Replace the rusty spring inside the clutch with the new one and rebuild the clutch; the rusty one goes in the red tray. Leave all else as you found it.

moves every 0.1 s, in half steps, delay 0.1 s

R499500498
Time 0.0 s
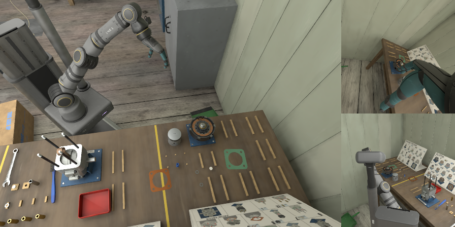C558 R486647412500600500579500439081t513490603i518589604m503590605e402648416

R499494498e500496500
R499484498e500486500
R499468498e500470500
R499454498e505458491
R499440498e520458464
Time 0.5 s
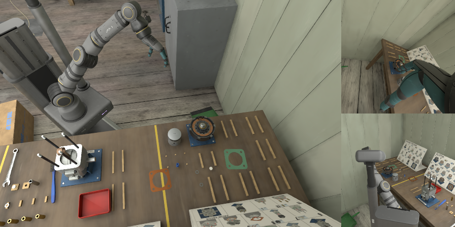C558 R485644412500600500579500439081t513490603i518589604m503590605e402646416

R500438496e520456464
R500442496e512452478
R499446498e504448494
R500446500e501448497
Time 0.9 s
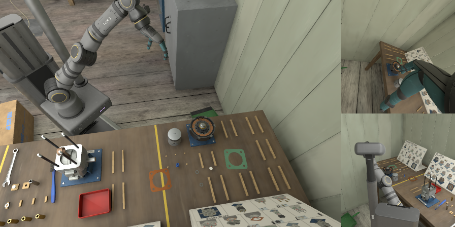C558 R485633411500600500579500439081t513490603i518589604m503590605e405637411

R499446498e500448500
R499444498e499448498
R499444498e500448500
R501448497e497446508
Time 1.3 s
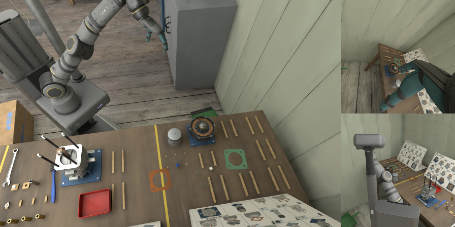C558 R485624412500600500579500439081t513490603i518589604m503590605e405628411

R501456497e480440536
R499470498e478452540
hold
hold
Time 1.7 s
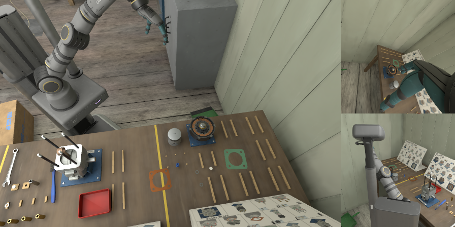C558 R486615412500600500579500439081t513490603i518589604m503590605e402616416

hold
hold
hold
E498505
E489526
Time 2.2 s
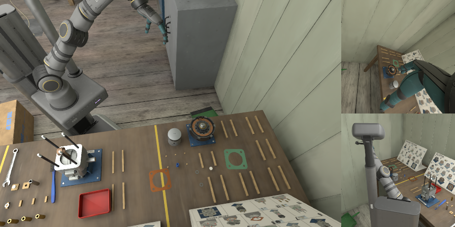C558 R485615412500600500579500439081t513490603i518589604m503590605e402617416

E477557
E466587
E460600
E463593
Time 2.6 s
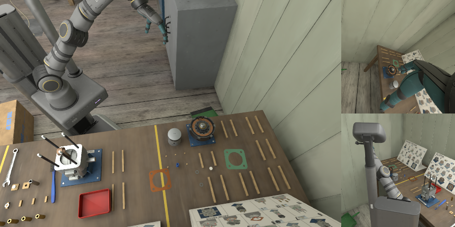C558 R485615412500600500579500439081t513490603i518589604m503590605e402617416

E474565
hold
hold
hold
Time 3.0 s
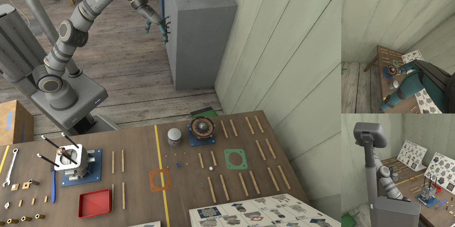C558 R485615412500600500579500439081t513490603i518589604m503590605e402617416

hold
hold
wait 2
B501503498
B502509492
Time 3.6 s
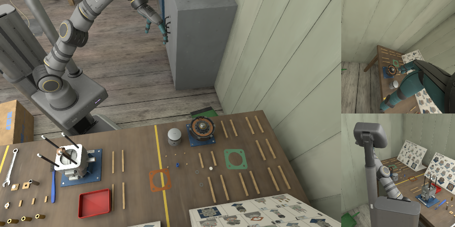C558 R486615411500600500579500439081t513490603i518589604m503590605e402617416

B504517485
B507525478
B510532472
B512539465
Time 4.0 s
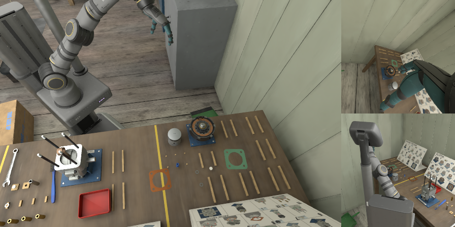C558 R492615410500600500576500435081t513490603i518589604m503590605e408617418

B513546459
B515552455
B517556450
B519560446
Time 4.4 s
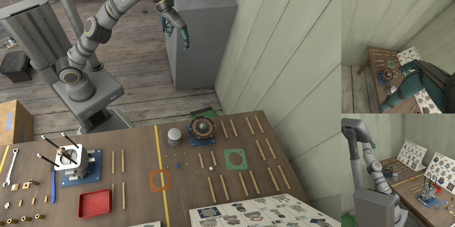C558 R512615402500600500566500425081t513490603i518589604m503590605e431617423

B520564443
B521566441
B522567440
B522568440
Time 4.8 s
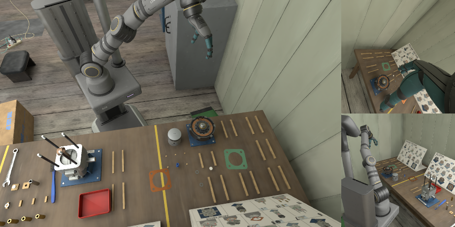C558 R534615389500600500551500414081t513490603i518589604m503590605e458617424

B521567441
B521565442
B520563444
B518560447
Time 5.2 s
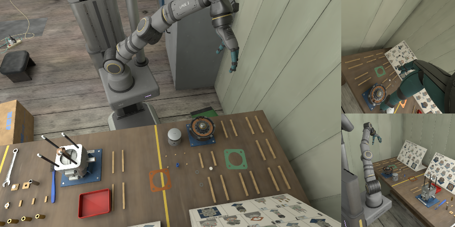C558 R553615372500600500536500407081t513490603i518589604m503590605e484616420

B517555451
B515550455
B513544461
B511537467
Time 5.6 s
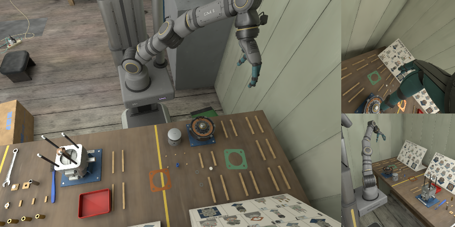C558 R565615359500600500524500403081t513490603i518589604m503590605e500616415

B509530473
B507523480
B504515487
B502507494
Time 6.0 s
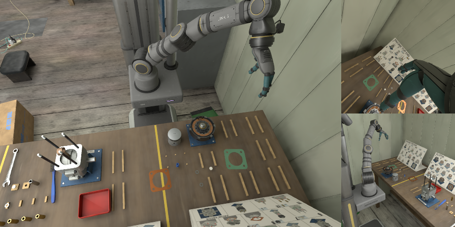C558 R571615350500600500517500401081t513490603i518589604m503590605e512616411

hold
hold
hold
hold
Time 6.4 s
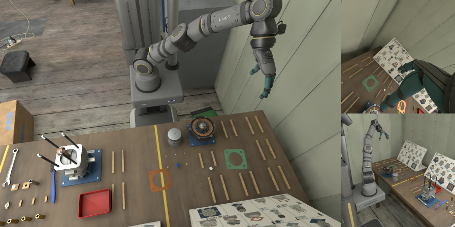C558 R571615349500600500516500401081t513490603i518589604m503590605e513616410

hold
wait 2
Ri499500500m500489500
Ri497500500m500467492
Ri496500500m501453473
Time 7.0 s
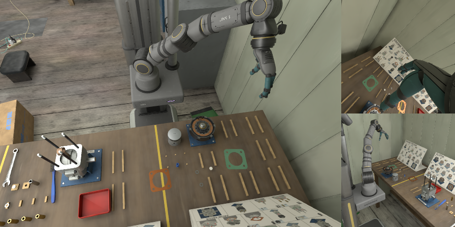C558 R571615349500600500516500401081t513490603i517589604m503583605e513617410

Ri496500500m502461461
Rm502481467
hold
Rm500499494
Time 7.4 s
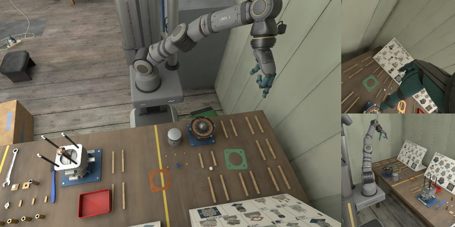C558 R571615349500600500516500401060t513490603i513588604m505537566e513616410

hold
hold
R498496502
R497488505498500498500
R496476511497502495500
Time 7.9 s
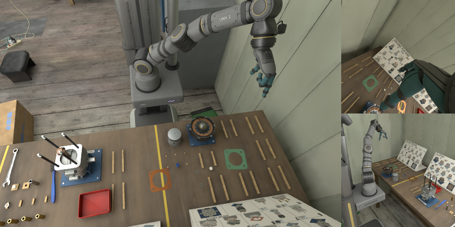C558 R571614350500600500516500401060t513489603i513588604m505537563e513616410

R492466517494502491500
R489456522492502488500
R484446529493504486500
R478436534492506482500
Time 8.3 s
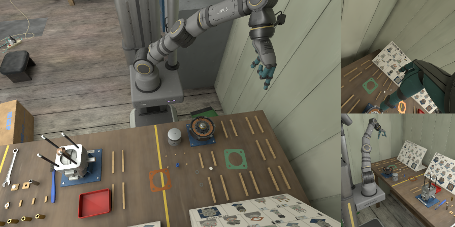C558 R570607354507600495514495401060t513489603i513588604m505537563e512613415

R472428535492506478500
R464422537493506474500
R452418535496506472500
R442420531498506469500
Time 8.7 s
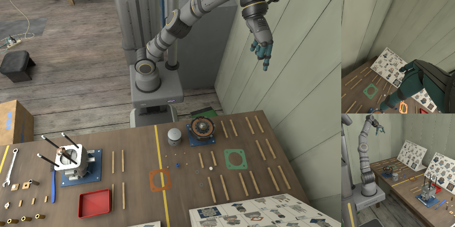C558 R566595359520598491510489401060t513489603i513588604m505537563e508609421

R432422522501508465500
R422430512506510462500
R413442498512510462500
R408460483520510461500
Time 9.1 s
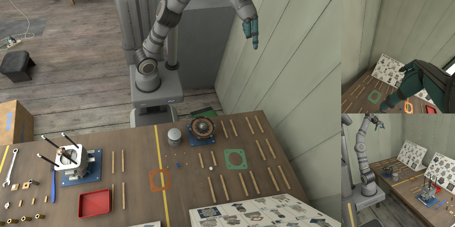C558 R554581364540591491502489401060t513489603i513588604m505537563e498603429

R407482466526510463500e427474505
R413508449532510464500e426476495
R423534439538510467500e426480482
R436554435545512473500e434486472
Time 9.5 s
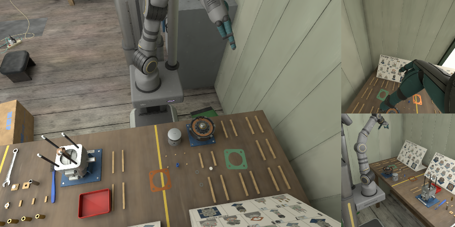C558 R537579356563578504495509401060t513489603i513588604m505537563e481597430

R451564443548514477500e444490464
R463568451550518484500e455494460
R474576458552520488500e466498456
R486590460554520495500
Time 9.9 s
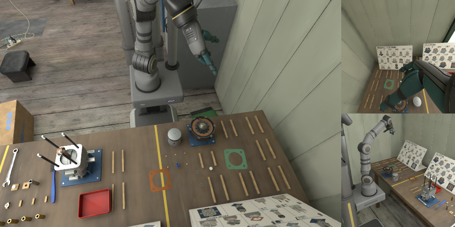C558 R530591348573565519487541409060t513489603i513588604m505537563e473596423

R500606463555520501500
R511618468553522509500e501506447
R521628476552522517500e513508450
R530636486550522525500e529512451
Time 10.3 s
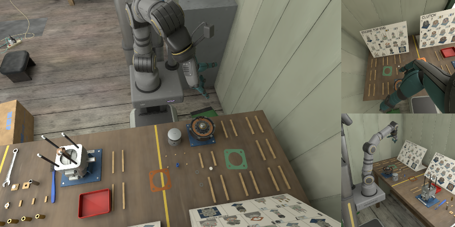C558 R530608342575559530477565428060t513489603i513588604m505537563e471596416

R531640496547522530500e538514457
R531638509541522537500e546516465
R529634518534522542500e552516474
R525626528527520545500e559518484
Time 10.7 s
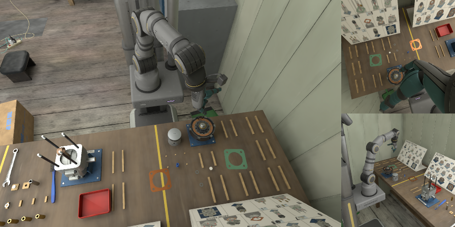C558 R536634342567564537454576454060t513489603i513588604m505537563e477599408

R520616533521520547500e563518493
R513604537514520550500e565518503
R506590538508518551500e565518512
R502576539500516549500e563520521
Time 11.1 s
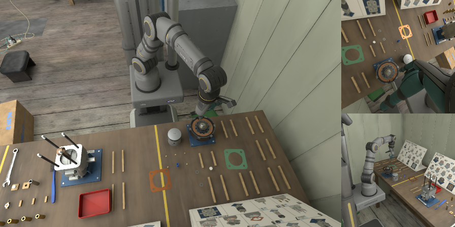C558 R539658349549579538425560472060t513489603i513588604m505537563e491603407

R498562536494516546500e559520529
R496548536489516543500e554518536
R495534532485514540500e549516541
R494522529482512537500e544516544
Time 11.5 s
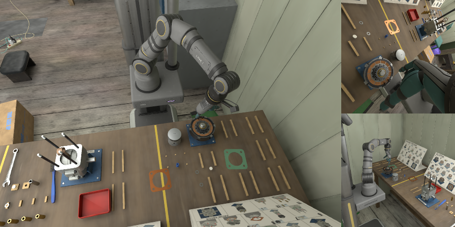C558 R538668356528591530409535478060t513489603i513588604m505537563e501606413

R492514527481510533500e538516545
R493506525480510528500e531516545
R494498521479508524500e525514544
R494494519479508522500e520512541
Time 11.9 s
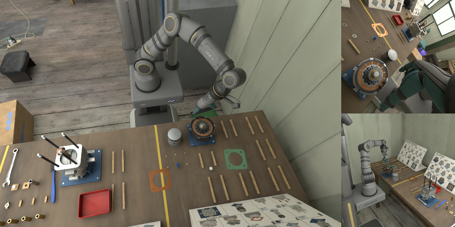C558 R536670360512598516403515481060t513489603i513588604m505537563e507609421

R494492517480506518500e516510538
R497490516483506515500e511510533
R498490512485504511500e508508528
R498492510488502508500e506506522
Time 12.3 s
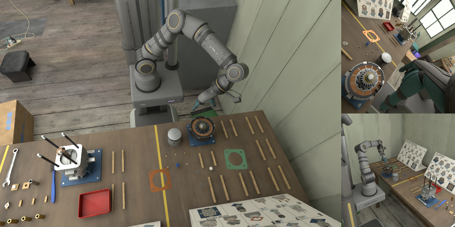C558 R536668363502600504401503483060t513489603i513588604m505537563e509610427

R497494505491502504500e505504517
hold
R498496500
hold
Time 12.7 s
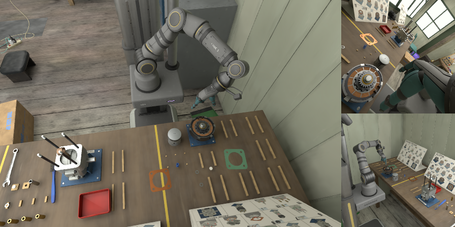C558 R535668364500600500401500484060t513489603i513588604m505537563e510611429

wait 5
R496500497
hold
hold
hold
R498504498t500502501i500497501
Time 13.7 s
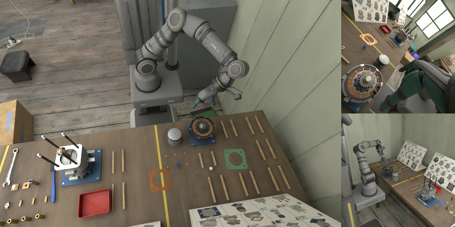C558 R535667363500600500401500484060t513489603i513588604m505537563e510611429

R498512498500500502500t500508501i500492499
R498518500t500510498i500488493
R498520500t500512494i500488489
R498520500i500490488
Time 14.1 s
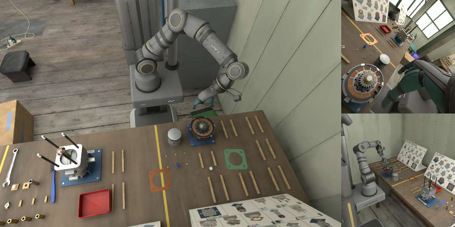C558 R535670363500600500401499484047t512496603i513575601m505537563e511611429

R498520498i501491492
R500522498t497497492i501491497
R500522498i500498499
R498520500t499499488i500497500
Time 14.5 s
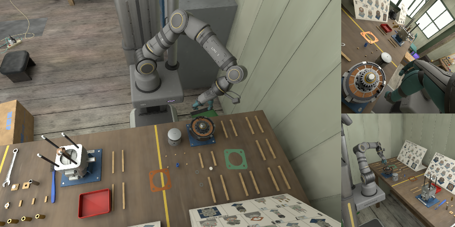C558 R535674363499600500401499484031t514507598i514563592m505537563e512612429

R498520500t499507492i500498500
R498520500t500511495
R498520498t500502500i501496499m500500499
R500520498t501508498i502489496m500500497
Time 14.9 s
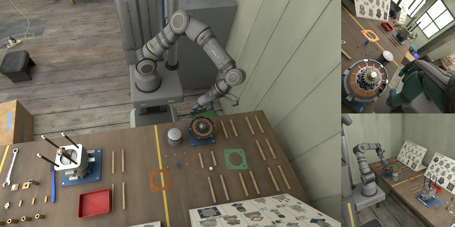C558 R535678363499600500401499484022t513514591i514561592m505537563e513613430

R500518498t500503499i500501500m500500499
Rt500502498i500501500
Rt500500499i499506502m500500502
Rt501500500m500500501
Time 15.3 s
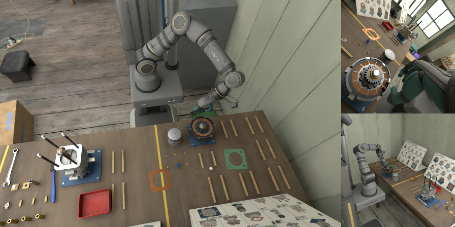C558 R536680363499600500401499484018t513517590i514559591m505537561e514614429

Rt500500501
hold
R498502500
R498512500
R498526500
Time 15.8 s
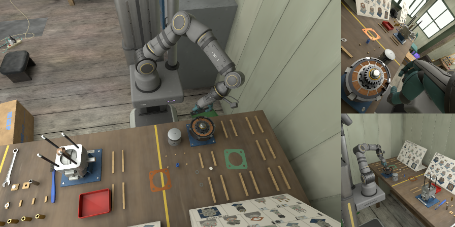C558 R536681363500600500401500484019t514517591i514561591m505537562e514614429

R498542498
R496554497
R498552498
R498542500
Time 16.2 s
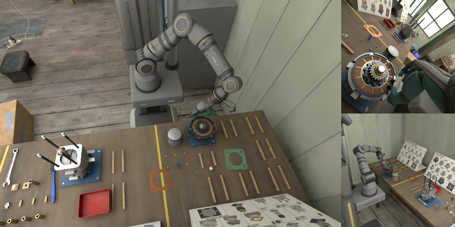C558 R535690363499600500401499484019t514517591i514561591m505537562e517617429

R498526500
R498514500
hold
hold
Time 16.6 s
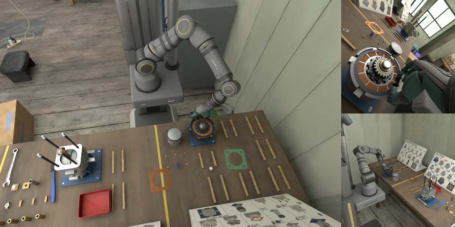C558 R535694363499600500401499484019t514517591i514561591m505537562e518618429

Rt500503500i500497500
Rt501505499i501495500
hold
Ri500495500
Rt500502500i500495500
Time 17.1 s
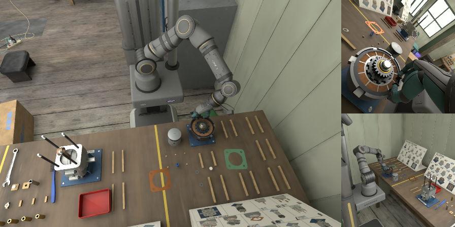C558 R535694363500600500401499484012t514522590i515556592m505537562e518618429

Ri500495500
Rt500501499i501497498
Rt501509496i502490494m500500498
Rt501516493i503484490m500500497
Rt502518492i504482489
Rt502519491i502481488m500500497
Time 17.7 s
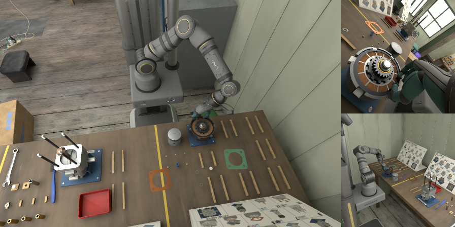C558 R535694363499600500401499484010t515523590i519554591m505537560e518618429

Rt502520490i500481487
Rm500500497
hold
Rm500500497
hold
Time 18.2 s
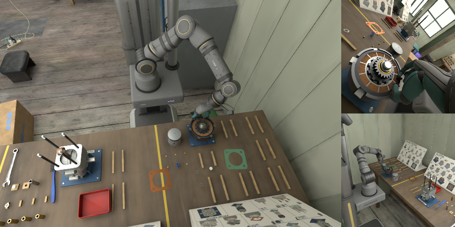C558 R535694363500600500401500484010t513523591i516554592m505537555e518618429

hold
R498494502m500501498
R498486502t505518490i503481488
R498474502t504516492i502483490
R498464502t503514492i502486491
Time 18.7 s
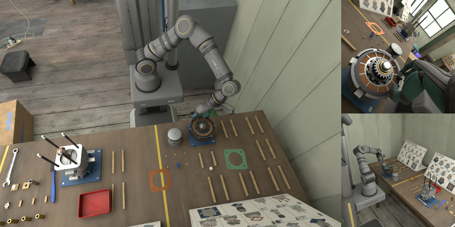C558 R536692363500600500401500484010t514523591i515554592m505538553e517618429

R498446502t502515493i503485493
R494434499t501514494i503487494
R481438492500498500500t500512495i502488495
R463452482500496500500t500511495i501490495
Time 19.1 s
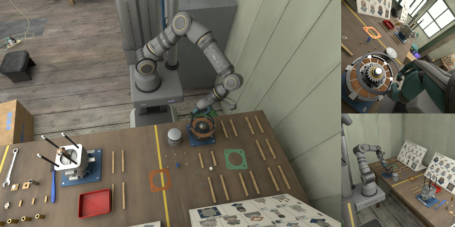C558 R534681363500600500401500484010t516523591i516553592m505538553e513613429

R437474470500492500500t500509496i500491496
R416492462500488500500t500507497i501493497
R397504454500486500500t499506497i501494497e462470496
R390508450500486500500t499505497
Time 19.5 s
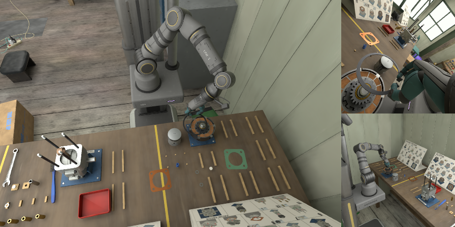C558 R521678356500600500403500477010t516523591i515553592m505538553e506608429

R386508449500484500500i500495498
R384508449500484502500t500504498i501495498
R384508449500484502500
R384508447500484502500
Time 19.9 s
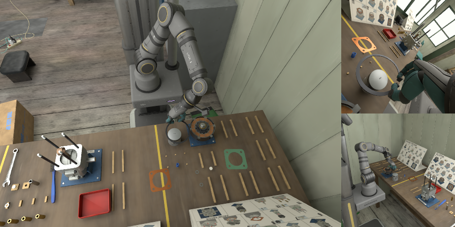C558 R500680347500600500405500468010t516523591i515553592m505538553e498603426

R384508447498484500500t500505498
R384508447498484500500
R384510449498484500500
R388514450500484502500
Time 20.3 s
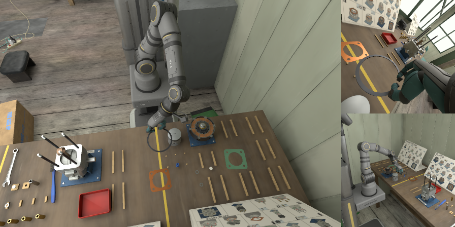C558 R479682338500600500409500458010t516523591i515553592m505538553e492600421

R401528457500486502500
R420546463498488502500
R448566475
R473582484498496500500
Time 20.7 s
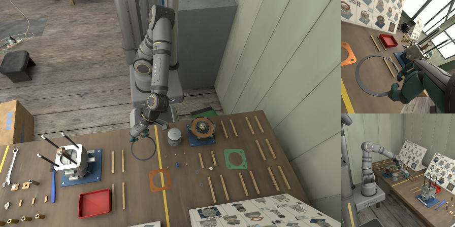C558 R464689332499600500412500452010t516523591i515553592m505538553e493602413

R489590492
R495590497
R496572499
R498552502
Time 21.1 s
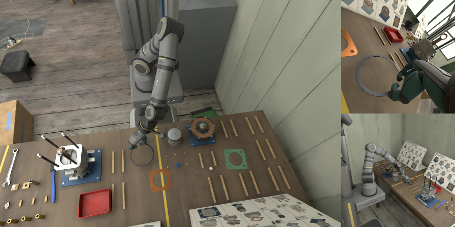C558 R463705331499600500413499451010t516523591i515553592m505538553e501608404

R500536500
R500528500
R498518500
R498512500t499503498i500496498
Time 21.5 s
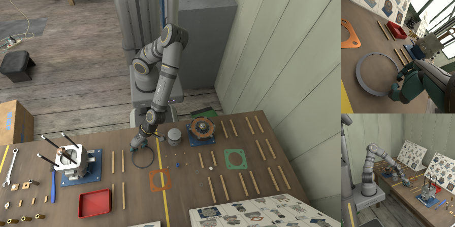C558 R463710331499600500413499451010t516523591i515553592m505538553e503611402

R498506500t500501499i500499499
Rt500499500i500501500
Rt500498500i500501500
R500496498t500497500i500502500
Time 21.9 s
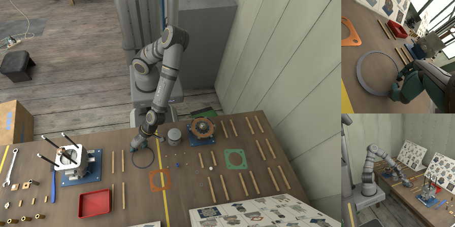C558 R463712331500600499413499451011t515523591i515555592m505538553e504612401

R500484500t500497500i500503500
R500470500t499495500i499507500m500500501
R498462500t499497500m500499505
R498462500i500503499m500500505
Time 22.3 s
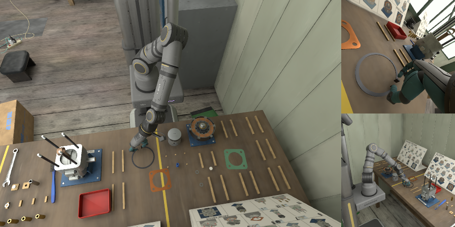C558 R463707331500600499413499451019t515518591i514561592m505537555e502610403

R498474500t499500500i500501499m500500505
Rm500500505
hold
hold
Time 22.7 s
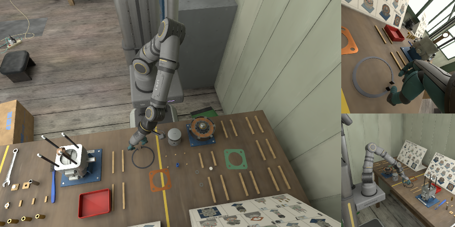C558 R463704331500600500413499451019t514517591i514562591m505537560e501608405

Rm500500501
Rt500498503i500503505m500500504
Rt500491510i501511512m499503519
Rt500481513i502521512m499521536
Rt501476509i503522507m500541537
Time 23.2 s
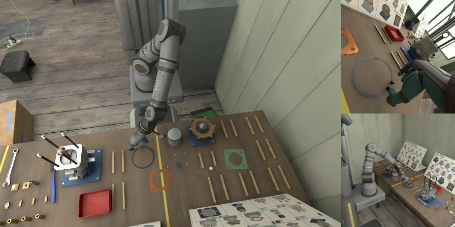C558 R463704331500600500413499451036t514508601i514574603m504540583e501608405

Rt500482503i504512502m501548523
Rt499491499i504506499m501529507
Rt498496499i503502500m501517500
hold
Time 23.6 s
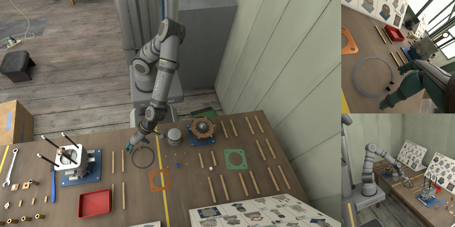C558 R463704331500600500413499451081t513491604i519587605m505585606e501608405

hold
hold
R498484498
R500466498
R500436500
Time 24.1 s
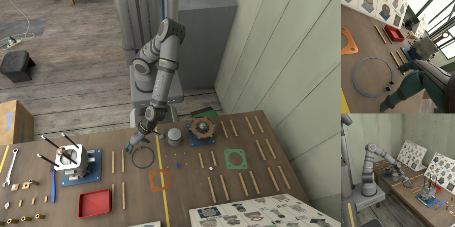C558 R463702331500600499413499451081t513489603i520589604m505589605e499607406

R506412501t500503501i500495501m500497500
R527404508500498500500t500508501i500489501m500492500
R554414515502496500500t500511501i500487501m500488500
R587440524502492500500t500512500i500496500m500488500
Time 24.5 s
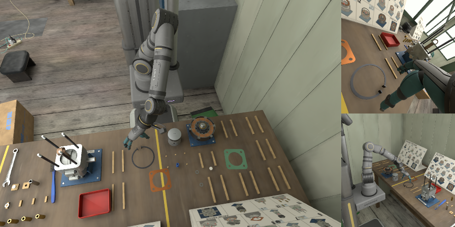C558 R466687331500600499413499450075t513495604i520580606m505584605e491600416

R608466529502488500500t500505500i500496500m500495500e483490541
R622486534500486500500t500502500i500501500m500499500e499498533
R626492535500488500500t500508500i500495500m500496500
R626494535500488500500t500502500i500499500m500498500
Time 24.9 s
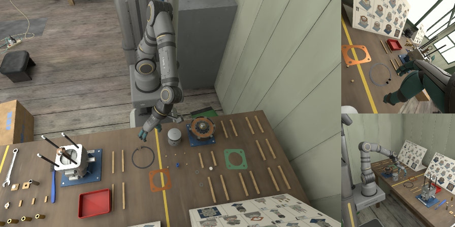C558 R486681337500600499417499444062t513502604i520577606m505576605e490599423

R626494535502488500500t500507500i500497500m500496500
R624494534502486498500t500498500i501500500m500501500
R624494534502486498500m500501500
R624494534500486498500m500501500
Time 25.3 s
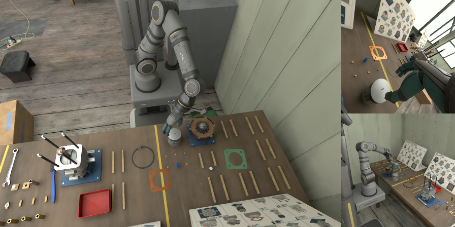C558 R509680343499600499422499438054t513507605i520574606m505574605e497602427

R624494534500488500500
R614498530500488500500
R597506526502490498500
R564528516502492498500
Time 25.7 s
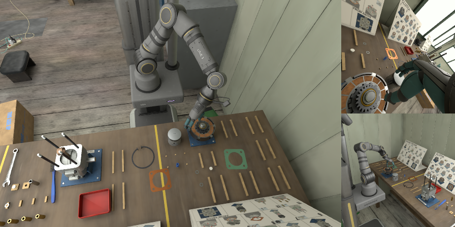C558 R531679350499600499427499432057t513505605i520574606m505574605e505607429

R533550507
R510556502
R500546500
R498526500
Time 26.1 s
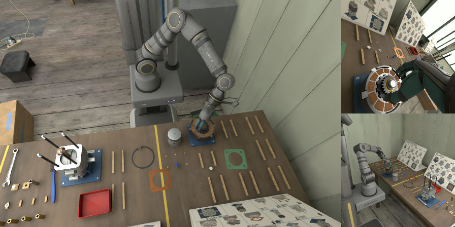C558 R537686351499600500428500430057t513505605i520574606m505574605e509610429

hold
hold
Rt500503500i500498500m500497500
Rt500505500i500496500m500495500
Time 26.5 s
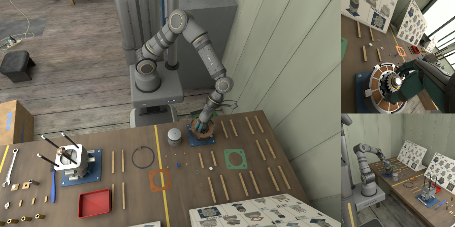C558 R537690351500600500429500430056t513505605i520574606m505574605e511611429

Rm500495500
Rt500504500i500496500m500495500
Rt500504500i500495500m500495500
Rt500504500m500495500
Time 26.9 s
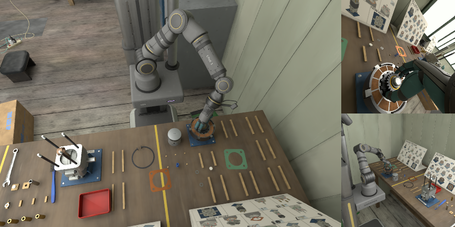C558 R537690351500600500429500430046t513510605i520569606m505568605e511611429

Rt500504500i500495500m500499500
Ri499497500m500498500
Rt501515498i499493499m500492498
Rt502525494i498488497m500487496
Rt502528493i499486497m500486496
Rt503529492i499484497m499485496
hold
hold
Rm500485496
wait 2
R498488498
R498472498
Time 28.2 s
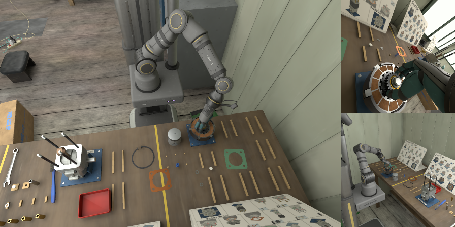C558 R537690351500600500429500430040t513513605i521565605m505565605e511611429

R498448498
R496432497
R494424491
R489428475
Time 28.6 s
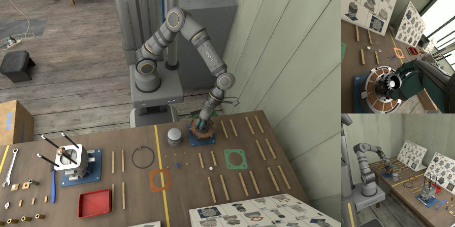C558 R537682351500600500428500430040t513513605i521565605m505565605e507609429

R481452445500496500500
R471480416500490500500
R463500396500486500500
R458506387500486500500
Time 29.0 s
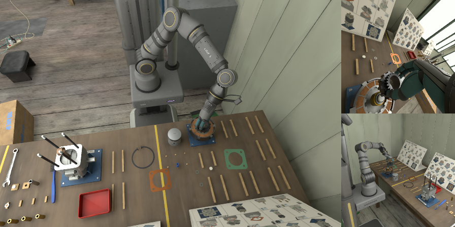C558 R535673343500600500430500428040t513513605i521565605m505565605e506607425

R457508383498486500500
R457508383498486500500
R457508383498484500500
R457508383498484500500
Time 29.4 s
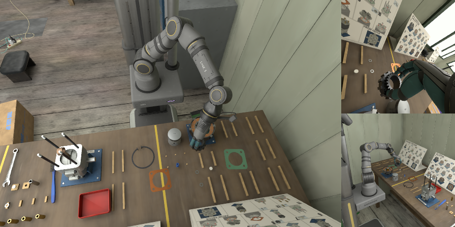C558 R526675320499600500438500422040t513513605i521565605m505565605e509612410

R458508381498486500500
R459510383498486498500
R463524396500486498500
R468540411498488498500
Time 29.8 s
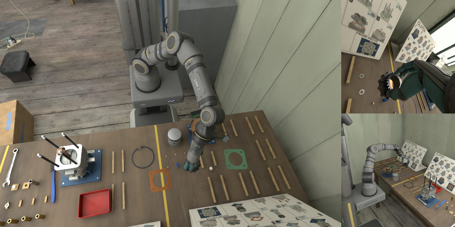C558 R519677299499600500445500417040t513513605i521565605m505565605e508620394

R478560438498492500500
R487576463
R493586484
R497586495
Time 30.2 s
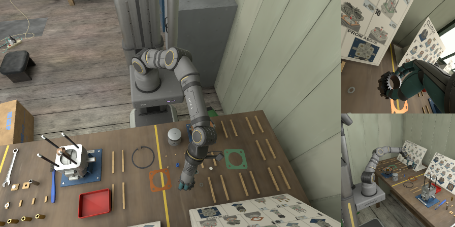C558 R516687288499600500449500414040t513513605i521565605m505565605e507626387

R498568500
R498548500
R498532500
R498526502
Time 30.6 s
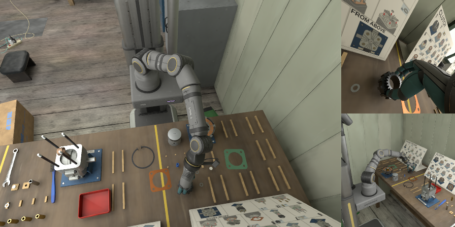C558 R515701287499600500449499414040t513513605i521565605m505565605e509631384

R500518502
R500512502t501522495i498488498m500489497
Rt500508499i499496499m500496499
R498502500t500499500i500501500m500501500
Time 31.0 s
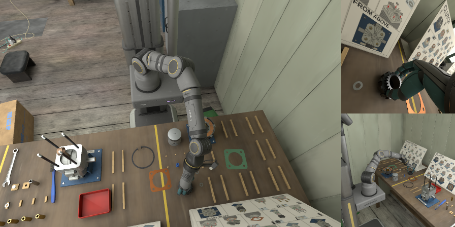C558 R515705288499600500449499414040t513513605i521566605m505565605e510633384

Rt500499500m500501500
Rt500499500i500502500m500502500
Rt500498500i500502500m500502500
Rt500494500i500506500m500505500
Rt500492500i500507500m500507500
Rt500495500i500505500m500505500
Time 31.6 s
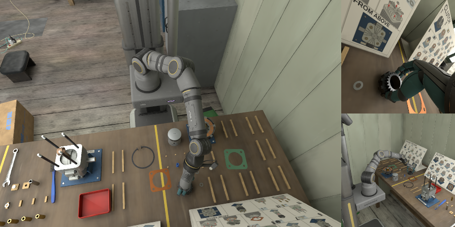C558 R515705288499600500449499414051t513507605i521571605m505570605e510633384

R498496500i499502500
R498486500
R500470500t500501500
R500444500
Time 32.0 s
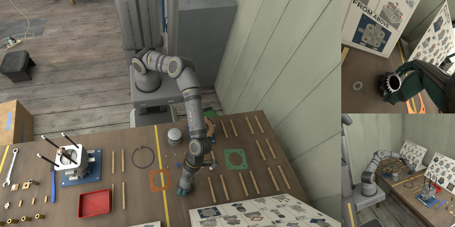C558 R515703288499600500449499414058t513504605i520575605m505574605e510632384

R500420502
R503404515
R509404535500498500500t500502500i500497500m500497500
R519426565500494500500t500504500i500495500m500495500e500440566
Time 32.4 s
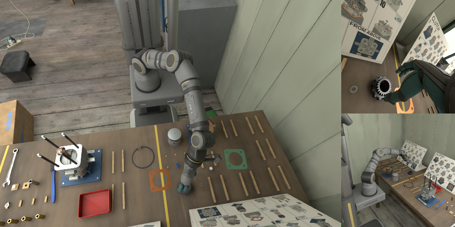C558 R516690289499600499449499414057t513504605i520574605m505574605e508627387

R530454590502488500500t500504500i500495500m500495500e503438584
R535476607502486500500t500504500i500495500m500495500
R537488614502484500500t500504500i500496500
R537492616502486500500t500504500
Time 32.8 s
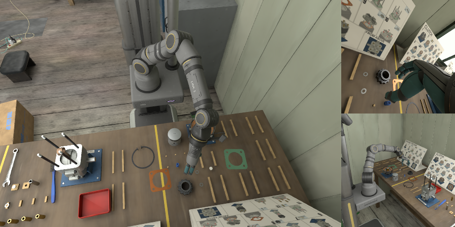C558 R522681305499600499455499411047t513509605i520568605m505568605e508616400

R537494616502486500500m500498500
R537494614500486500500t500501500m500499500
R537494616502486500500t500502500i500498500m500498500
R537494616502488500500t500501500i500499500m500501500
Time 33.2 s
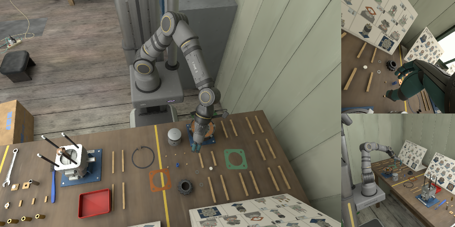C558 R530680329500600499465499406041t513512605i520566605m505566605e501605420

R537496614502488500500m500501500
R534502601500488500500i500501500
R528510581500490500500
R516532552502494500500
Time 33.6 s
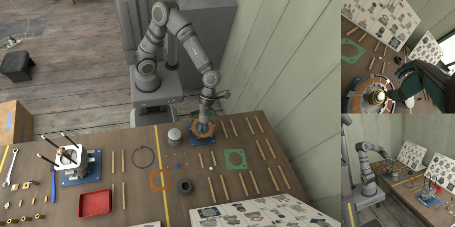C558 R536680348500600499472499404041t513513605i520566605m505566605e493601428

R507550524
R503552507
R500544500t500503500i500497500m500497500
R498530500t500505500i500495500m500495500
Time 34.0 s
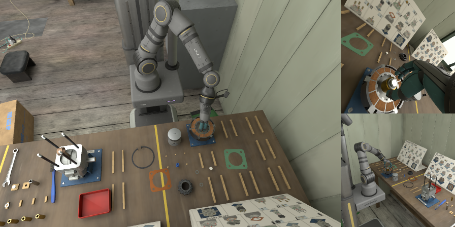C558 R537688351500600500473500404040t513513605i520566605m505566605e498603429

R498522500t500505500i500495500m500495500
R498514500t500505500i500495500m500495500
R498510498t500505500i500495500m500495500
Rt500505500i500495500m500495500
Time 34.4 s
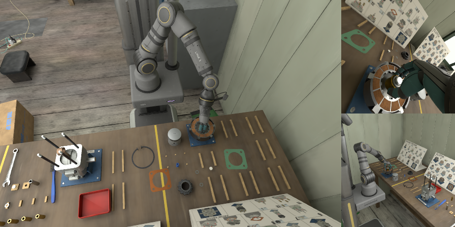C558 R537692351500600500473500404030t513518605i520560605m505560605e499604429

Rt500502500i500499500m500499500
R498500500t500506498i500498499m500498499
Rt501511497i499496499m500496498
Rt501512497i499495499m500495498
R498498498i499494499
R498488498
R498472498
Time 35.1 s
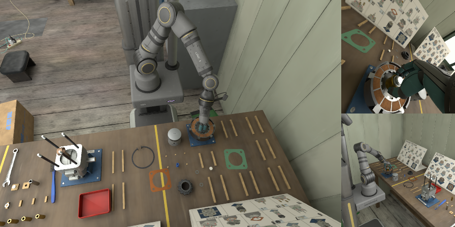C558 R537692351500600500473500404027t513519604i520559605m505559605e500604429

R498450500e471486504
R496432499
R493424496
R482426490
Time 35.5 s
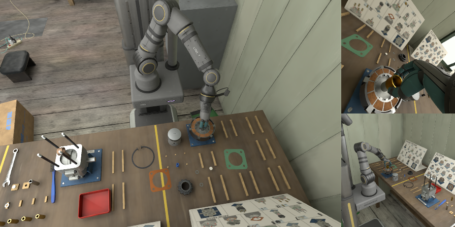C558 R537681351500600500473500404027t513519604i520559605m505559605e493600429

R454448478500496500500
R425472466500492500500
R401496457500488500500
R391510453500488500500
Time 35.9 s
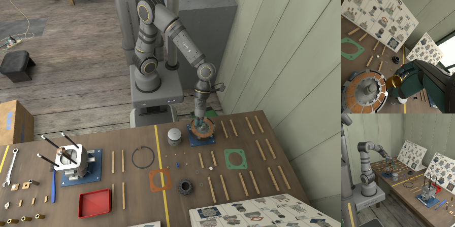C558 R528674347500600500476500403027t513519604i520559605m505559605e482597425

R388512450500488500500
R388508450500488500500
R388506450500488500500e399524485
R388508450500488502500e411526496
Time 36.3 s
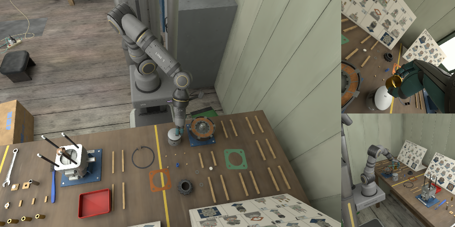C558 R505676337500600500485500401027t513520604i520559605m505559605e451599411

R388508450500488502500e420528502
R388508450500488502500e427530507
R388510450500488500500e431532508
R389514452500488500500e438534505
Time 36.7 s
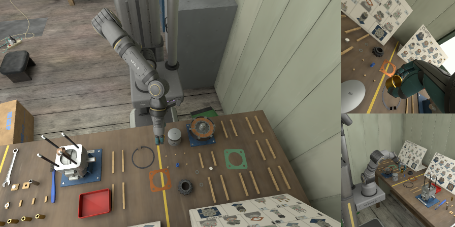C558 R485678328500600500493500400027t513520604i520559605m505559605e437605412

R405528457498490500500e449530499
R422546465498492500500
R450566477
R472580488
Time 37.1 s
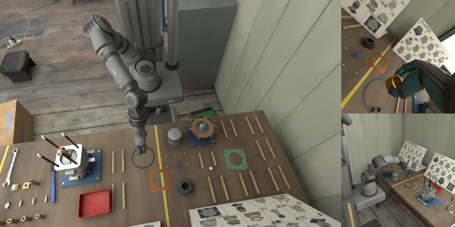C558 R471684322500600500498500400027t513520604i520559605m505559605e430609411

R489586496e506510462
R496584499
R500568500500500500500
R500550500
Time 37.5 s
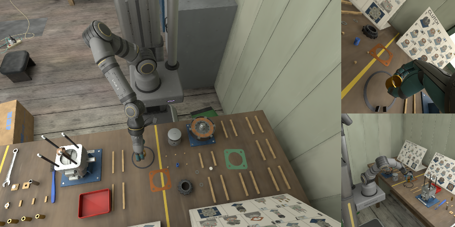C558 R468699321500600500498500400027t513520604i520559605m505559605e430611405

R500534500
R500526500
R500518498
R500512498t500508499i500495499m500496499
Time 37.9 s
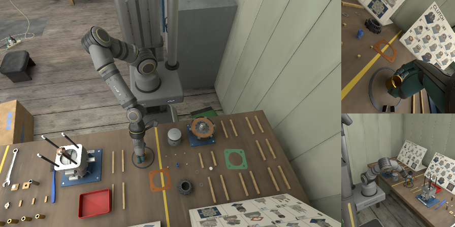C558 R468706321500600500499500400027t513520604i520559605m505559605e429615400

R500506500t500503500i500498500m500499500
R500504500t500499500i500501500m500501500
Rt500499500i500502500m500501500
Rt500498500i500502500m500502500
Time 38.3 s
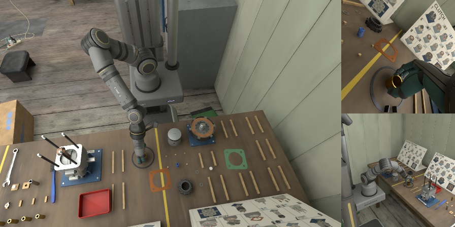C558 R468707321500600499498499400029t513518605i520560606m505560605e429615400

Rt500498500i500503500m500503500
Rt500495500i500506500m500506500
Ri500505500
hold
hold
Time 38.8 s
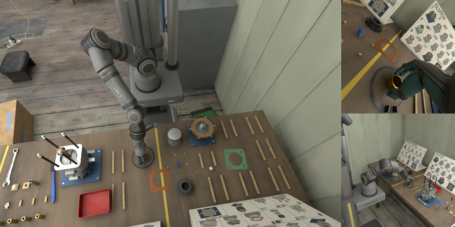C558 R468707321500600499498499400039t513514605i520566606m505565605e429615400

hold
R500500500
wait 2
R500486500
R500470500
R500440500
R502416500
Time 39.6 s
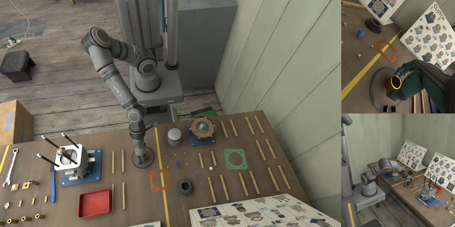C558 R468704321500600499498499400041t513513605i520566606m505566605e430613403

R511400504
R526400512500498500500t500504500i500497500m500497500
R556422524502494500500t500505500i500498500m500498500e509484533
R582448536502490500500t501513498i499494499m500494499e515488515
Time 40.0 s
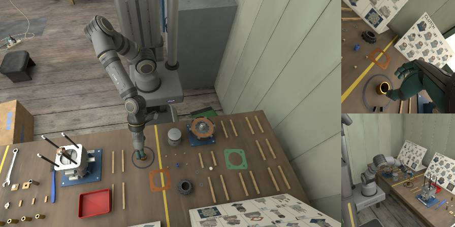C558 R470688322500600499499499400040t513513605i520566606m505566605e433608410

R603472544502488500500t500503500i500498500m500498500e524486503
R611486548500486500500t500498500i500499500e534482495
R612492548500486500500e541480490
R612494548500486500500e546480487
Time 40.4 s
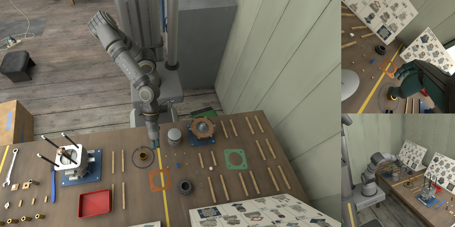C558 R490681330499600499507499400031t513518604i520562605m505562605e439604411

R612494548500488498500e550480486
R614494551500488498500e556482487
R614494551500488498500e563482491
R612494550500486500500e571482494
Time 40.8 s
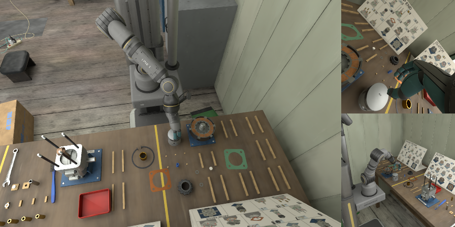C558 R511680340500600499515499401033t513517604i520562605m505562605e449600409

R611492548500488500500e575482502
R607496547502488498500
R588508539502490498500
R564524528500492498500e567492512
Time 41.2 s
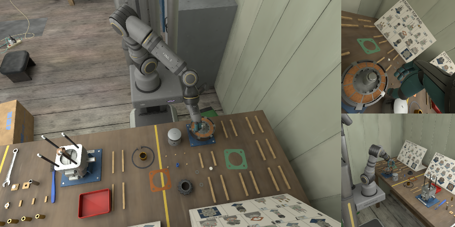C558 R529679348499600500521500402033t513517604i520562605m505562605e460598409

R534542513
R516556503
R504556501
R500546500e496518450
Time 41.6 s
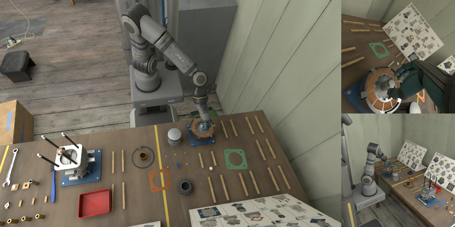C558 R537687351500600500524500403033t513517604i520562605m505562605e470599406

R498526500
hold
R498502500
Rt500502500i500497500m500497500
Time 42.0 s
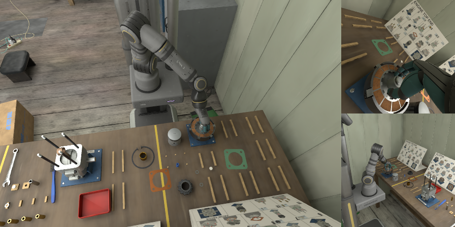C558 R537692351500600500524500403033t513517604i520562605m505562605e469600401

Rt500505500i500495500m500495500
Ri500495500m500495500
Rt500504500i500495500m500495500
Rt500504500i500495500m500495500
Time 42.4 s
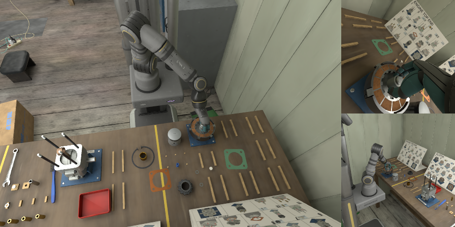C558 R537692351500600500524500403025t513520604i520558605m505558605e469600401

Rt500504500i500497500m500495500
Rt500504499m500498499
Rt501513496i499493498m500494497
Rt502522492i498489496m500490495
Rt502523492i498488496m500489495
Rt503523492i498487496m500488495
hold
Rm499488495
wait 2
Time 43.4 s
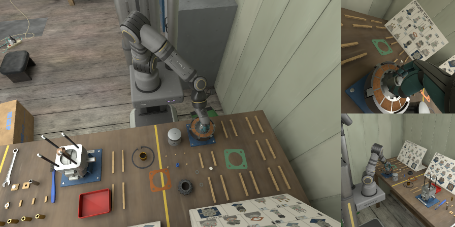C558 R537692351500600500524500403019t512523604i520555605m506554605e469600401

hold
Re510496512
Re516492520
R500492498
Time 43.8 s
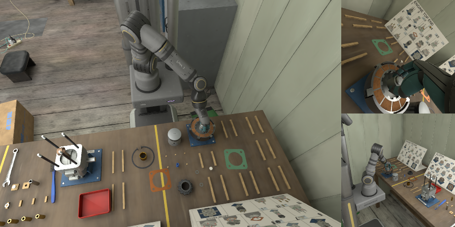C558 R537692351500600500525500403018t512523604i520554605m505554605e469600402

R498480498
R498466498
R498454500e493490535
R500444500
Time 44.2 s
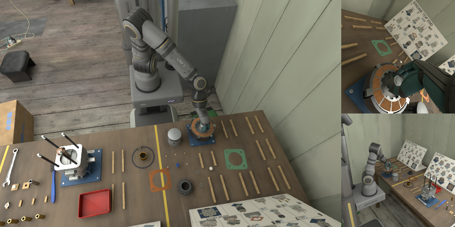C558 R537689351500600500525500403018t513523604i520554605m505554605e470598408

R500434500e508488561
R504434501e505490552
R514446503500498500500e513494537
R526462503500494500500e529498537
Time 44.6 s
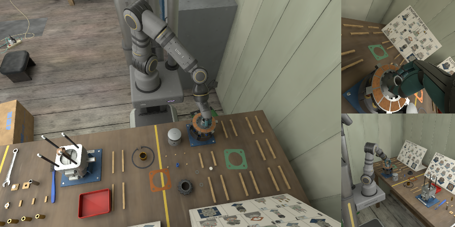C558 R538679351500600500524500403018t513523604i520554605m505554605e471596416

R545478508500490500500e574504565
R565494510500486500500
R589502515498482500500
R603510516500478500500
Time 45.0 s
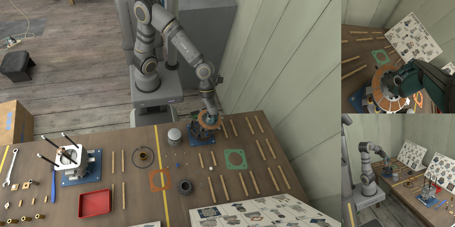C558 R545675353500600500530500405018t514523604i520554605m505554605e481597426

R610522519500476498500
R612530520500474498500
R594544518500478498500t502524491m500490496
R567560512500486498500
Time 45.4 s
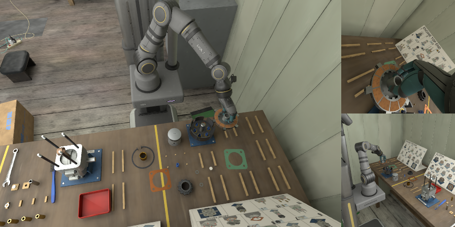C558 R567680357499600499545500411018t514523604i520554605m505554605e501604427

R538574506
R516582503
R504574501
R498556500
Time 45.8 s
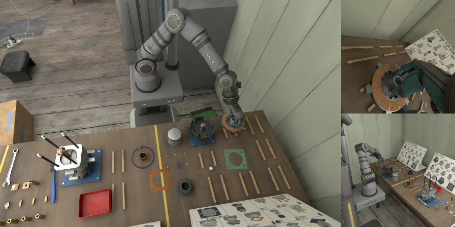C558 R574695358499600500549500413018t514523604i520555606m505554605e510610426

R498538500
R498528500
R498518500
R498510498
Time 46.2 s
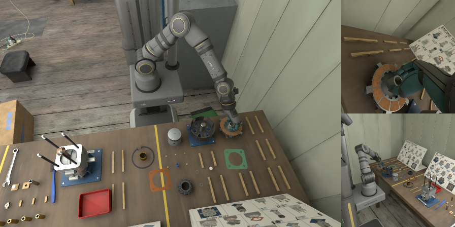C558 R575703358500600499549500413018t514523604i520555606m505554605e513613426

R498506500t500512497i499493498m500494498
R498504500t500499500i500499500m500499500
Ri500501500m500501500
Rt500499500i500502500m500502500
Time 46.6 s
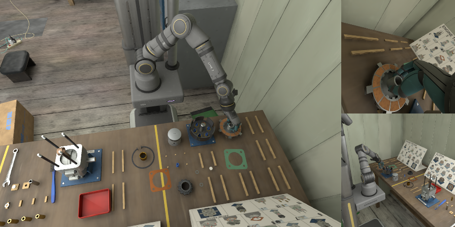C558 R575704358500600499549499413021t514522605i521556606m505555606e513613426

Rt500499500i500502500m500502500
Rt500498500i500503500m500503500
Rt500494500i499506500m500507500
Rt499495500i499504500m500505500
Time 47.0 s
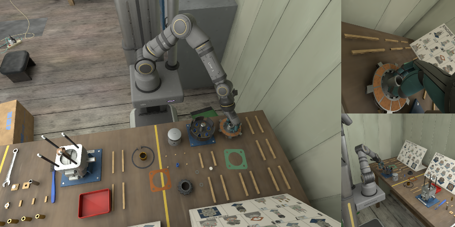C558 R574705358500600499549499413024t514521604i521558606m505557606e513613426

Rt499497500
hold
R498492498
R498480498
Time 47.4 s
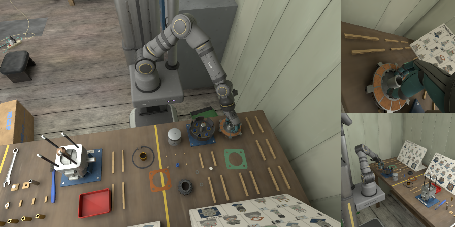C558 R574704358500600499549500413033t513516604i520562606m505562606e513613426

R498458498
R498432500
R494416501
R484412501
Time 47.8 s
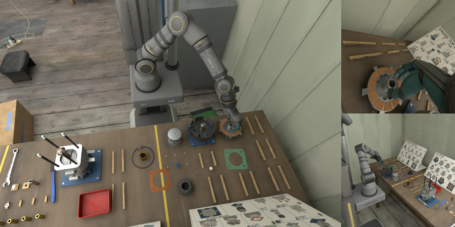C558 R574696358500600499549499413033t513516604i520562606m505562606e510611426

R476428499500498500500t500506500i500494500m500494500
R472450498500492500500
R465470499502482500500t500502500i500498500m500499500
R453478498502474500500t500508498i500495498m500496498
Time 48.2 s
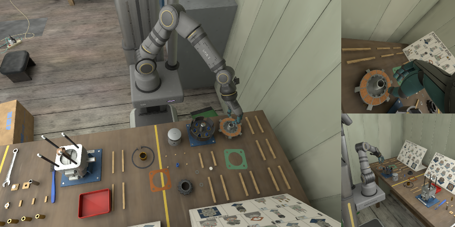C558 R570684358500600500553499415024t513521605i520557606m505557606e499603426

R438482501500466500500t500502500i500499500m500499500
R424488502500460500500
R416492503500458500500t500498501
R410492499502458502500
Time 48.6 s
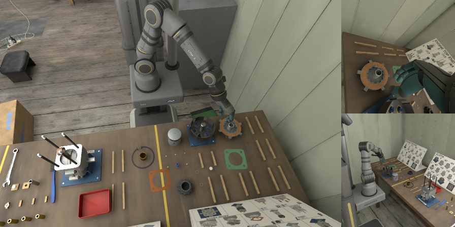C558 R559682359500600500569499428020t513523604i520556606m505556606e488599422

R416492501502462502500
R428494501500466500500
R447496501500474500500
R465498501500480500500
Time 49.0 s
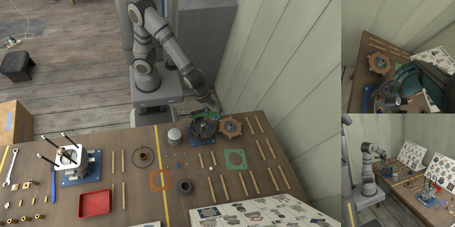C558 R544680359501600499584499447021t513522605i520556606m505556606e472596420

R478504499502486500500
R486512499
R488516498500498502500
hold
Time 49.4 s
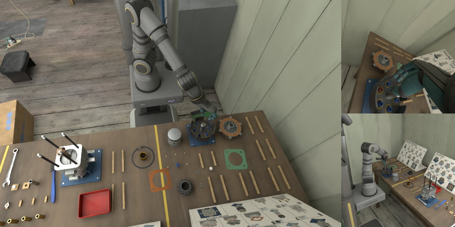C558 R541681359501600500588500452021t513522605i520556606m505556606e471596420

R496504499
hold
hold
hold
R498508500
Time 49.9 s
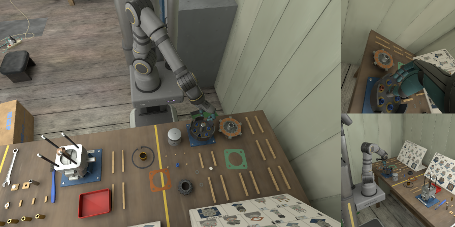C558 R540683359500600499587500452021t513522605i520556606m505556606e471596420

R496518499502500498500
R496534499
R498546498
R498556498
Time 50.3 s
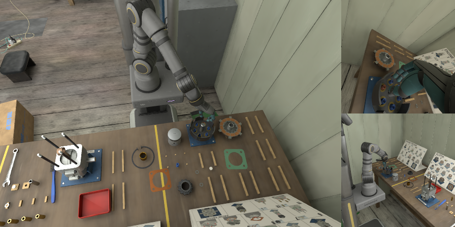C558 R540685359500600500588500452021t513522605i520556606m505556606e473596419

R498556498
R498546498
R498532500
R498518500
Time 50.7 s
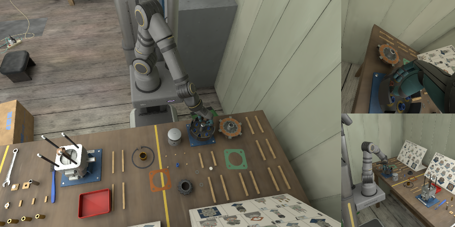C558 R540696359500600500587500452021t513522605i520556606m505556606e482597416

hold
hold
Rt500504500i500495500m500497500
Rt500506500i500493500m500495500
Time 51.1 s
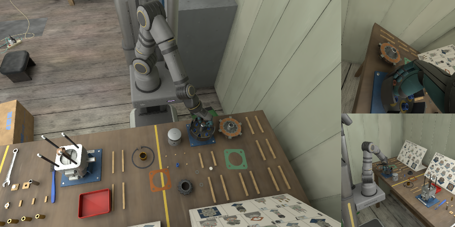C558 R540697359501600500587499452021t513522605i520556606m505556605e482598416

Ri500493500m500495500
Rt500505500i500493499m500495500
Rt500505500i500493499m500495500
Rt500500499i500498500m500495500
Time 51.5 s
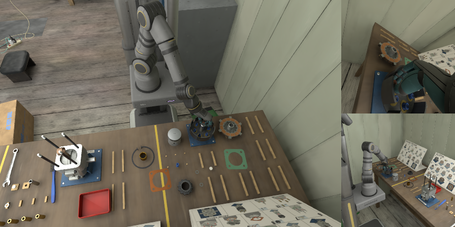C558 R540698359500600500587500451008t513528605i520548606m505550605e482598416

Rm500495500
Rt500505499i499497499m500499499
Rt501510498i499495498m500499498
Rt500508499
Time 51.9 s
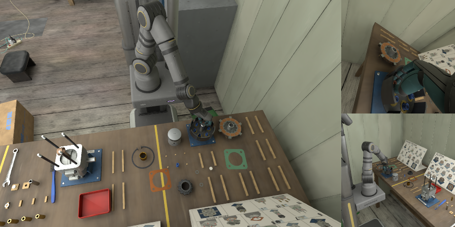C558 R540698359500600500587500451007t513528604i520547606m505547606e482598416

hold
Rm500497499
Rt501506498
hold
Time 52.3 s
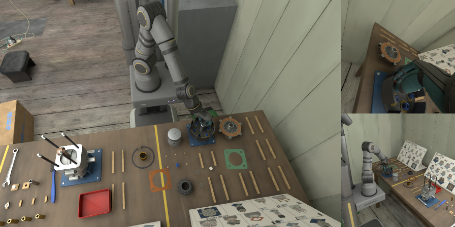C558 R540698359500600500587500452005t512529605i520546606m505548605e482598416

hold
R498486500
R498470500
R500446500
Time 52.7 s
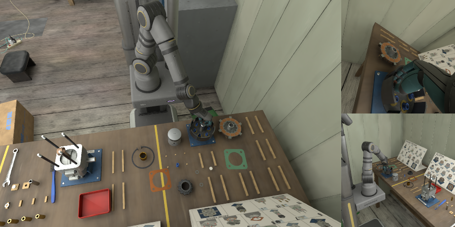C558 R540696359500600500588500452005t512529605i520546606m505548605e480597417

R500430500
R500420500
R497418495
R489424492
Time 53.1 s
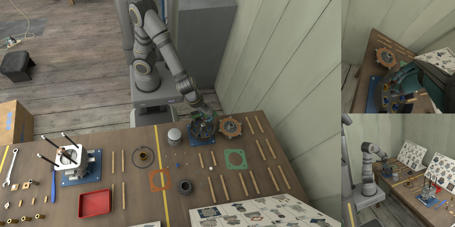C558 R540686360501600500588500452005t512529605i520546606m505548605e473596419

R484434487e456500507
R479456485500506500500
R477476483500512500500
R461492471500520500500
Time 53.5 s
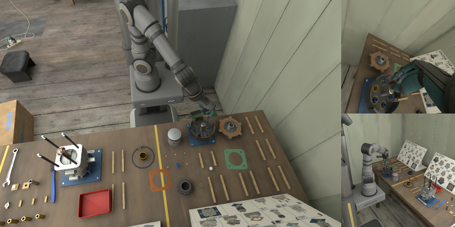C558 R538673358501600500587499450005t512529605i520546606m505548605e464596421

R446500458500528500500
R425504441500536500500
R412504432500540500500
R405504427500542502500
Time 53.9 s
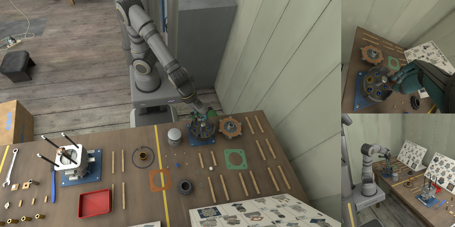C558 R527673349501600500576499435005t512529605i520546606m505548605e462596422

R403504426500544502500t502507498
R402504424500544502500
R402504424500544500500t502508498
R401506426500544500500t502508498m500496499
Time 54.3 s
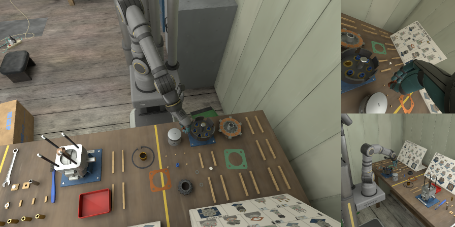C558 R509674336501600500555500417005t513530605i520546606m505548605e464596422

R401504426500544500500
R401506426500544502500i499495498m500496498
R402504424498544502500
R404506424498544502500
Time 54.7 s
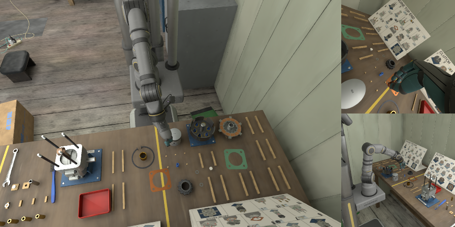C558 R494675325501600501534500406005t513530605i520547606m506548606e468596418

R402504424498544500500
R402506424500544500500e554522438
R401506426500544500500e551528431
R403506426500542502500
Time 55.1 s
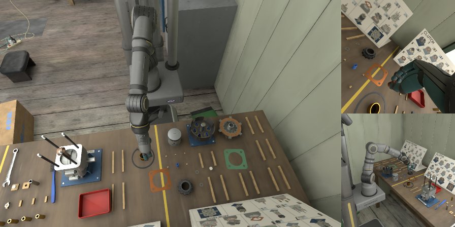C558 R474676309501600500503500400005t513530605i521546605m506547605e480600405

R403504426498542502500
R403504426498544502500
R403504426498544500500
R403506426500544500500
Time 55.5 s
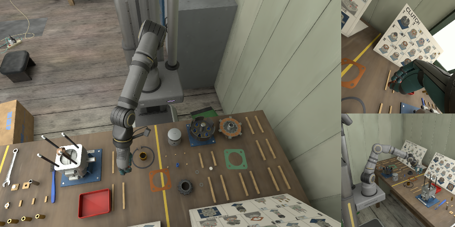C558 R458676298501600500479500402005t514530605i521546605m506547605e484605395

R405506427500542500500
R416506435500540500500
R430504446498536502500
R451504461498534502500
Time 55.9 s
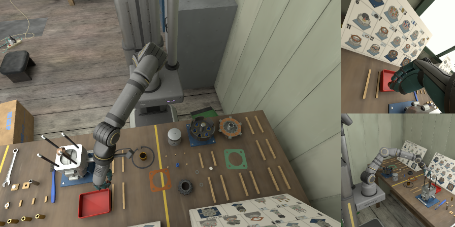C558 R439677283501600501451501413005t514530605i521546605m506547605e482620376

R467508473498530502500
R470518477498520500500t500507498i499497499m499498499
R467532475t500506498
R468550477
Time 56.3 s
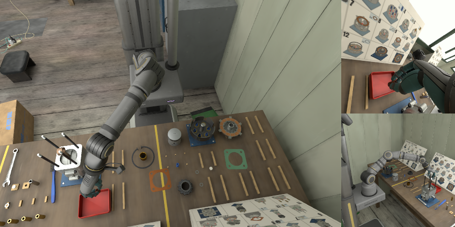C558 R432680278501600500437500422005t513530605i521546605m505548605e479628370

R477564483
R488560491
R495546497
R498526500
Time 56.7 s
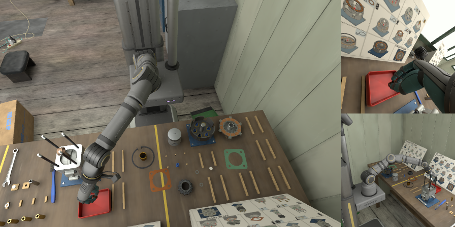C558 R429689275501600499437500422005t513530604i521546605m505548605e477633367

hold
hold
hold
R500506500
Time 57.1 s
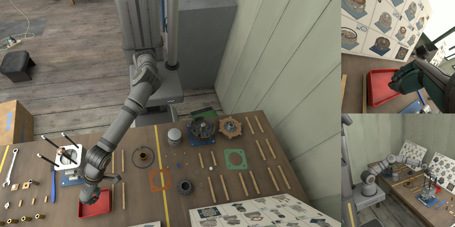C558 R428693275501600499437500422005t513530604i521546605m505548605e477634367

R500514500
R500528500502500500500
R498538500e506522493
R498536500
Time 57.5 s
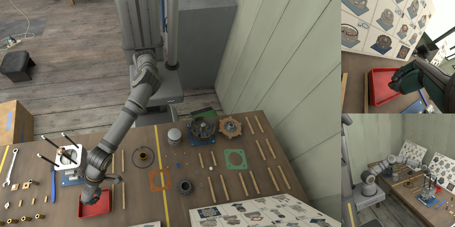C558 R429696275501600500437500422005t513530604i521546605m505548605e477634367

R500528500
R500522500
R500522500
R500518500t499505499
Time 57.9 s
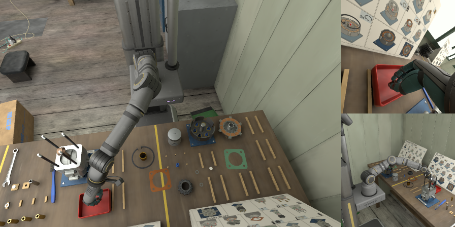C558 R428702275500600500437500422005t513530604i521546605m505548605e478638365

R500512500t499504499i499498499
R500506500t500501500i500499500m500499500
R498504500t501500500i500501500m500501500
Rt501499500i500501500m500502500
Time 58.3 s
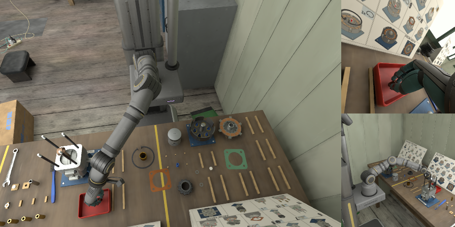C558 R429704275500600500437500422006t513529605i521547606m505548606e478639365

Rt501498500i500502500m500502500
Rt500498500i500503500m500503500
Rt500495500i500508500m500505500
Rt500495500m500506500
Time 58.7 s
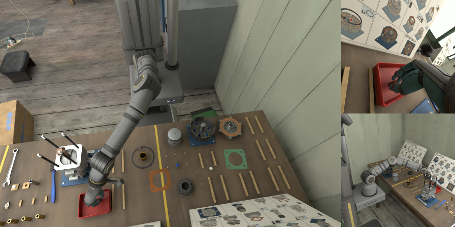C558 R428704275501600500437500422013t513526605i521551605m505552605e477639365

hold
hold
R500486500m501501500
R500468500i499500500
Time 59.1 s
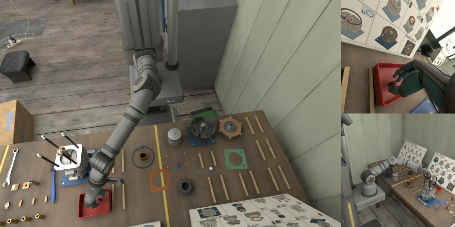C558 R428704275501600500437500422021t513523605i521556606m505556605e477639365

R500440500
R504416503
R515410507
R526418514
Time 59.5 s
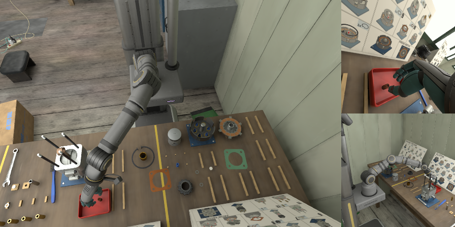C558 R429691275501600500437500422021t513523605i520556606m506556605e478633367

R530444514500494500500
R526468512500486500500
R526484512500474500500
R534490515500466500500
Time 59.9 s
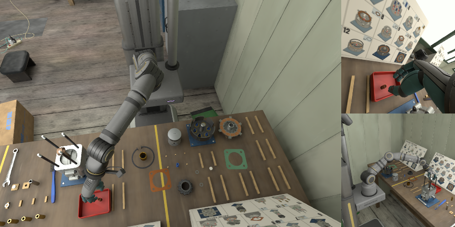C558 R434683277500600500442500419021t513523605i520556606m506556605e480628370

R546494522500460500500
R556496526500458500500
R563498530500456500500
R567498531500456500500e500458539
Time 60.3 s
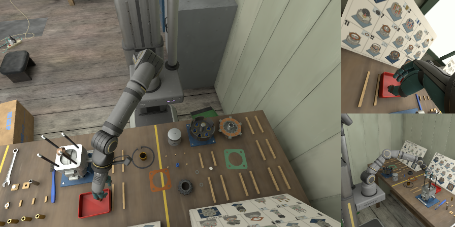C558 R444682282500600499467499406021t513523605i520556606m506556605e480618378

R569500531502456500500
R569500531502456500500
R567500531502456498500
R567500531500456498500
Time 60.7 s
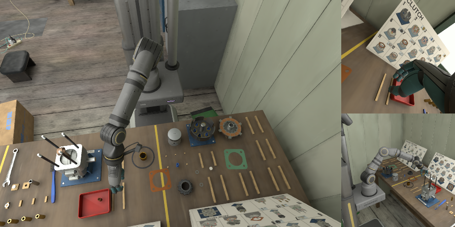C558 R457682288500600500494500400021t513523605i520556606m506556605e479611385

R567498531500456498500
R567498531500456500500
R567498531500458500500
R567500531502458500500
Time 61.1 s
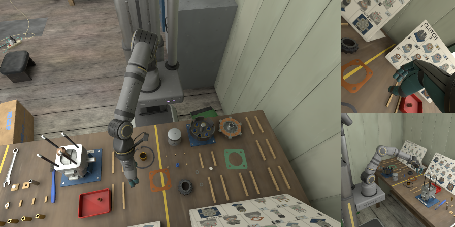C558 R469682293500600499522499402021t513523605i520556606m506556605e476607390

R569500531502456498500
R569500531500456498500
R567500531500456498500
R567500531500456500500
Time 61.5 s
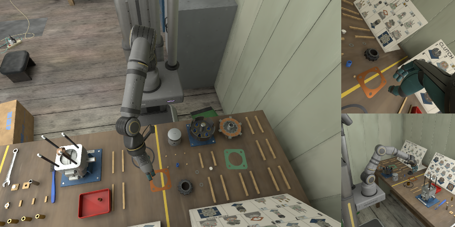C558 R482682299500600500548500412021t513523605i520556606m506556605e475605392

R567500531500456500500
R567500531500458500500
R567498531502458498500
R563500530502458500500
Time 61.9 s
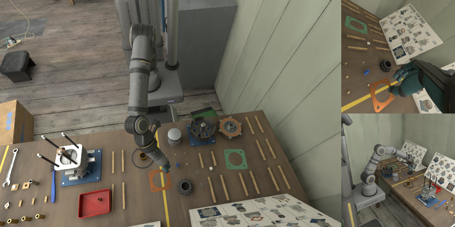C558 R493682304500600499567500426021t513523605i520556606m506556605e475604393

R552502523500458500500
R539504518500460500500
R530506512500468498500
R526514512500478498500
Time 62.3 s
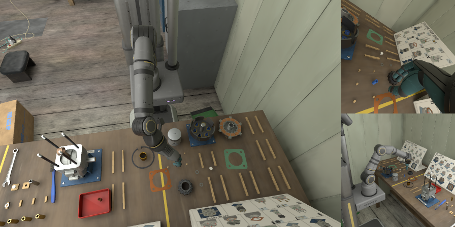C558 R503683309500600500585500448021t513523605i520556606m506556605e476605392

R526534512e514508491
R526554512
R519556508
R507546504
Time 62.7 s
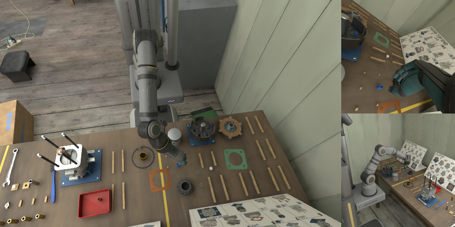C558 R508691311500600500588500452021t513523605i520556606m506556605e478607390

R500526502
hold
hold
hold
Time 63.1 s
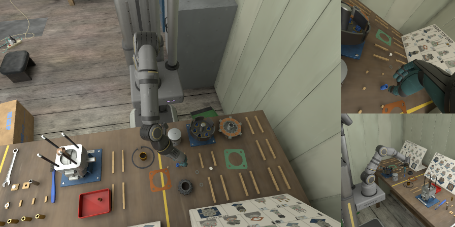C558 R508694311500600500587500451021t513523605i520556606m506556605e478608388

R498508498
R498520498
R498536498502500500500
R496548499
R496544499
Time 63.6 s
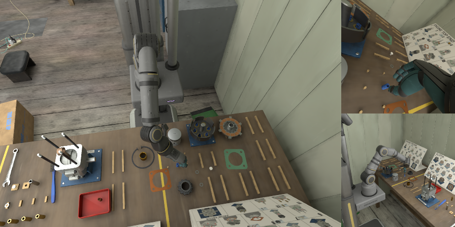C558 R508699311500600500587500452021t513523605i520556606m506556605e478610386

R498534500
R500518500
hold
R498502500
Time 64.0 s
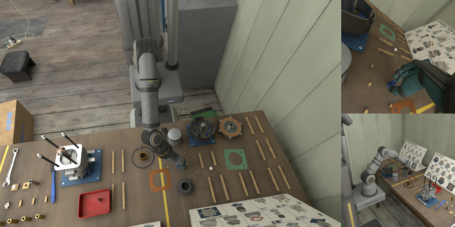C558 R508704311500600501587500451021t513523605i520556606m506556605e478612384

Rt500504500i500497500m500497500
Rt500506500i500494500m500495500
Rt500506500m500494500
Rt500506500i500494500m500494500
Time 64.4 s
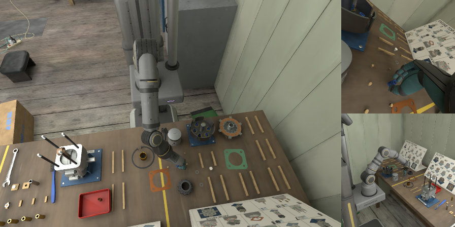C558 R507705311500600500587500451016t513525605i520553606m506554606e478612384

Rt500506500i500494500m500494500
Ri500497500m500494500
Rt500504499i500497499m500498499
Rt500508497i499496498m499498498
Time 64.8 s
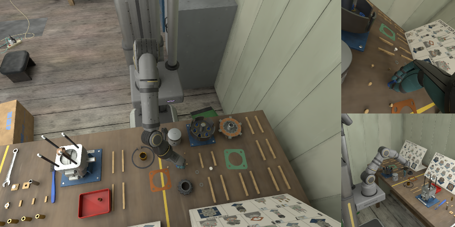C558 R507705311500600500587500451006t513529606i520548606m506548606e478612384

Rt500509497m499498498
Rt501508497
hold
Rm500496499
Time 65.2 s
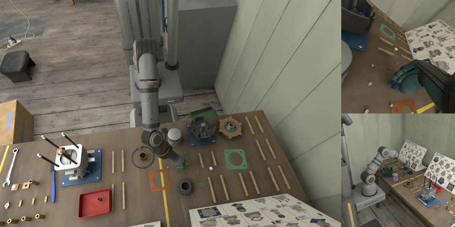C558 R507705311500600500587500451005t512531605i520548606m505549606e478612384

hold
hold
R500486500i499495499m500496498
R500470500
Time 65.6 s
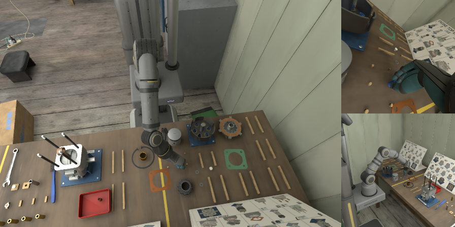C558 R507705311500600500587500451005t513531605i520548606m505548606e478612384

R500452500t501508498
R498442500
R500436500
R500436500
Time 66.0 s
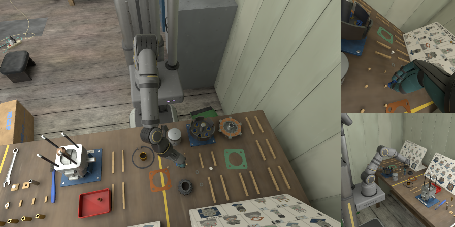C558 R508696311500600500587500451005t513530605i520548606m505548605e478608388

R502436502
R503436507
R511440517
R519448528
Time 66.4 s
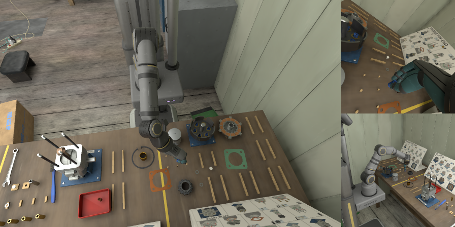C558 R508686311500600500587500451005t513530605i520548606m505548605e477606392

R534460552
R548470573
R560480592
R567486600
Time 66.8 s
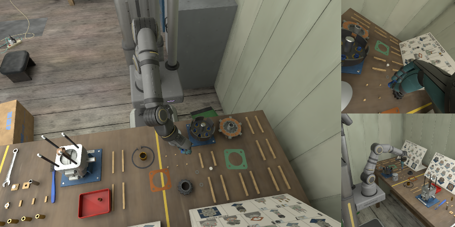C558 R514678320500600500587500451005t513530605i520548606m505548605e477601401

R570490605
R570492607
R570492607
R568492604
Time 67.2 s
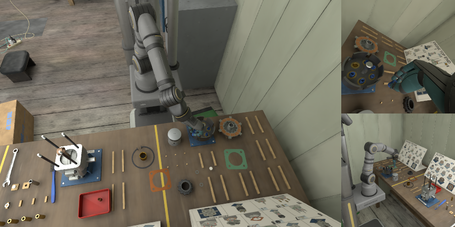C558 R528676341500600500587500451005t513530605i520548606m505548605e473596417

R562496593
R551506576
R532526550
R515546524
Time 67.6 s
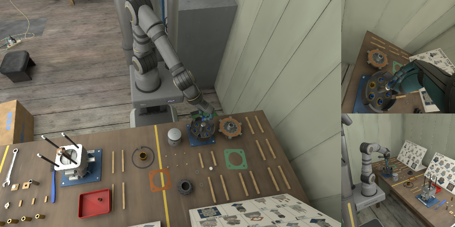C558 R538675356500600500587500451005t513530605i520548606m505548605e470596422

R505560507
R500562500
R498554500
R498542498
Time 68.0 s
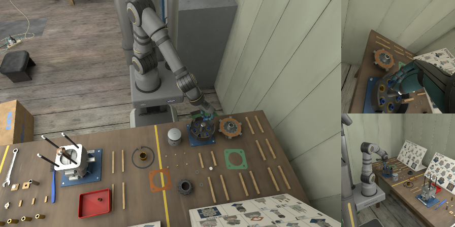C558 R540685359500600501587500451005t513530605i520548606m505548605e473596420

R498526500
hold
R498502500
hold
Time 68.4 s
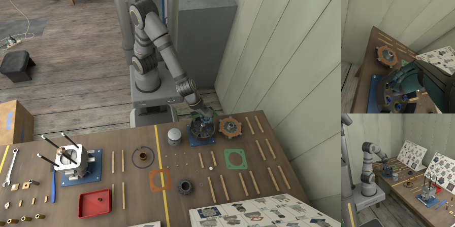C558 R540691359500600500587500451005t513530605i520548606m505548605e475596417

hold
R498500498
R500502500
R500510500
R500516500
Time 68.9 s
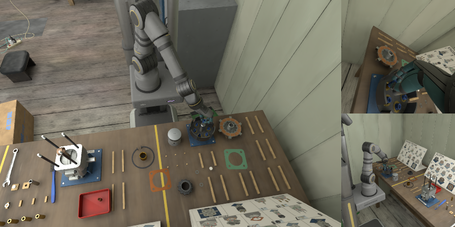C558 R540691359500600500587500451005t513530605i520548606m505548605e476597416

R498522498
R498524500
R498526500
R498522500
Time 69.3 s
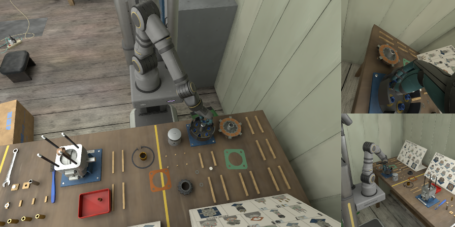C558 R540695359500600501587500452005t513530605i520548606m505548605e478597414

Rt502508498i499495498
R498506500
hold
hold
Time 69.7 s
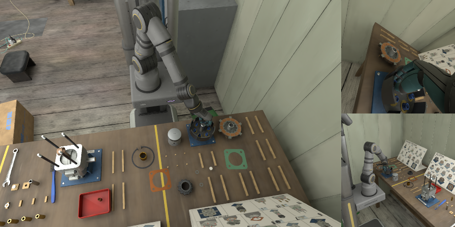C558 R540698359500600500587500451005t513530605i520547606m505548605e478598413

hold
Rt500504499i499498499m500499499
Rt499500500i500500501m500499500
Rt500499500i500501500m500501500
Rt500498500i500501500m500502500
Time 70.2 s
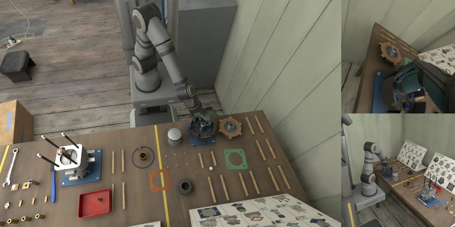C558 R540698359500600500587500451007t513529605i520548606m505548606e478598413

Rt500498500i500502499m500503500
Rt500497500i500503500m500503500
Rt500494500i500508500m500507500
Rt500495499i500506500m500505500
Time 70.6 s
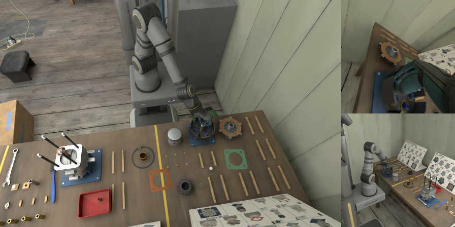C558 R540698359500600500587500451015t513525605i520552606m505553605e478598413

Rm500504500
Rm500503500
Rm500503500
hold
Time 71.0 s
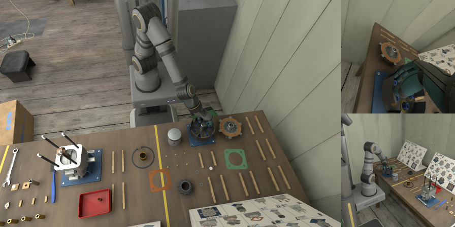C558 R540698359500600500587500451020t513523604i520556606m505555605e478597413

R500494498
R500480500
R500456500
R500430500m500499500
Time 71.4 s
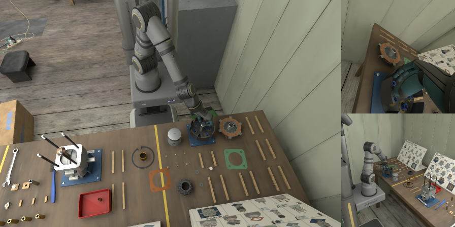C558 R540695359500600500587500451022t513522604i520556606m505557605e478597414

R500416498
R505416497
R509434498500502502500t500495500i500506499m500505500
R517460497500506500500m500506500
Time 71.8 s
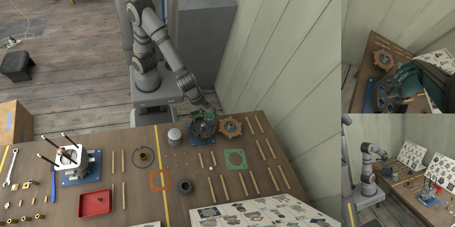C558 R541681359500600500587500451022t513522604i520556606m505556605e473596420

R535482497500516500500t500495500i500505500
R562500497502526500500
R587510496500534500500t500499500
R604514493500538498500
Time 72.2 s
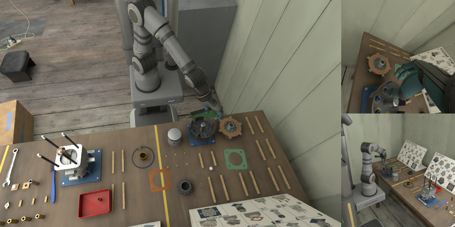C558 R549678359499600501582501442033t513517604i520562605m505562605e474596420

R605516496498540498500
R595518495498540498500
R574518497498534500500e573524495
R550518496498526500500
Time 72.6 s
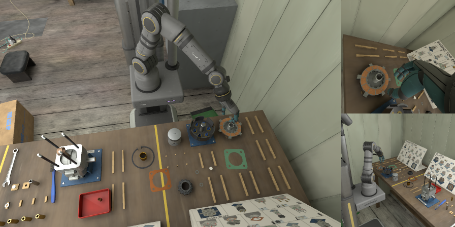C558 R567682358499600501565501424033t513516604i520562605m505562605e486599414

R533528497
R525546497498506498500
R517554497
R509548498
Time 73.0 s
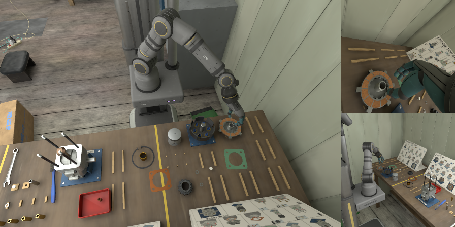C558 R574689358500600500558500419033t513516604i520562605m505562605e498604413

R502534498
hold
hold
hold
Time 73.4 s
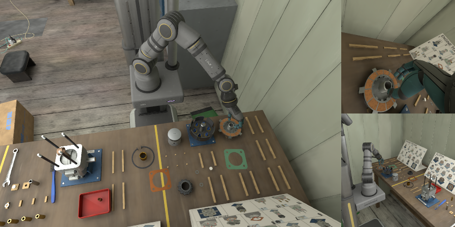C558 R575694358500600500558500419033t513516604i520562605m505562605e500605413

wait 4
R496498499
hold
hold
hold
R500508500
R500520500
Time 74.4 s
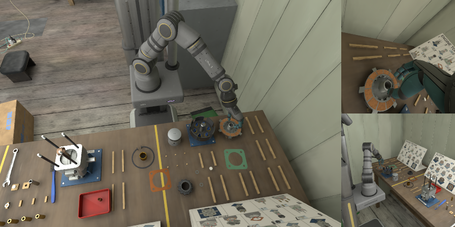C558 R574694358500600500558500419033t513516604i520562605m505562605e500605413

R500536500
R500546500500502500500
R498546500
R498536500
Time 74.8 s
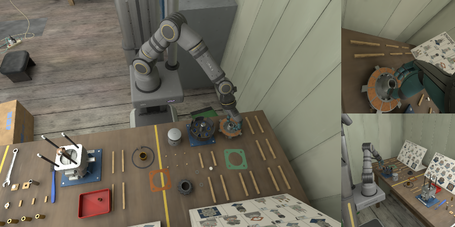C558 R575699358500600500558500419033t513516604i520562605m505562605e503607413

R498520500
hold
hold
Rt500503500i500497500m500498500
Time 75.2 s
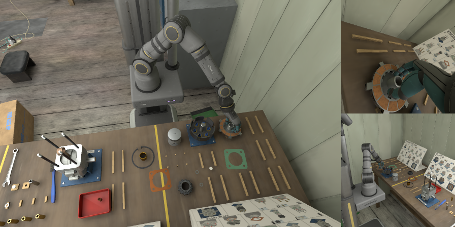C558 R575704358500600500557500418033t513516604i520562605m505562605e506609413

Rt500505500i500495500m500495500
Rt500505500i500494500
Rt500504500i500494500m500495500
Rt500504500i500494500m500495500
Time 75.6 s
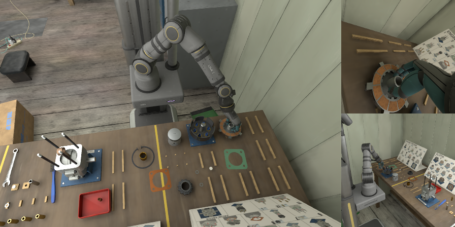C558 R575704358500600500557500418024t513521604i520557605m505558605e506609413

Rt500499500i500494500m500495500
Rt500503499i499497499m500499499
Rt501513497i498494498m500496498
Rt502523493i498490496m500492496
Rt503524492i498488496m499490496
R498498498t503524492i498487496m499489496
Rt502523491
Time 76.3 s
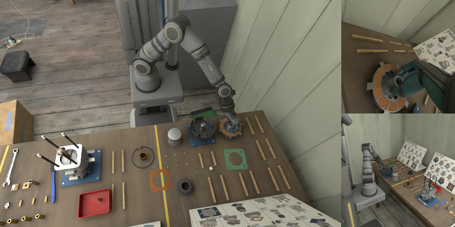C558 R575704358500600500558500418018t513523604i520554606m504554605e506609413

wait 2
R498484498
R498466498
R498438498
R496416499
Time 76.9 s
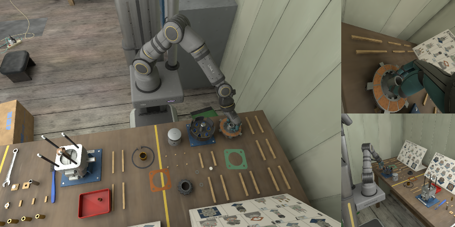C558 R575702358500600500557500418018t513524604i520554606m504555605e505608413

R492400498
R482400498
R455412492500506500500
R427430487500510500500i498486495
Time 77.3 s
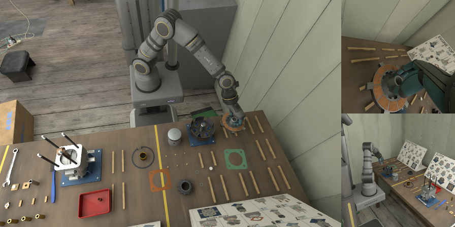C558 R573685358500600500557500418018t513524604i520554606m504555605e493602414

R400452481500516500500
R384468478502518500500
R378478476502518502500
R384482478502516502500
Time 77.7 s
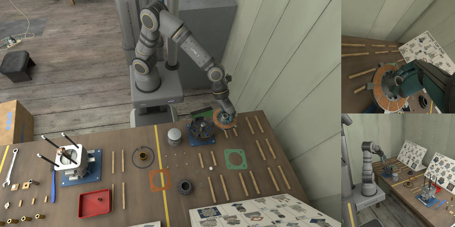C558 R555677354500600500549500413018t512524604i520554606m504555605e480597418

R410488483500514500500
R435496488500510500500
R461510492500506500500
R477518495
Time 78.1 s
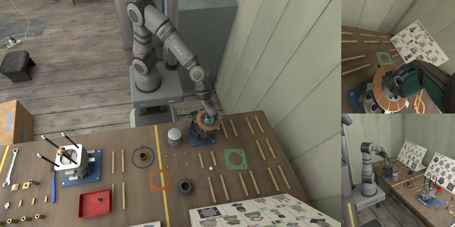C558 R540675352500600500542500409018t512524604i520554606m504555605e472596421

R486514497
R492506498
hold
hold
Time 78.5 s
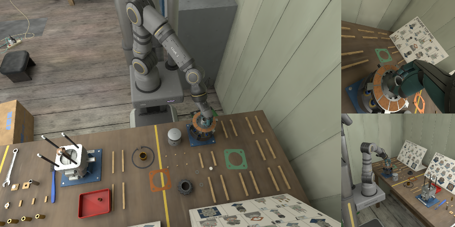C558 R537678351500600500542500409018t512524604i520554606m504555605e472596421

hold
R500498500496502499500
R500502502495502497500
R498508502
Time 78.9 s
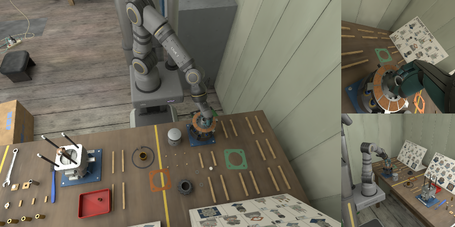C558 R537679351500600499541499409018t512524604i520554606m504555605e472596421

R498516502
R498522500
R500526500
R498526500
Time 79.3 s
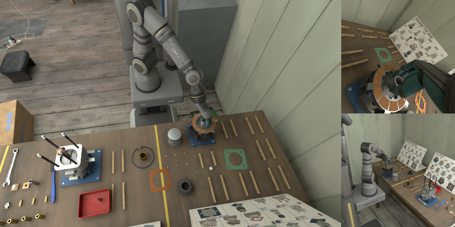C558 R537682351501600498541497409018t512524604i520554606m504555605e473596421

R498522500
R498512500
hold
hold
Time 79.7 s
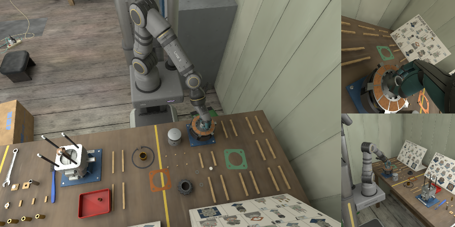C558 R537686351501600498541498409018t512524604i520554606m504555605e475596419

hold
hold
R498498500498500502500
R498504500
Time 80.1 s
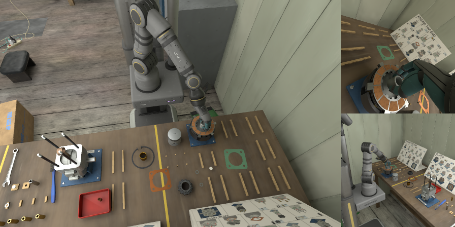C558 R537686351501600498541497409018t512524604i520554606m504555605e475596419

R498510500
R498516500
R498518500
R498520500
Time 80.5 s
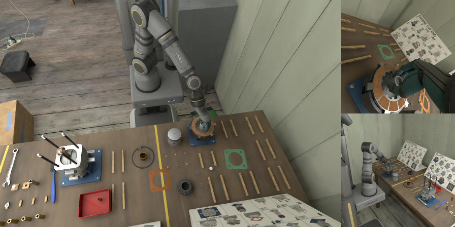C558 R537689351501600497541497409018t512524604i520554606m504555605e477597418

R498516500
R498508500
hold
R498498500
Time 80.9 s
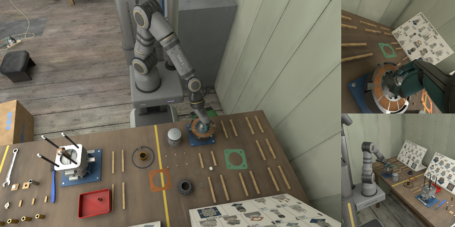C558 R537692351501600497541497409018t512524604i520554606m504555605e479597417

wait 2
R498500500t502517495i498489496m500491496
Rt500506499i499496499m500497499
Rt500499500i500501500m500501500
R498500500t500499500i500501500
Rt500499500i500502500m500502500
Rt500498500i500502500m500502500
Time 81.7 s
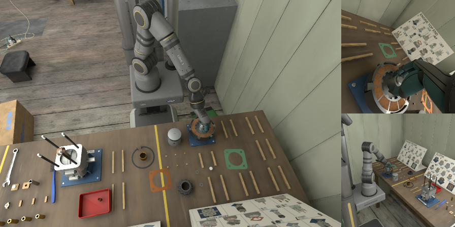C558 R537692352501600497541497409023t512521604i520557606m504557605e479597417

Rt500495500i500507500m500506500
Rt501494500
Rt501496500i500504500m501503500
hold
R498498498
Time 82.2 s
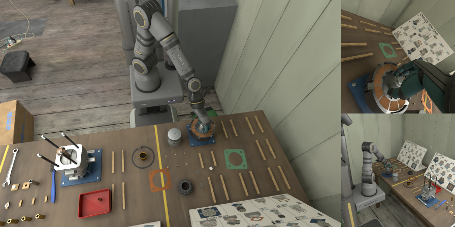C558 R537692352501600497541497409033t513516604i520563606m505562605e479597417

R498486498
R498468498
R498442498
R495424497t500498500i500502499m500502500
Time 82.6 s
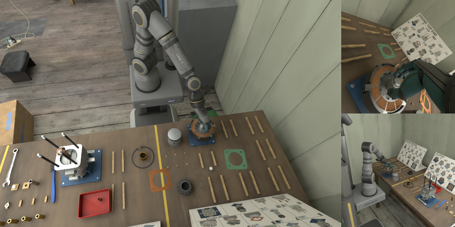C558 R537687351501600497541497409034t513516604i520563606m505562605e476596419

R483432494500502500500t500496500i500504499m500504500
R470452488502506500500
R448478477502510500500
R427494466502514500500
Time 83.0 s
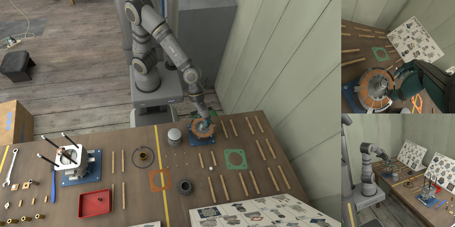C558 R534678350501600497539497408040t513513604i520566605m505566605e471596422

R405504457502518500500
R392508451502520500500
R384510447502522500500
R382508447500522500500
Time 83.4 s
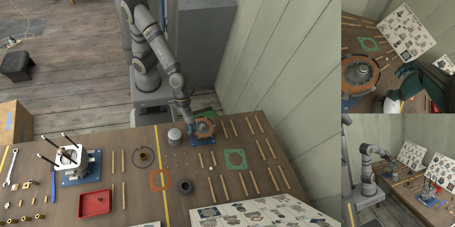C558 R517678342500600498528498404041t513512604i520566605m505566605e466595424

R382508447500524500500
R382508447502524500500
R384510447502522502500
R384510447502522502500
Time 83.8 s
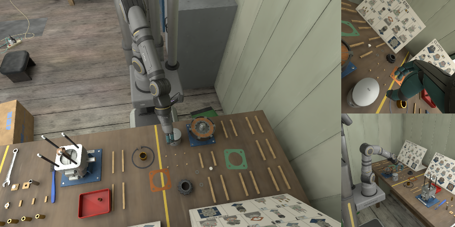C558 R493680332500600499513499401041t513512604i520567605m505566605e465596423

R392510451500522500500
R401512455500522500500
R422520463500518500500
R439532471502512502500
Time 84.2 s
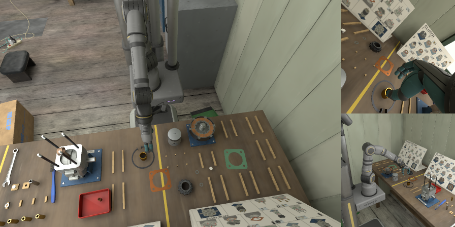C558 R475683324501600500499500400041t513512604i520567605m505566605e468596417

R457548479
R470562486
R481562492
R491550496
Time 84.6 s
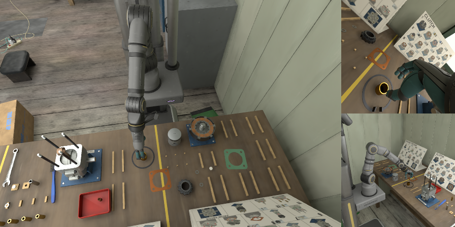C558 R469691321500600500497500400041t513512604i520567605m505566605e472597411

R498530500
hold
hold
hold
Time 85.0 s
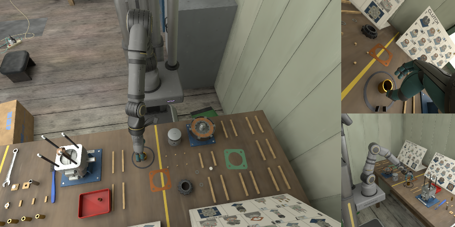C558 R469696321499600500497500400041t513512604i520567605m505566605e472599406

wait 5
R500506498
R500516498
R500530498500502498500
R498540500
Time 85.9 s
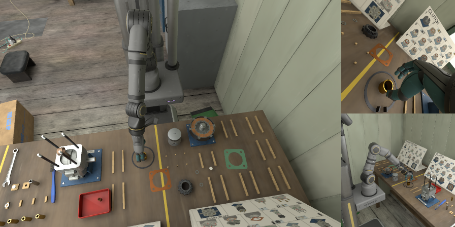C558 R469698321500600500497500400041t513512604i520567605m505566605e472599404

R498536500
R498528500498500500500t500504500i499497500m500497500
R500520498t500506500i499495500m500495500
R500516500m500495500
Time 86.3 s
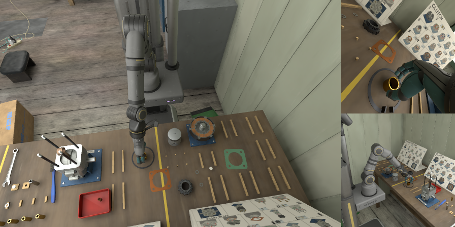C558 R469704321500600500496500400038t513514604i520565605m505565605e467601400

R500512500t500504500i500496500m500495500
R500508500t500504500i500496500m500495500
R500506500t500501500i500496500m500497500
Rt500499500i500496500m500500499
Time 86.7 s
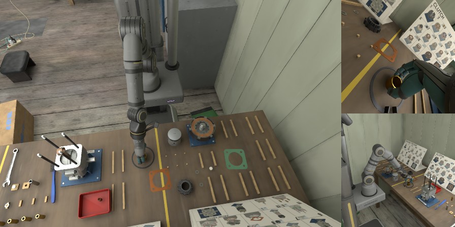C558 R469706321500600499496499400029t513518604i520560605m505560606e466601399

Rt500502499i500501500m500498499
Rt500508499i500499500m500496499
Rt501511498i500498499m500495499
Ri500497499
Ri500496499m500494498
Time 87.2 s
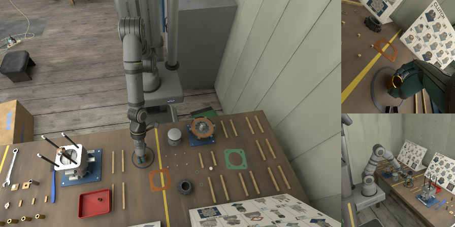C558 R469707321500600500496500400027t513519604i520559605m505559605e466601399

R498492498
R498480498t500510498
R500456498
R500432500
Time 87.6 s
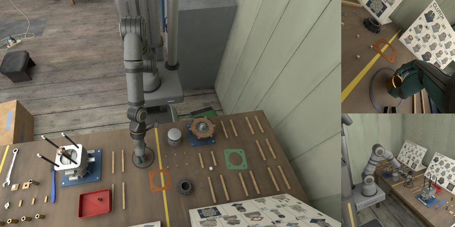C558 R469705321500600500496500400027t513519604i520559605m506559605e467601400

R502412500
R502404500
R513408505
R530418512502504500500
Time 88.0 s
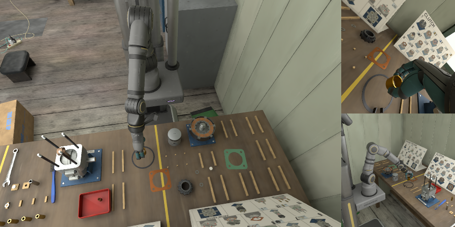C558 R469689321501600499497499400027t513519604i520559605m506559605e473598410

R556438526502508500500
R580460535502514500500
R601476544500518502500
R611486548498520502500
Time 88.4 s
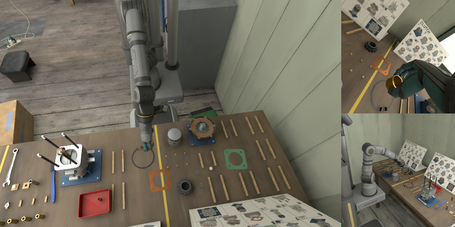C558 R483679327500600501490501401027t513519604i520559605m506559605e465596421

R614490549498520500500
R616492549498520500500
R616494551500520500500t502511498
R616494551500518500500
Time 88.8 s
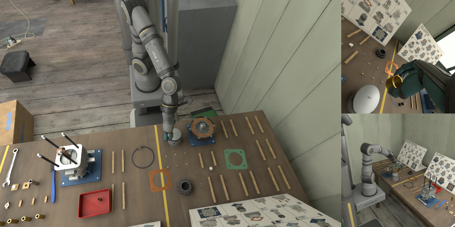C558 R504677336500600499477499403027t513520604i520559605m506559605e468596421

R616494551500518498500
R616494551500518498500
R611494548500518498500
R597494543500516500500
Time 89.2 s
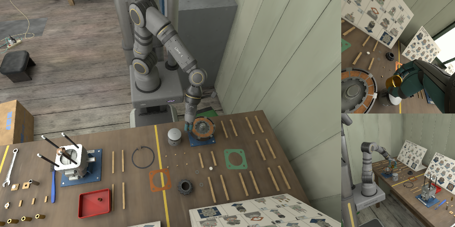C558 R525676346500600499466499406027t514520604i520559605m506559605e478597419

R577500535500512500500
R554508524500508498500
R532520513500504498500
R515528505
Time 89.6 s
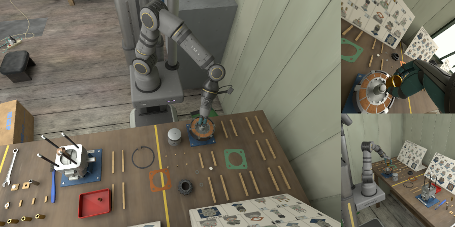C558 R537677351500600499460499408027t514520604i520559605m506559605e485598417

R504526501t500510498m500494499
R500516500
hold
hold
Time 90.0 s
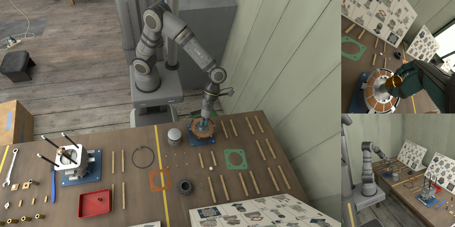C558 R538681351500600499460499408027t514520604i520559605m506559606e488599417

hold
hold
hold
R496498499
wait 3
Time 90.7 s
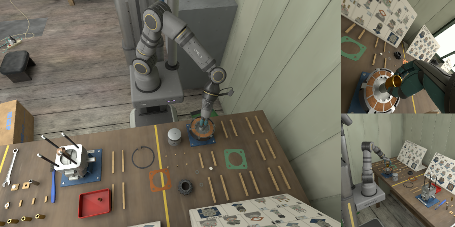C558 R538681351500600499460499408027t514520604i520559605m506559606e487599417

R496502499502500500500
R494506501
R494514501
R496524499
R498536500
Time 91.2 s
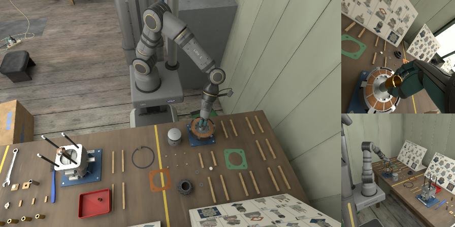C558 R537683352500600500460500408027t514520604i520559605m506559606e488599416

R500544498
R498544500
R498536500
R498520500t499510498
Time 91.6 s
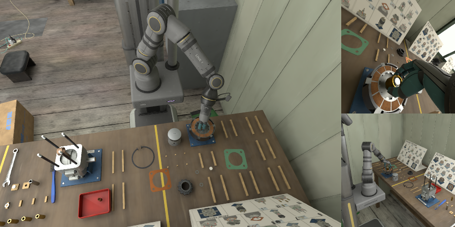C558 R537690351500600500460500408027t514520604i520559605m506559606e491601415

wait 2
Rt500508498m500495498
Rt500503500i500499500m500498500
R498500500t500499500i500501500m500501500
Rt500499500i500502500m500501500
Rt500498500i500502500m500502500
Rt500498500i500502500m500502500
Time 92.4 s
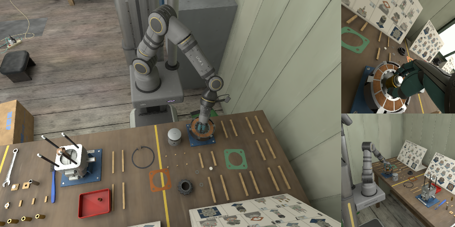C558 R537692352500600500460500408031t513518605i521561605m506561606e492601415

Rt500495500i500505500m500507500
Rm500505499
hold
hold
R498498498
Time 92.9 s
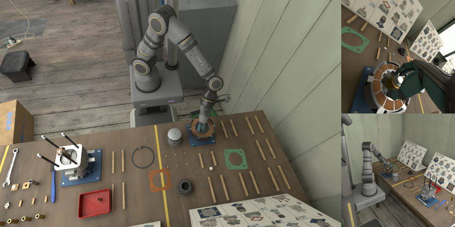C558 R537692352500600500460500408040t513513605i521566605m506566605e492601415

R498486498i499500500
R498468498
R498442498
R497424495t500497500i500503500m499502500
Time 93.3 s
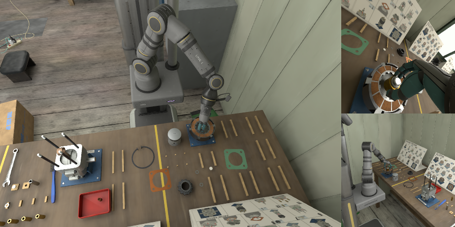C558 R537689351500600500460500408041t513513605i520566605m506566605e491601415

R492432482500502500500t500492500i500508500m499508500
R487454467500506500500
R477480442500510500500m500505500
R472496419500514500500
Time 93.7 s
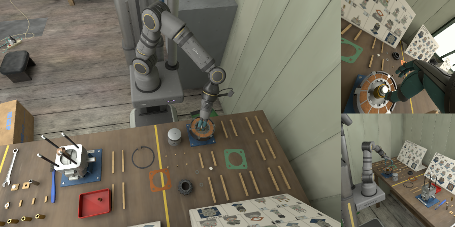C558 R535678346500600500457500410055t513506605i520573605m505574605e487599415

R464506398500518500500
R461510385500520500500
R458510381500520500500
R456510378500520500500
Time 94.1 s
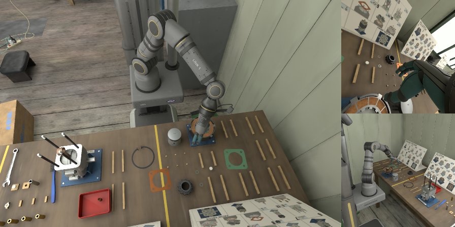C558 R529679327500600500447500415056t513505605i520574605m505574605e494604407

R456510378500520500500
R456510378498520500500
R458510381498520500500
R460510387498520500500
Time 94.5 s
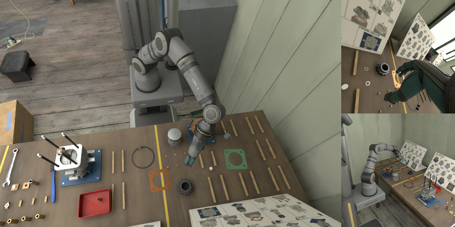C558 R522681307500600501438500422056t513505605i520574605m505574605e498611397

R466516407498518500500
R474522427498514500500
R482540449
R485556462498504500500
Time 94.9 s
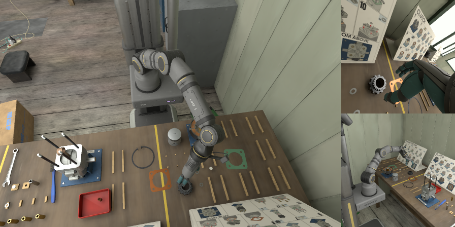C558 R517684291500600501430500429056t513505605i520574605m505574605e500623383

R492558478
R496546491
R498526498
hold
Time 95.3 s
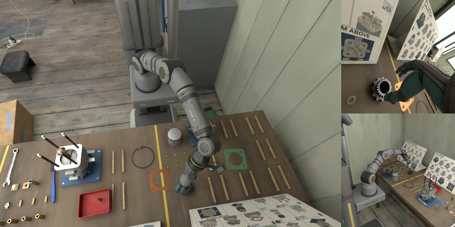C558 R515694287500600500429500430056t513505605i520574605m505574605e501631378

hold
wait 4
R500500502
hold
hold
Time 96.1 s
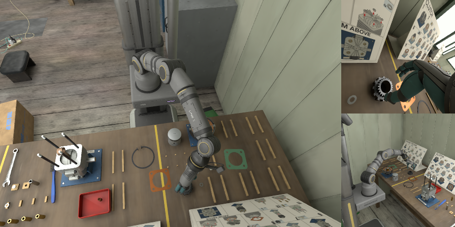C558 R516694287500600500429500430056t513505605i520574605m505574605e501631378

R498498500
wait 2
R498508500
R498520500
R498538500
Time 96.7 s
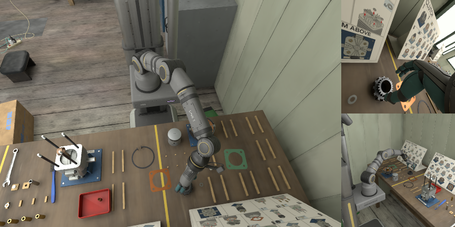C558 R515696287500600500429500430056t513505605i520574605m505574605e502631378

R498548500
R498546500
R498534500
R500518500
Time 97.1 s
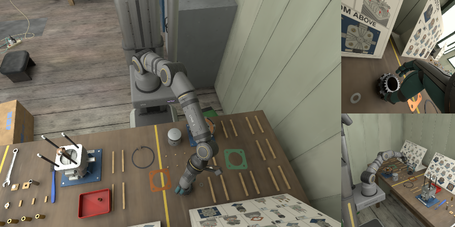C558 R515704287500600500429500430056t513505605i520574605m505574605e503634377

hold
hold
Rt500503500i500496500m500497500
Rt500505500i500494500m500495500
Rt500505500i500494500
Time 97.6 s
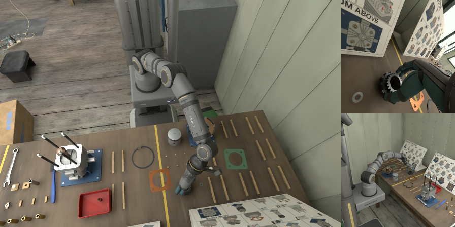C558 R516705287500600500429500430053t513506605i520572605m505572605e503635377

Rt500505500i500494500m500495500
Rt500504500i500495500m500495500
Rt499504500i500500501m500495500
Rt499500500m501500500
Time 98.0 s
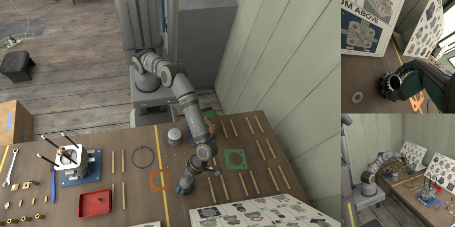C558 R516705287500600500429500430043t513511605i520567605m505566605e503635377

Rt500510499i500495499m500496499
Rt501521496i499489498m500491498
Rt502529493i499485497m499486496
hold
Rt502529492i498484497m500485496
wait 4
R498486500
R498468500
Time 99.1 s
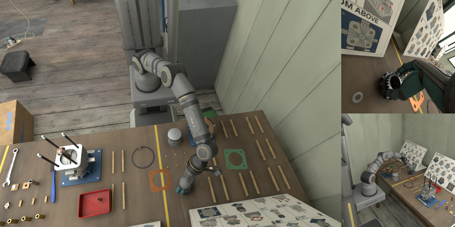C558 R516705287500600500429500430040t513513605i520565605m505566605e503635377

R498440500
R498420502
R499404504
R500402510
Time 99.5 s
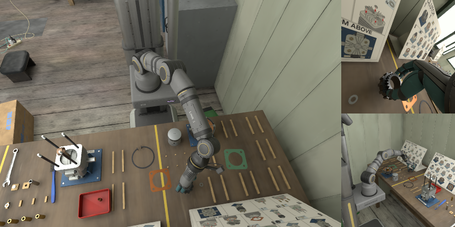C558 R516692287500600500429500430040t513513605i520565605m505566605e501630379

R508412528502502500500
R516426550502506500500
R526448579500510500500
R533468603500512500500
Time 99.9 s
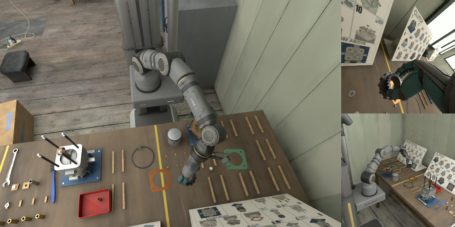C558 R518678295500600500427500432040t513513605i520565605m505566605e501621385

R539484617500514500500
R538488620502514500500
R540490621502514500500
R540490621502514500500
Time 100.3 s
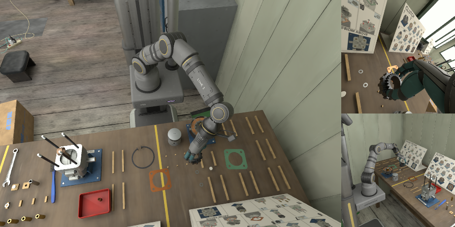C558 R526676317500600500421500438040t513513605i520565605m505566605e501612399

R540492621502514500500
R538492618502514500500
R538492612500514500500
R533494603500512500500
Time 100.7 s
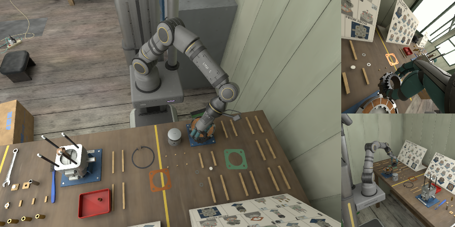C558 R532675336500600500417500444040t513513605i520565605m505566605e500607406

R526498579502510500500
R517506557502508500500t503529492
R509518533
R505524517
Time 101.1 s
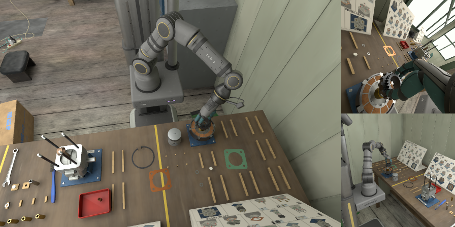C558 R537675350500600500414500449040t513513605i520565605m505566605e499605412

R501518506
hold
R498500500
hold
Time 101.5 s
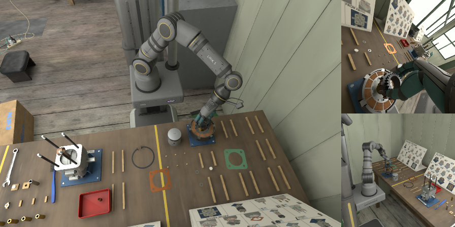C558 R538679351500600500414500450040t514513605i520565605m505565605e500606412

hold
hold
hold
R496498497
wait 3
R498498500
R498502500500498500500
R498514500
R498524500
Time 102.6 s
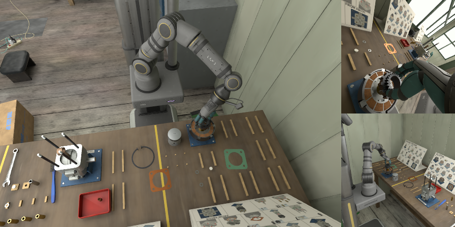C558 R537679351500600500414500449040t514513605i520565605m505565605e501606412

R498534500
R498540500
R496538499
R496532499
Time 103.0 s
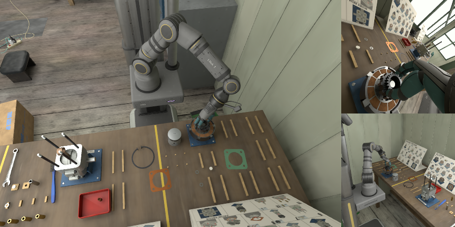C558 R537685351500600500414500449040t514513605i520565605m505565605e502607411

R498520500
hold
hold
hold
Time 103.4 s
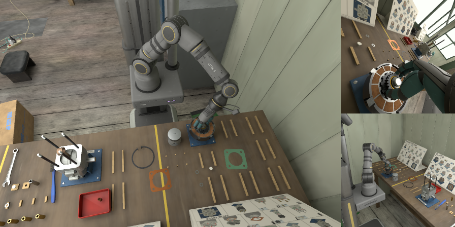C558 R537690351500600500414500449041t514512605i520565605m505566605e504608411

R498500500t501515497i499492499m500492498
Rt500501500i500499500m500499500
Rt500499500i500501500m500501500
Rt500499500i500502500m500502500
Rt500499500i500502500m500502500
Rt500498500i500503500m500503500
Rt500492500i500508500m500508500
Rt499493500i500507500m500507500
Rt499496500i500504500m500503500
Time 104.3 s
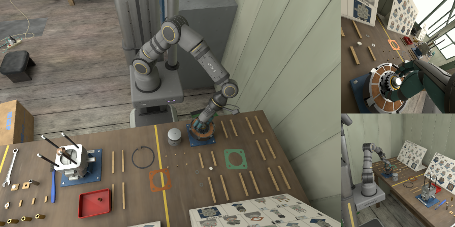C558 R537690351500600500414500449050t514508605i520571606m505571605e504608411

hold
R498494500
R498488500
R498476500
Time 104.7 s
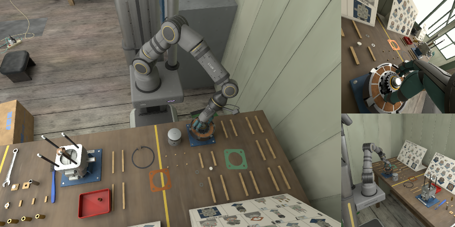C558 R537690351500600500414500449058t513504605i520575606m505574605e504608411

R498464498t500501500
R498462498
R498468498
R498478500
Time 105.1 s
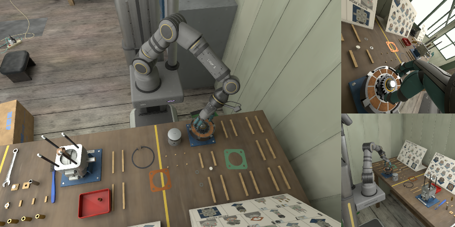C558 R537684351500600500414500449057t513504605i520575606m505574605e502607412

hold
hold
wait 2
Rt500498500i499502500m500496499
Rt500494500i497507500m499481492
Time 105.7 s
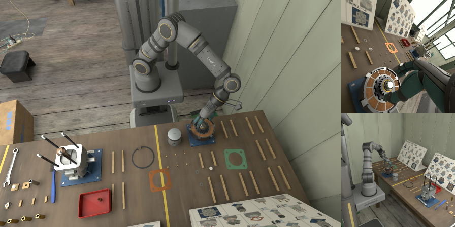C558 R537682351500600500414500449057t513504605i520575606m505573605e501606412

Rt500489499i495511499m499469477
Rt500487498i494512498m500470466
Ri497508498m499483468
Rt500495499i497504499m501493481
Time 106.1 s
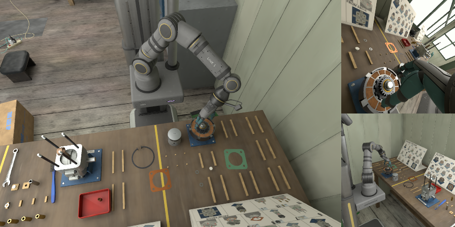C558 R537682351500600500414500449059t513491603i515588604m504538571e501606412

Ri498501500m501498492
Rm500499497
Rm500500498
R496498499
R495488497
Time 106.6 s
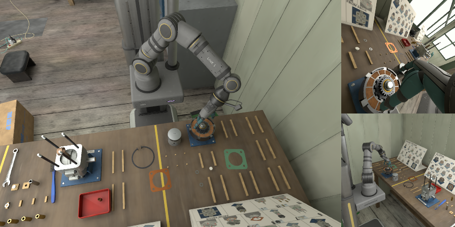C558 R537682351500600500414500449061t513490603i513589604m505537563e501606412

R489476496t500507501i500497501
R463474490500502500500t500511498i500492501
R434480482500504500500t500514493i500487494
R407492474500506500500t500514487i500486489
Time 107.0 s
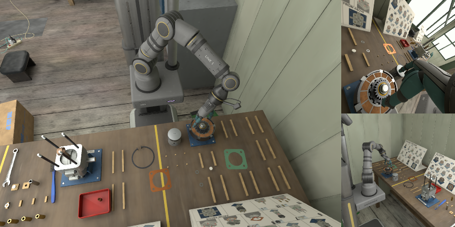C558 R532678350500600500413500450045t513501602i513580604m505537563e497604413

R392500471500506500500t500511489i500489487
R384506469500506500500t500511493i500490492
R380508469500506500500t500507498i500494498
R380508469500506502500t500504499i501494498m500500499
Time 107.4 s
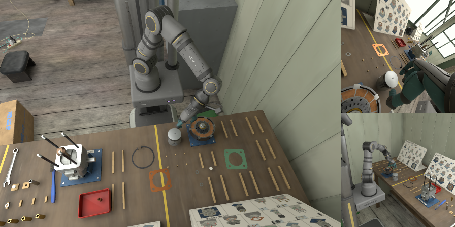C558 R511679344500600500412500453024t513514591i513565592m505537562e487599413

R380508469500506502500t500500499i500498500m501500500
R380508469500506500500t500500499i500497499m501500500
R380508469500506500500t500506499i501492498m500500498
R382508469500506500500t500502500i500498500m499500500
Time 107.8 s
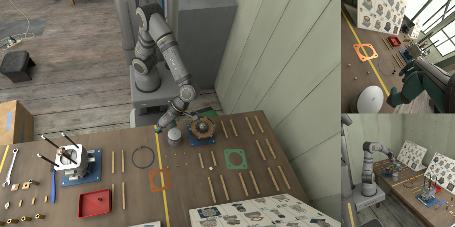C558 R490680339500600500410500457019t513517590i514560591m506537562e479597414

R384510469500506500500t501504500i501495499m499500500
R392516471500506500500t501499501i500503501m500500501
R403526475500506502500
R426542480i499503501
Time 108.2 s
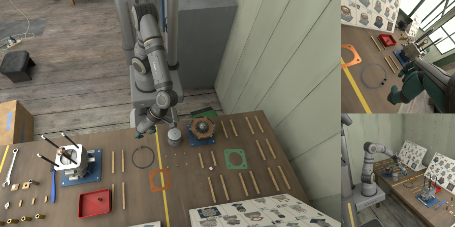C558 R470683334500600500408500460017t514518591i514560591m505537562e476597412

R450558485
R471570492
R486574497
R496564499
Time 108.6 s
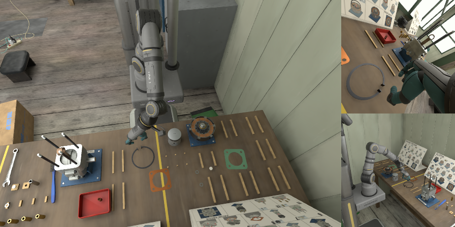C558 R463693332499600500408500461019t514518591i514561591m505537562e480599408

R500548500
R500526500
hold
hold
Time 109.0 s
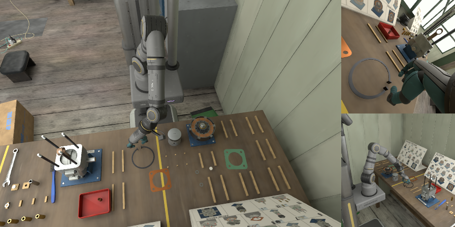C558 R463702332499600500408499461019t514518591i514561591m505537562e485602403

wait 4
R500500498
hold
hold
hold
R498508500
R498520500500498498500
R498538500500496498500
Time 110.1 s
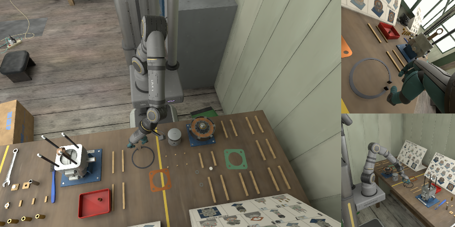C558 R463702332499600500408499461019t514518591i514561591m505537562e485603402

R498548500
R498546500500496500500
R498534500
R500518500
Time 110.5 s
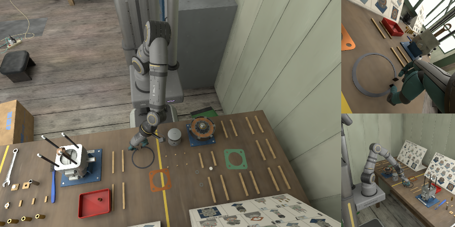C558 R463710332500600500409500459019t514518591i514561591m505537562e488605398

R500508500
hold
Rt500503500i500497500
Rt500505500i500495500
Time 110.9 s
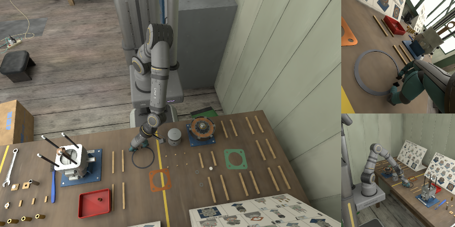C558 R463712332500600500409500458019t514518591i514561591m505537562e490606397

hold
Ri500495500
Rt500502500i500495500
Rt500499500i500499500
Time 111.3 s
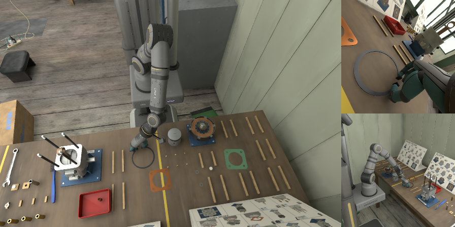C558 R463712332500600500409500458011t514522591i514556592m505537562e490606397

Rt500504497i501495497m500500499
Rt501510495i502489494m500500497
Rt502516493i503485492
Ri503485492m500500497
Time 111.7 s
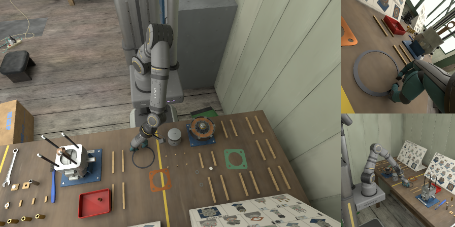C558 R463712332500600500409500458011t514522590i515554591m505537560e490606397

Rt502518492i504482491m500500497
Rt502519491i504482490
Rm500500497
Rt502520490i504481489
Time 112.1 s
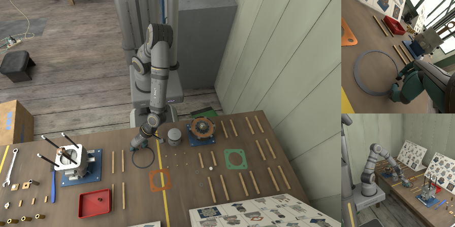C558 R463712332500600500409500458011t514522591i514554592m505537556e490606397

R498498500m500500498
R498486498m500500498
R498470498
R500446500
R500426500m500501499
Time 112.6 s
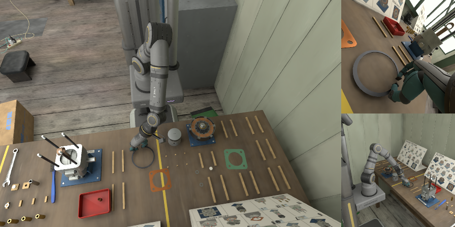C558 R463709331500600500409500458010t515522591i515554592m505537554e487604400

R500412500
R502408500
R513412505
R530420512500502500500
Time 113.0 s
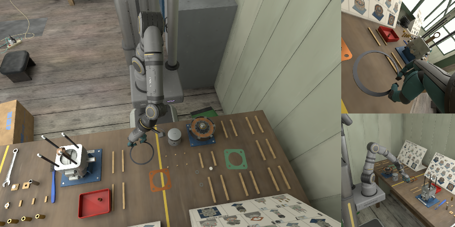C558 R463693332500600500409500458010t515523591i515554592m505538553e479599409

R558438525500506500500
R582460536498512500500
R601478544498514500500
R611488548498514500500
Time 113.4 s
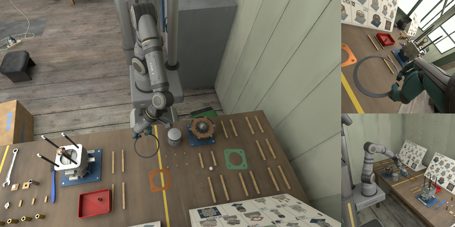C558 R472683336500600499408500461010t515523591i515553592m505538553e475597414

R612494548500512498500
R614496549500512498500t502520490i504481488
R614496549500512498500
R614496549498514500500
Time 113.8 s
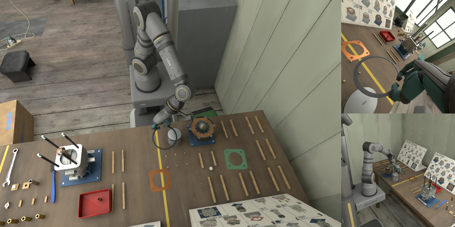C558 R495681346501600498405500469010t515523591i515553592m505538553e481598415

R612496548498514500500
R612494548498512498500
R612494548500512498500
R611496548500512498500
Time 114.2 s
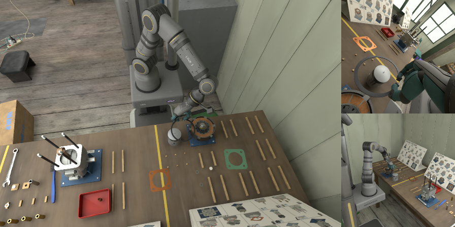C558 R516680355501600496403500477010t515523591i515553592m505538553e490601414

R599500543500510500500
R580508535498508500500
R550526523498506498500
R524542511
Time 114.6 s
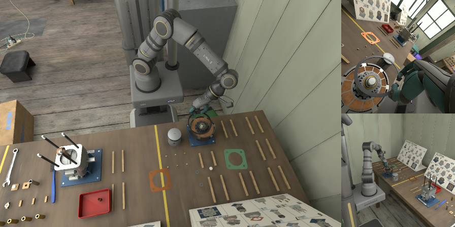C558 R534680362500600495401499483010t515523591i515553592m505538553e500605413

R508546502
R500540498
R498524498
R496510499
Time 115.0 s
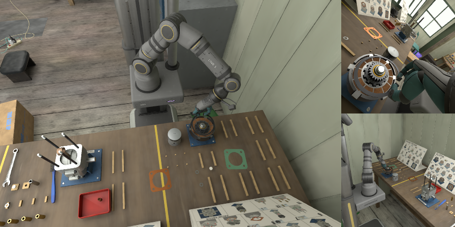C558 R536688363501600495401500484010t515523591i515553593m505538553e502607412

hold
hold
hold
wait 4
R496500497496500501500
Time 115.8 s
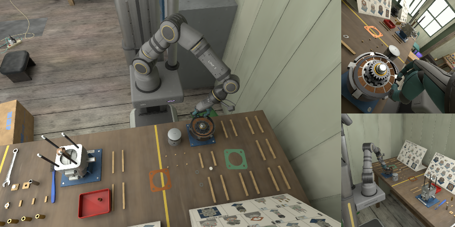C558 R536689363501600495401500484010t515523591i515553593m505538553e503607412

R498502498490500500500
R498506498480500500500
R498510500474500499500
R498510500476500499500
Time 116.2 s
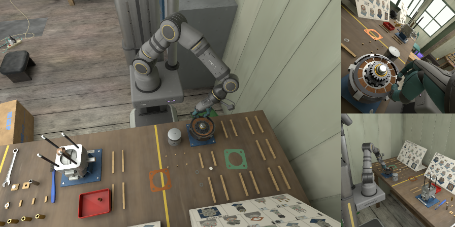C558 R536690363501599485401499484010t515523591i515553593m505538553e503607413

R498506500482500498500
R498502498
R498500498494500499500
R498500498498500500500
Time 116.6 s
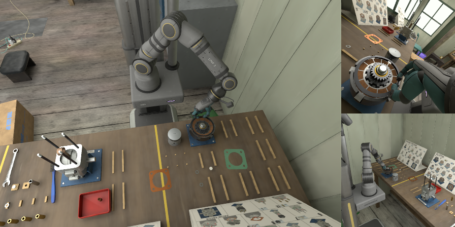C558 R536691362502597477401498485010t515523591i515553593m505538553e503607415

hold
R498498500
hold
R500500500498502500500
R500504500496506499500
R500508500
R498508500
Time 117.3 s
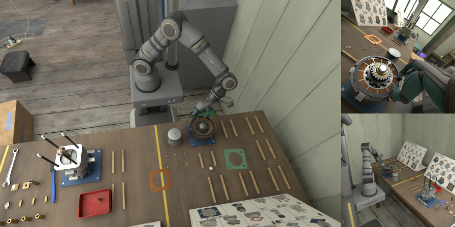C558 R536692362501597475401498487010t515523591i515553593m505538553e504607415

R498506500
hold
hold
hold
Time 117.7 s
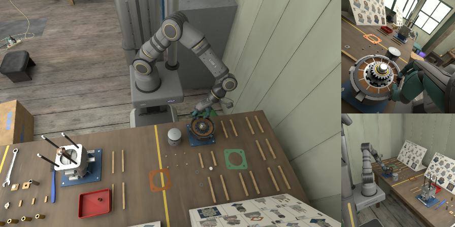C558 R536693362501597475401498487010t515523591i515553593m505538553e504607415

R498500500t501516493i503485491
Rt500506498i501494498
R498490498t500499500i499500500
R498476498t499498500i498501500
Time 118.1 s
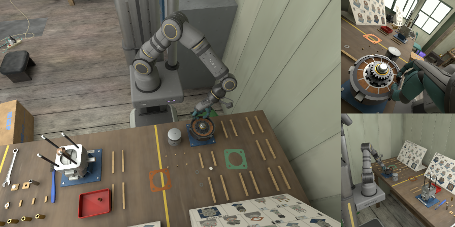C558 R536693362501597475401498487010t515523592i516553593m505538553e504607415

R498460498t500497500i499502500
R499452496t500497500i500503500
R500460492504500501500t499494500i499507499m500500501
R499474484508498500500t499491500i499511499m500499505
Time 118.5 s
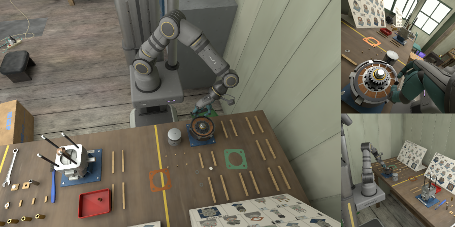C558 R536686362501597475401498487015t515519592i514556593m505538553e502606415

R501486474516498501500t498488503i498514501m500498506
R502494464522498501500t499485508i499516508m500499506
R503498456528498502500t499485512i499516513m500500505
R504500454528498502500t501483508i500513509
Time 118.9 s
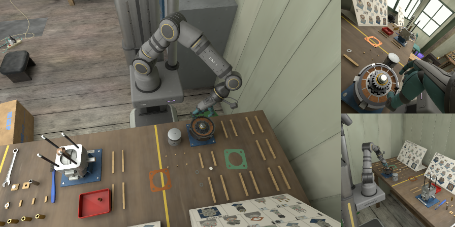C558 R536684358501599485401499486039t513504598i512575598m505536560e502607413

R502500460524498501500t501490504
R500502471516498501500t500496501i501504500
R499500485508498500500t499499500
R499500494t499500500
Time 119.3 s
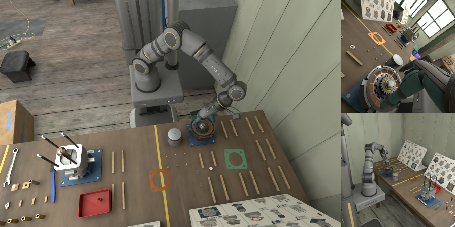C558 R537684351500600500401500484057t513492604i513587604m505536562e506611406

hold
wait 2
R498510500
R498522500
R498532500
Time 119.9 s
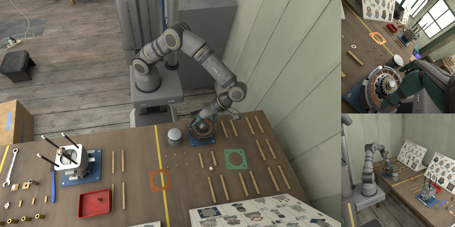C558 R537684351500600500401500484058t513491604i513587604m505536562e506612406

R498536500
R498534498
R498528500
R498524500
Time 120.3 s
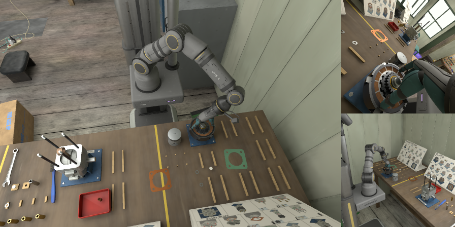C558 R537691351500600500401500484059t512491604i513588604m505536562e508613405

R498528500
Rt501502501i501498501
Rt501509503i501491503m500500499
Rt501518504i501483504m500500497
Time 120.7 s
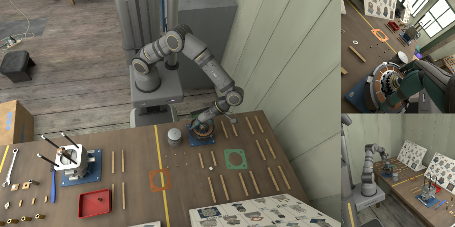C558 R537691351500600499401500484060t512490603i512588604m505536562e508613405

Rt501528504i501474504
R500516500t501525504i501477504m500500497
R500504500t501518503i501483503m500500497
R500484500t501513503i501488503
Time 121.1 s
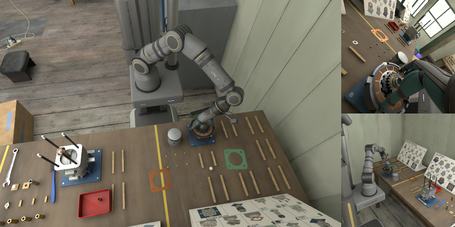C558 R537691351500600499401500484050t512496605i512580606m505537558e508613405

R500468500502500500500t501505501i501497501m500500497
R498458500t500490498i500516496m500500505
R498462500t500488497i500514496
R498478500
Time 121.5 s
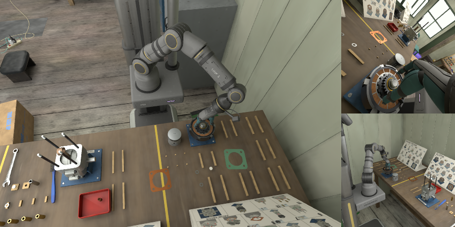C558 R537685351500600500401500484053t513495605i513583606m505536560e506612406

Ri500504499
hold
hold
R498488500
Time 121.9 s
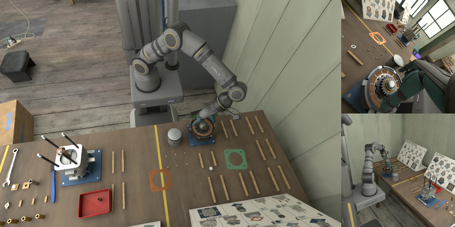C558 R537684351500600500401500484058t513491604i513587605m505537562e506612406

R496474501t500498499i500502499
R491450506
R482432517t500499500
R466424534
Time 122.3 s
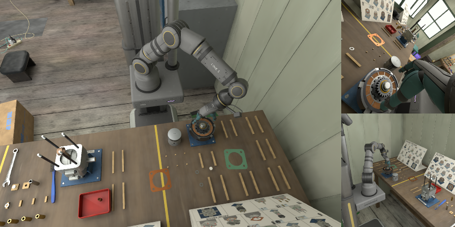C558 R537678352500600500401500484059t513490603i513586605m505537562e505610407

R451426549
R445436556
R448446554
R458462542
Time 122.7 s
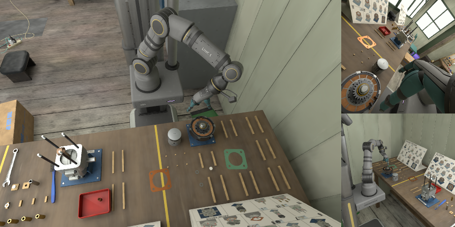C558 R527664362501600500401500484059t513490603i513585605m505537562e491601415

R471474529
R483488513
R493494505
hold
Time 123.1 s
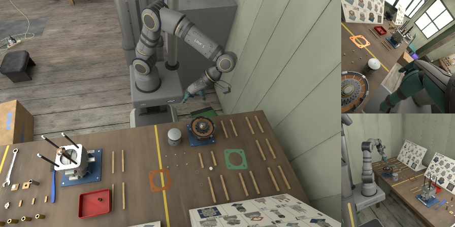C558 R524661366500600500401500484059t513490603i513585605m505537562e486599417

hold
hold
hold
hold
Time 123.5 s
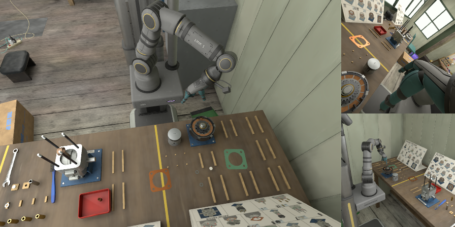C558 R524661366500600500401500484059t513490603i513585605m505537562e486599417

hold
hold
hold
hold
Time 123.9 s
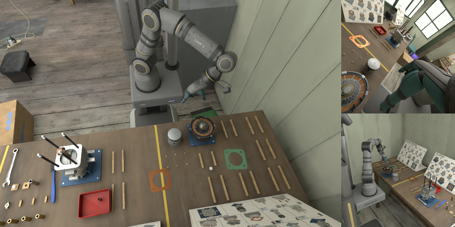C558 R524661366500600500401500484059t513490603i513585605m505537562e486599417

done
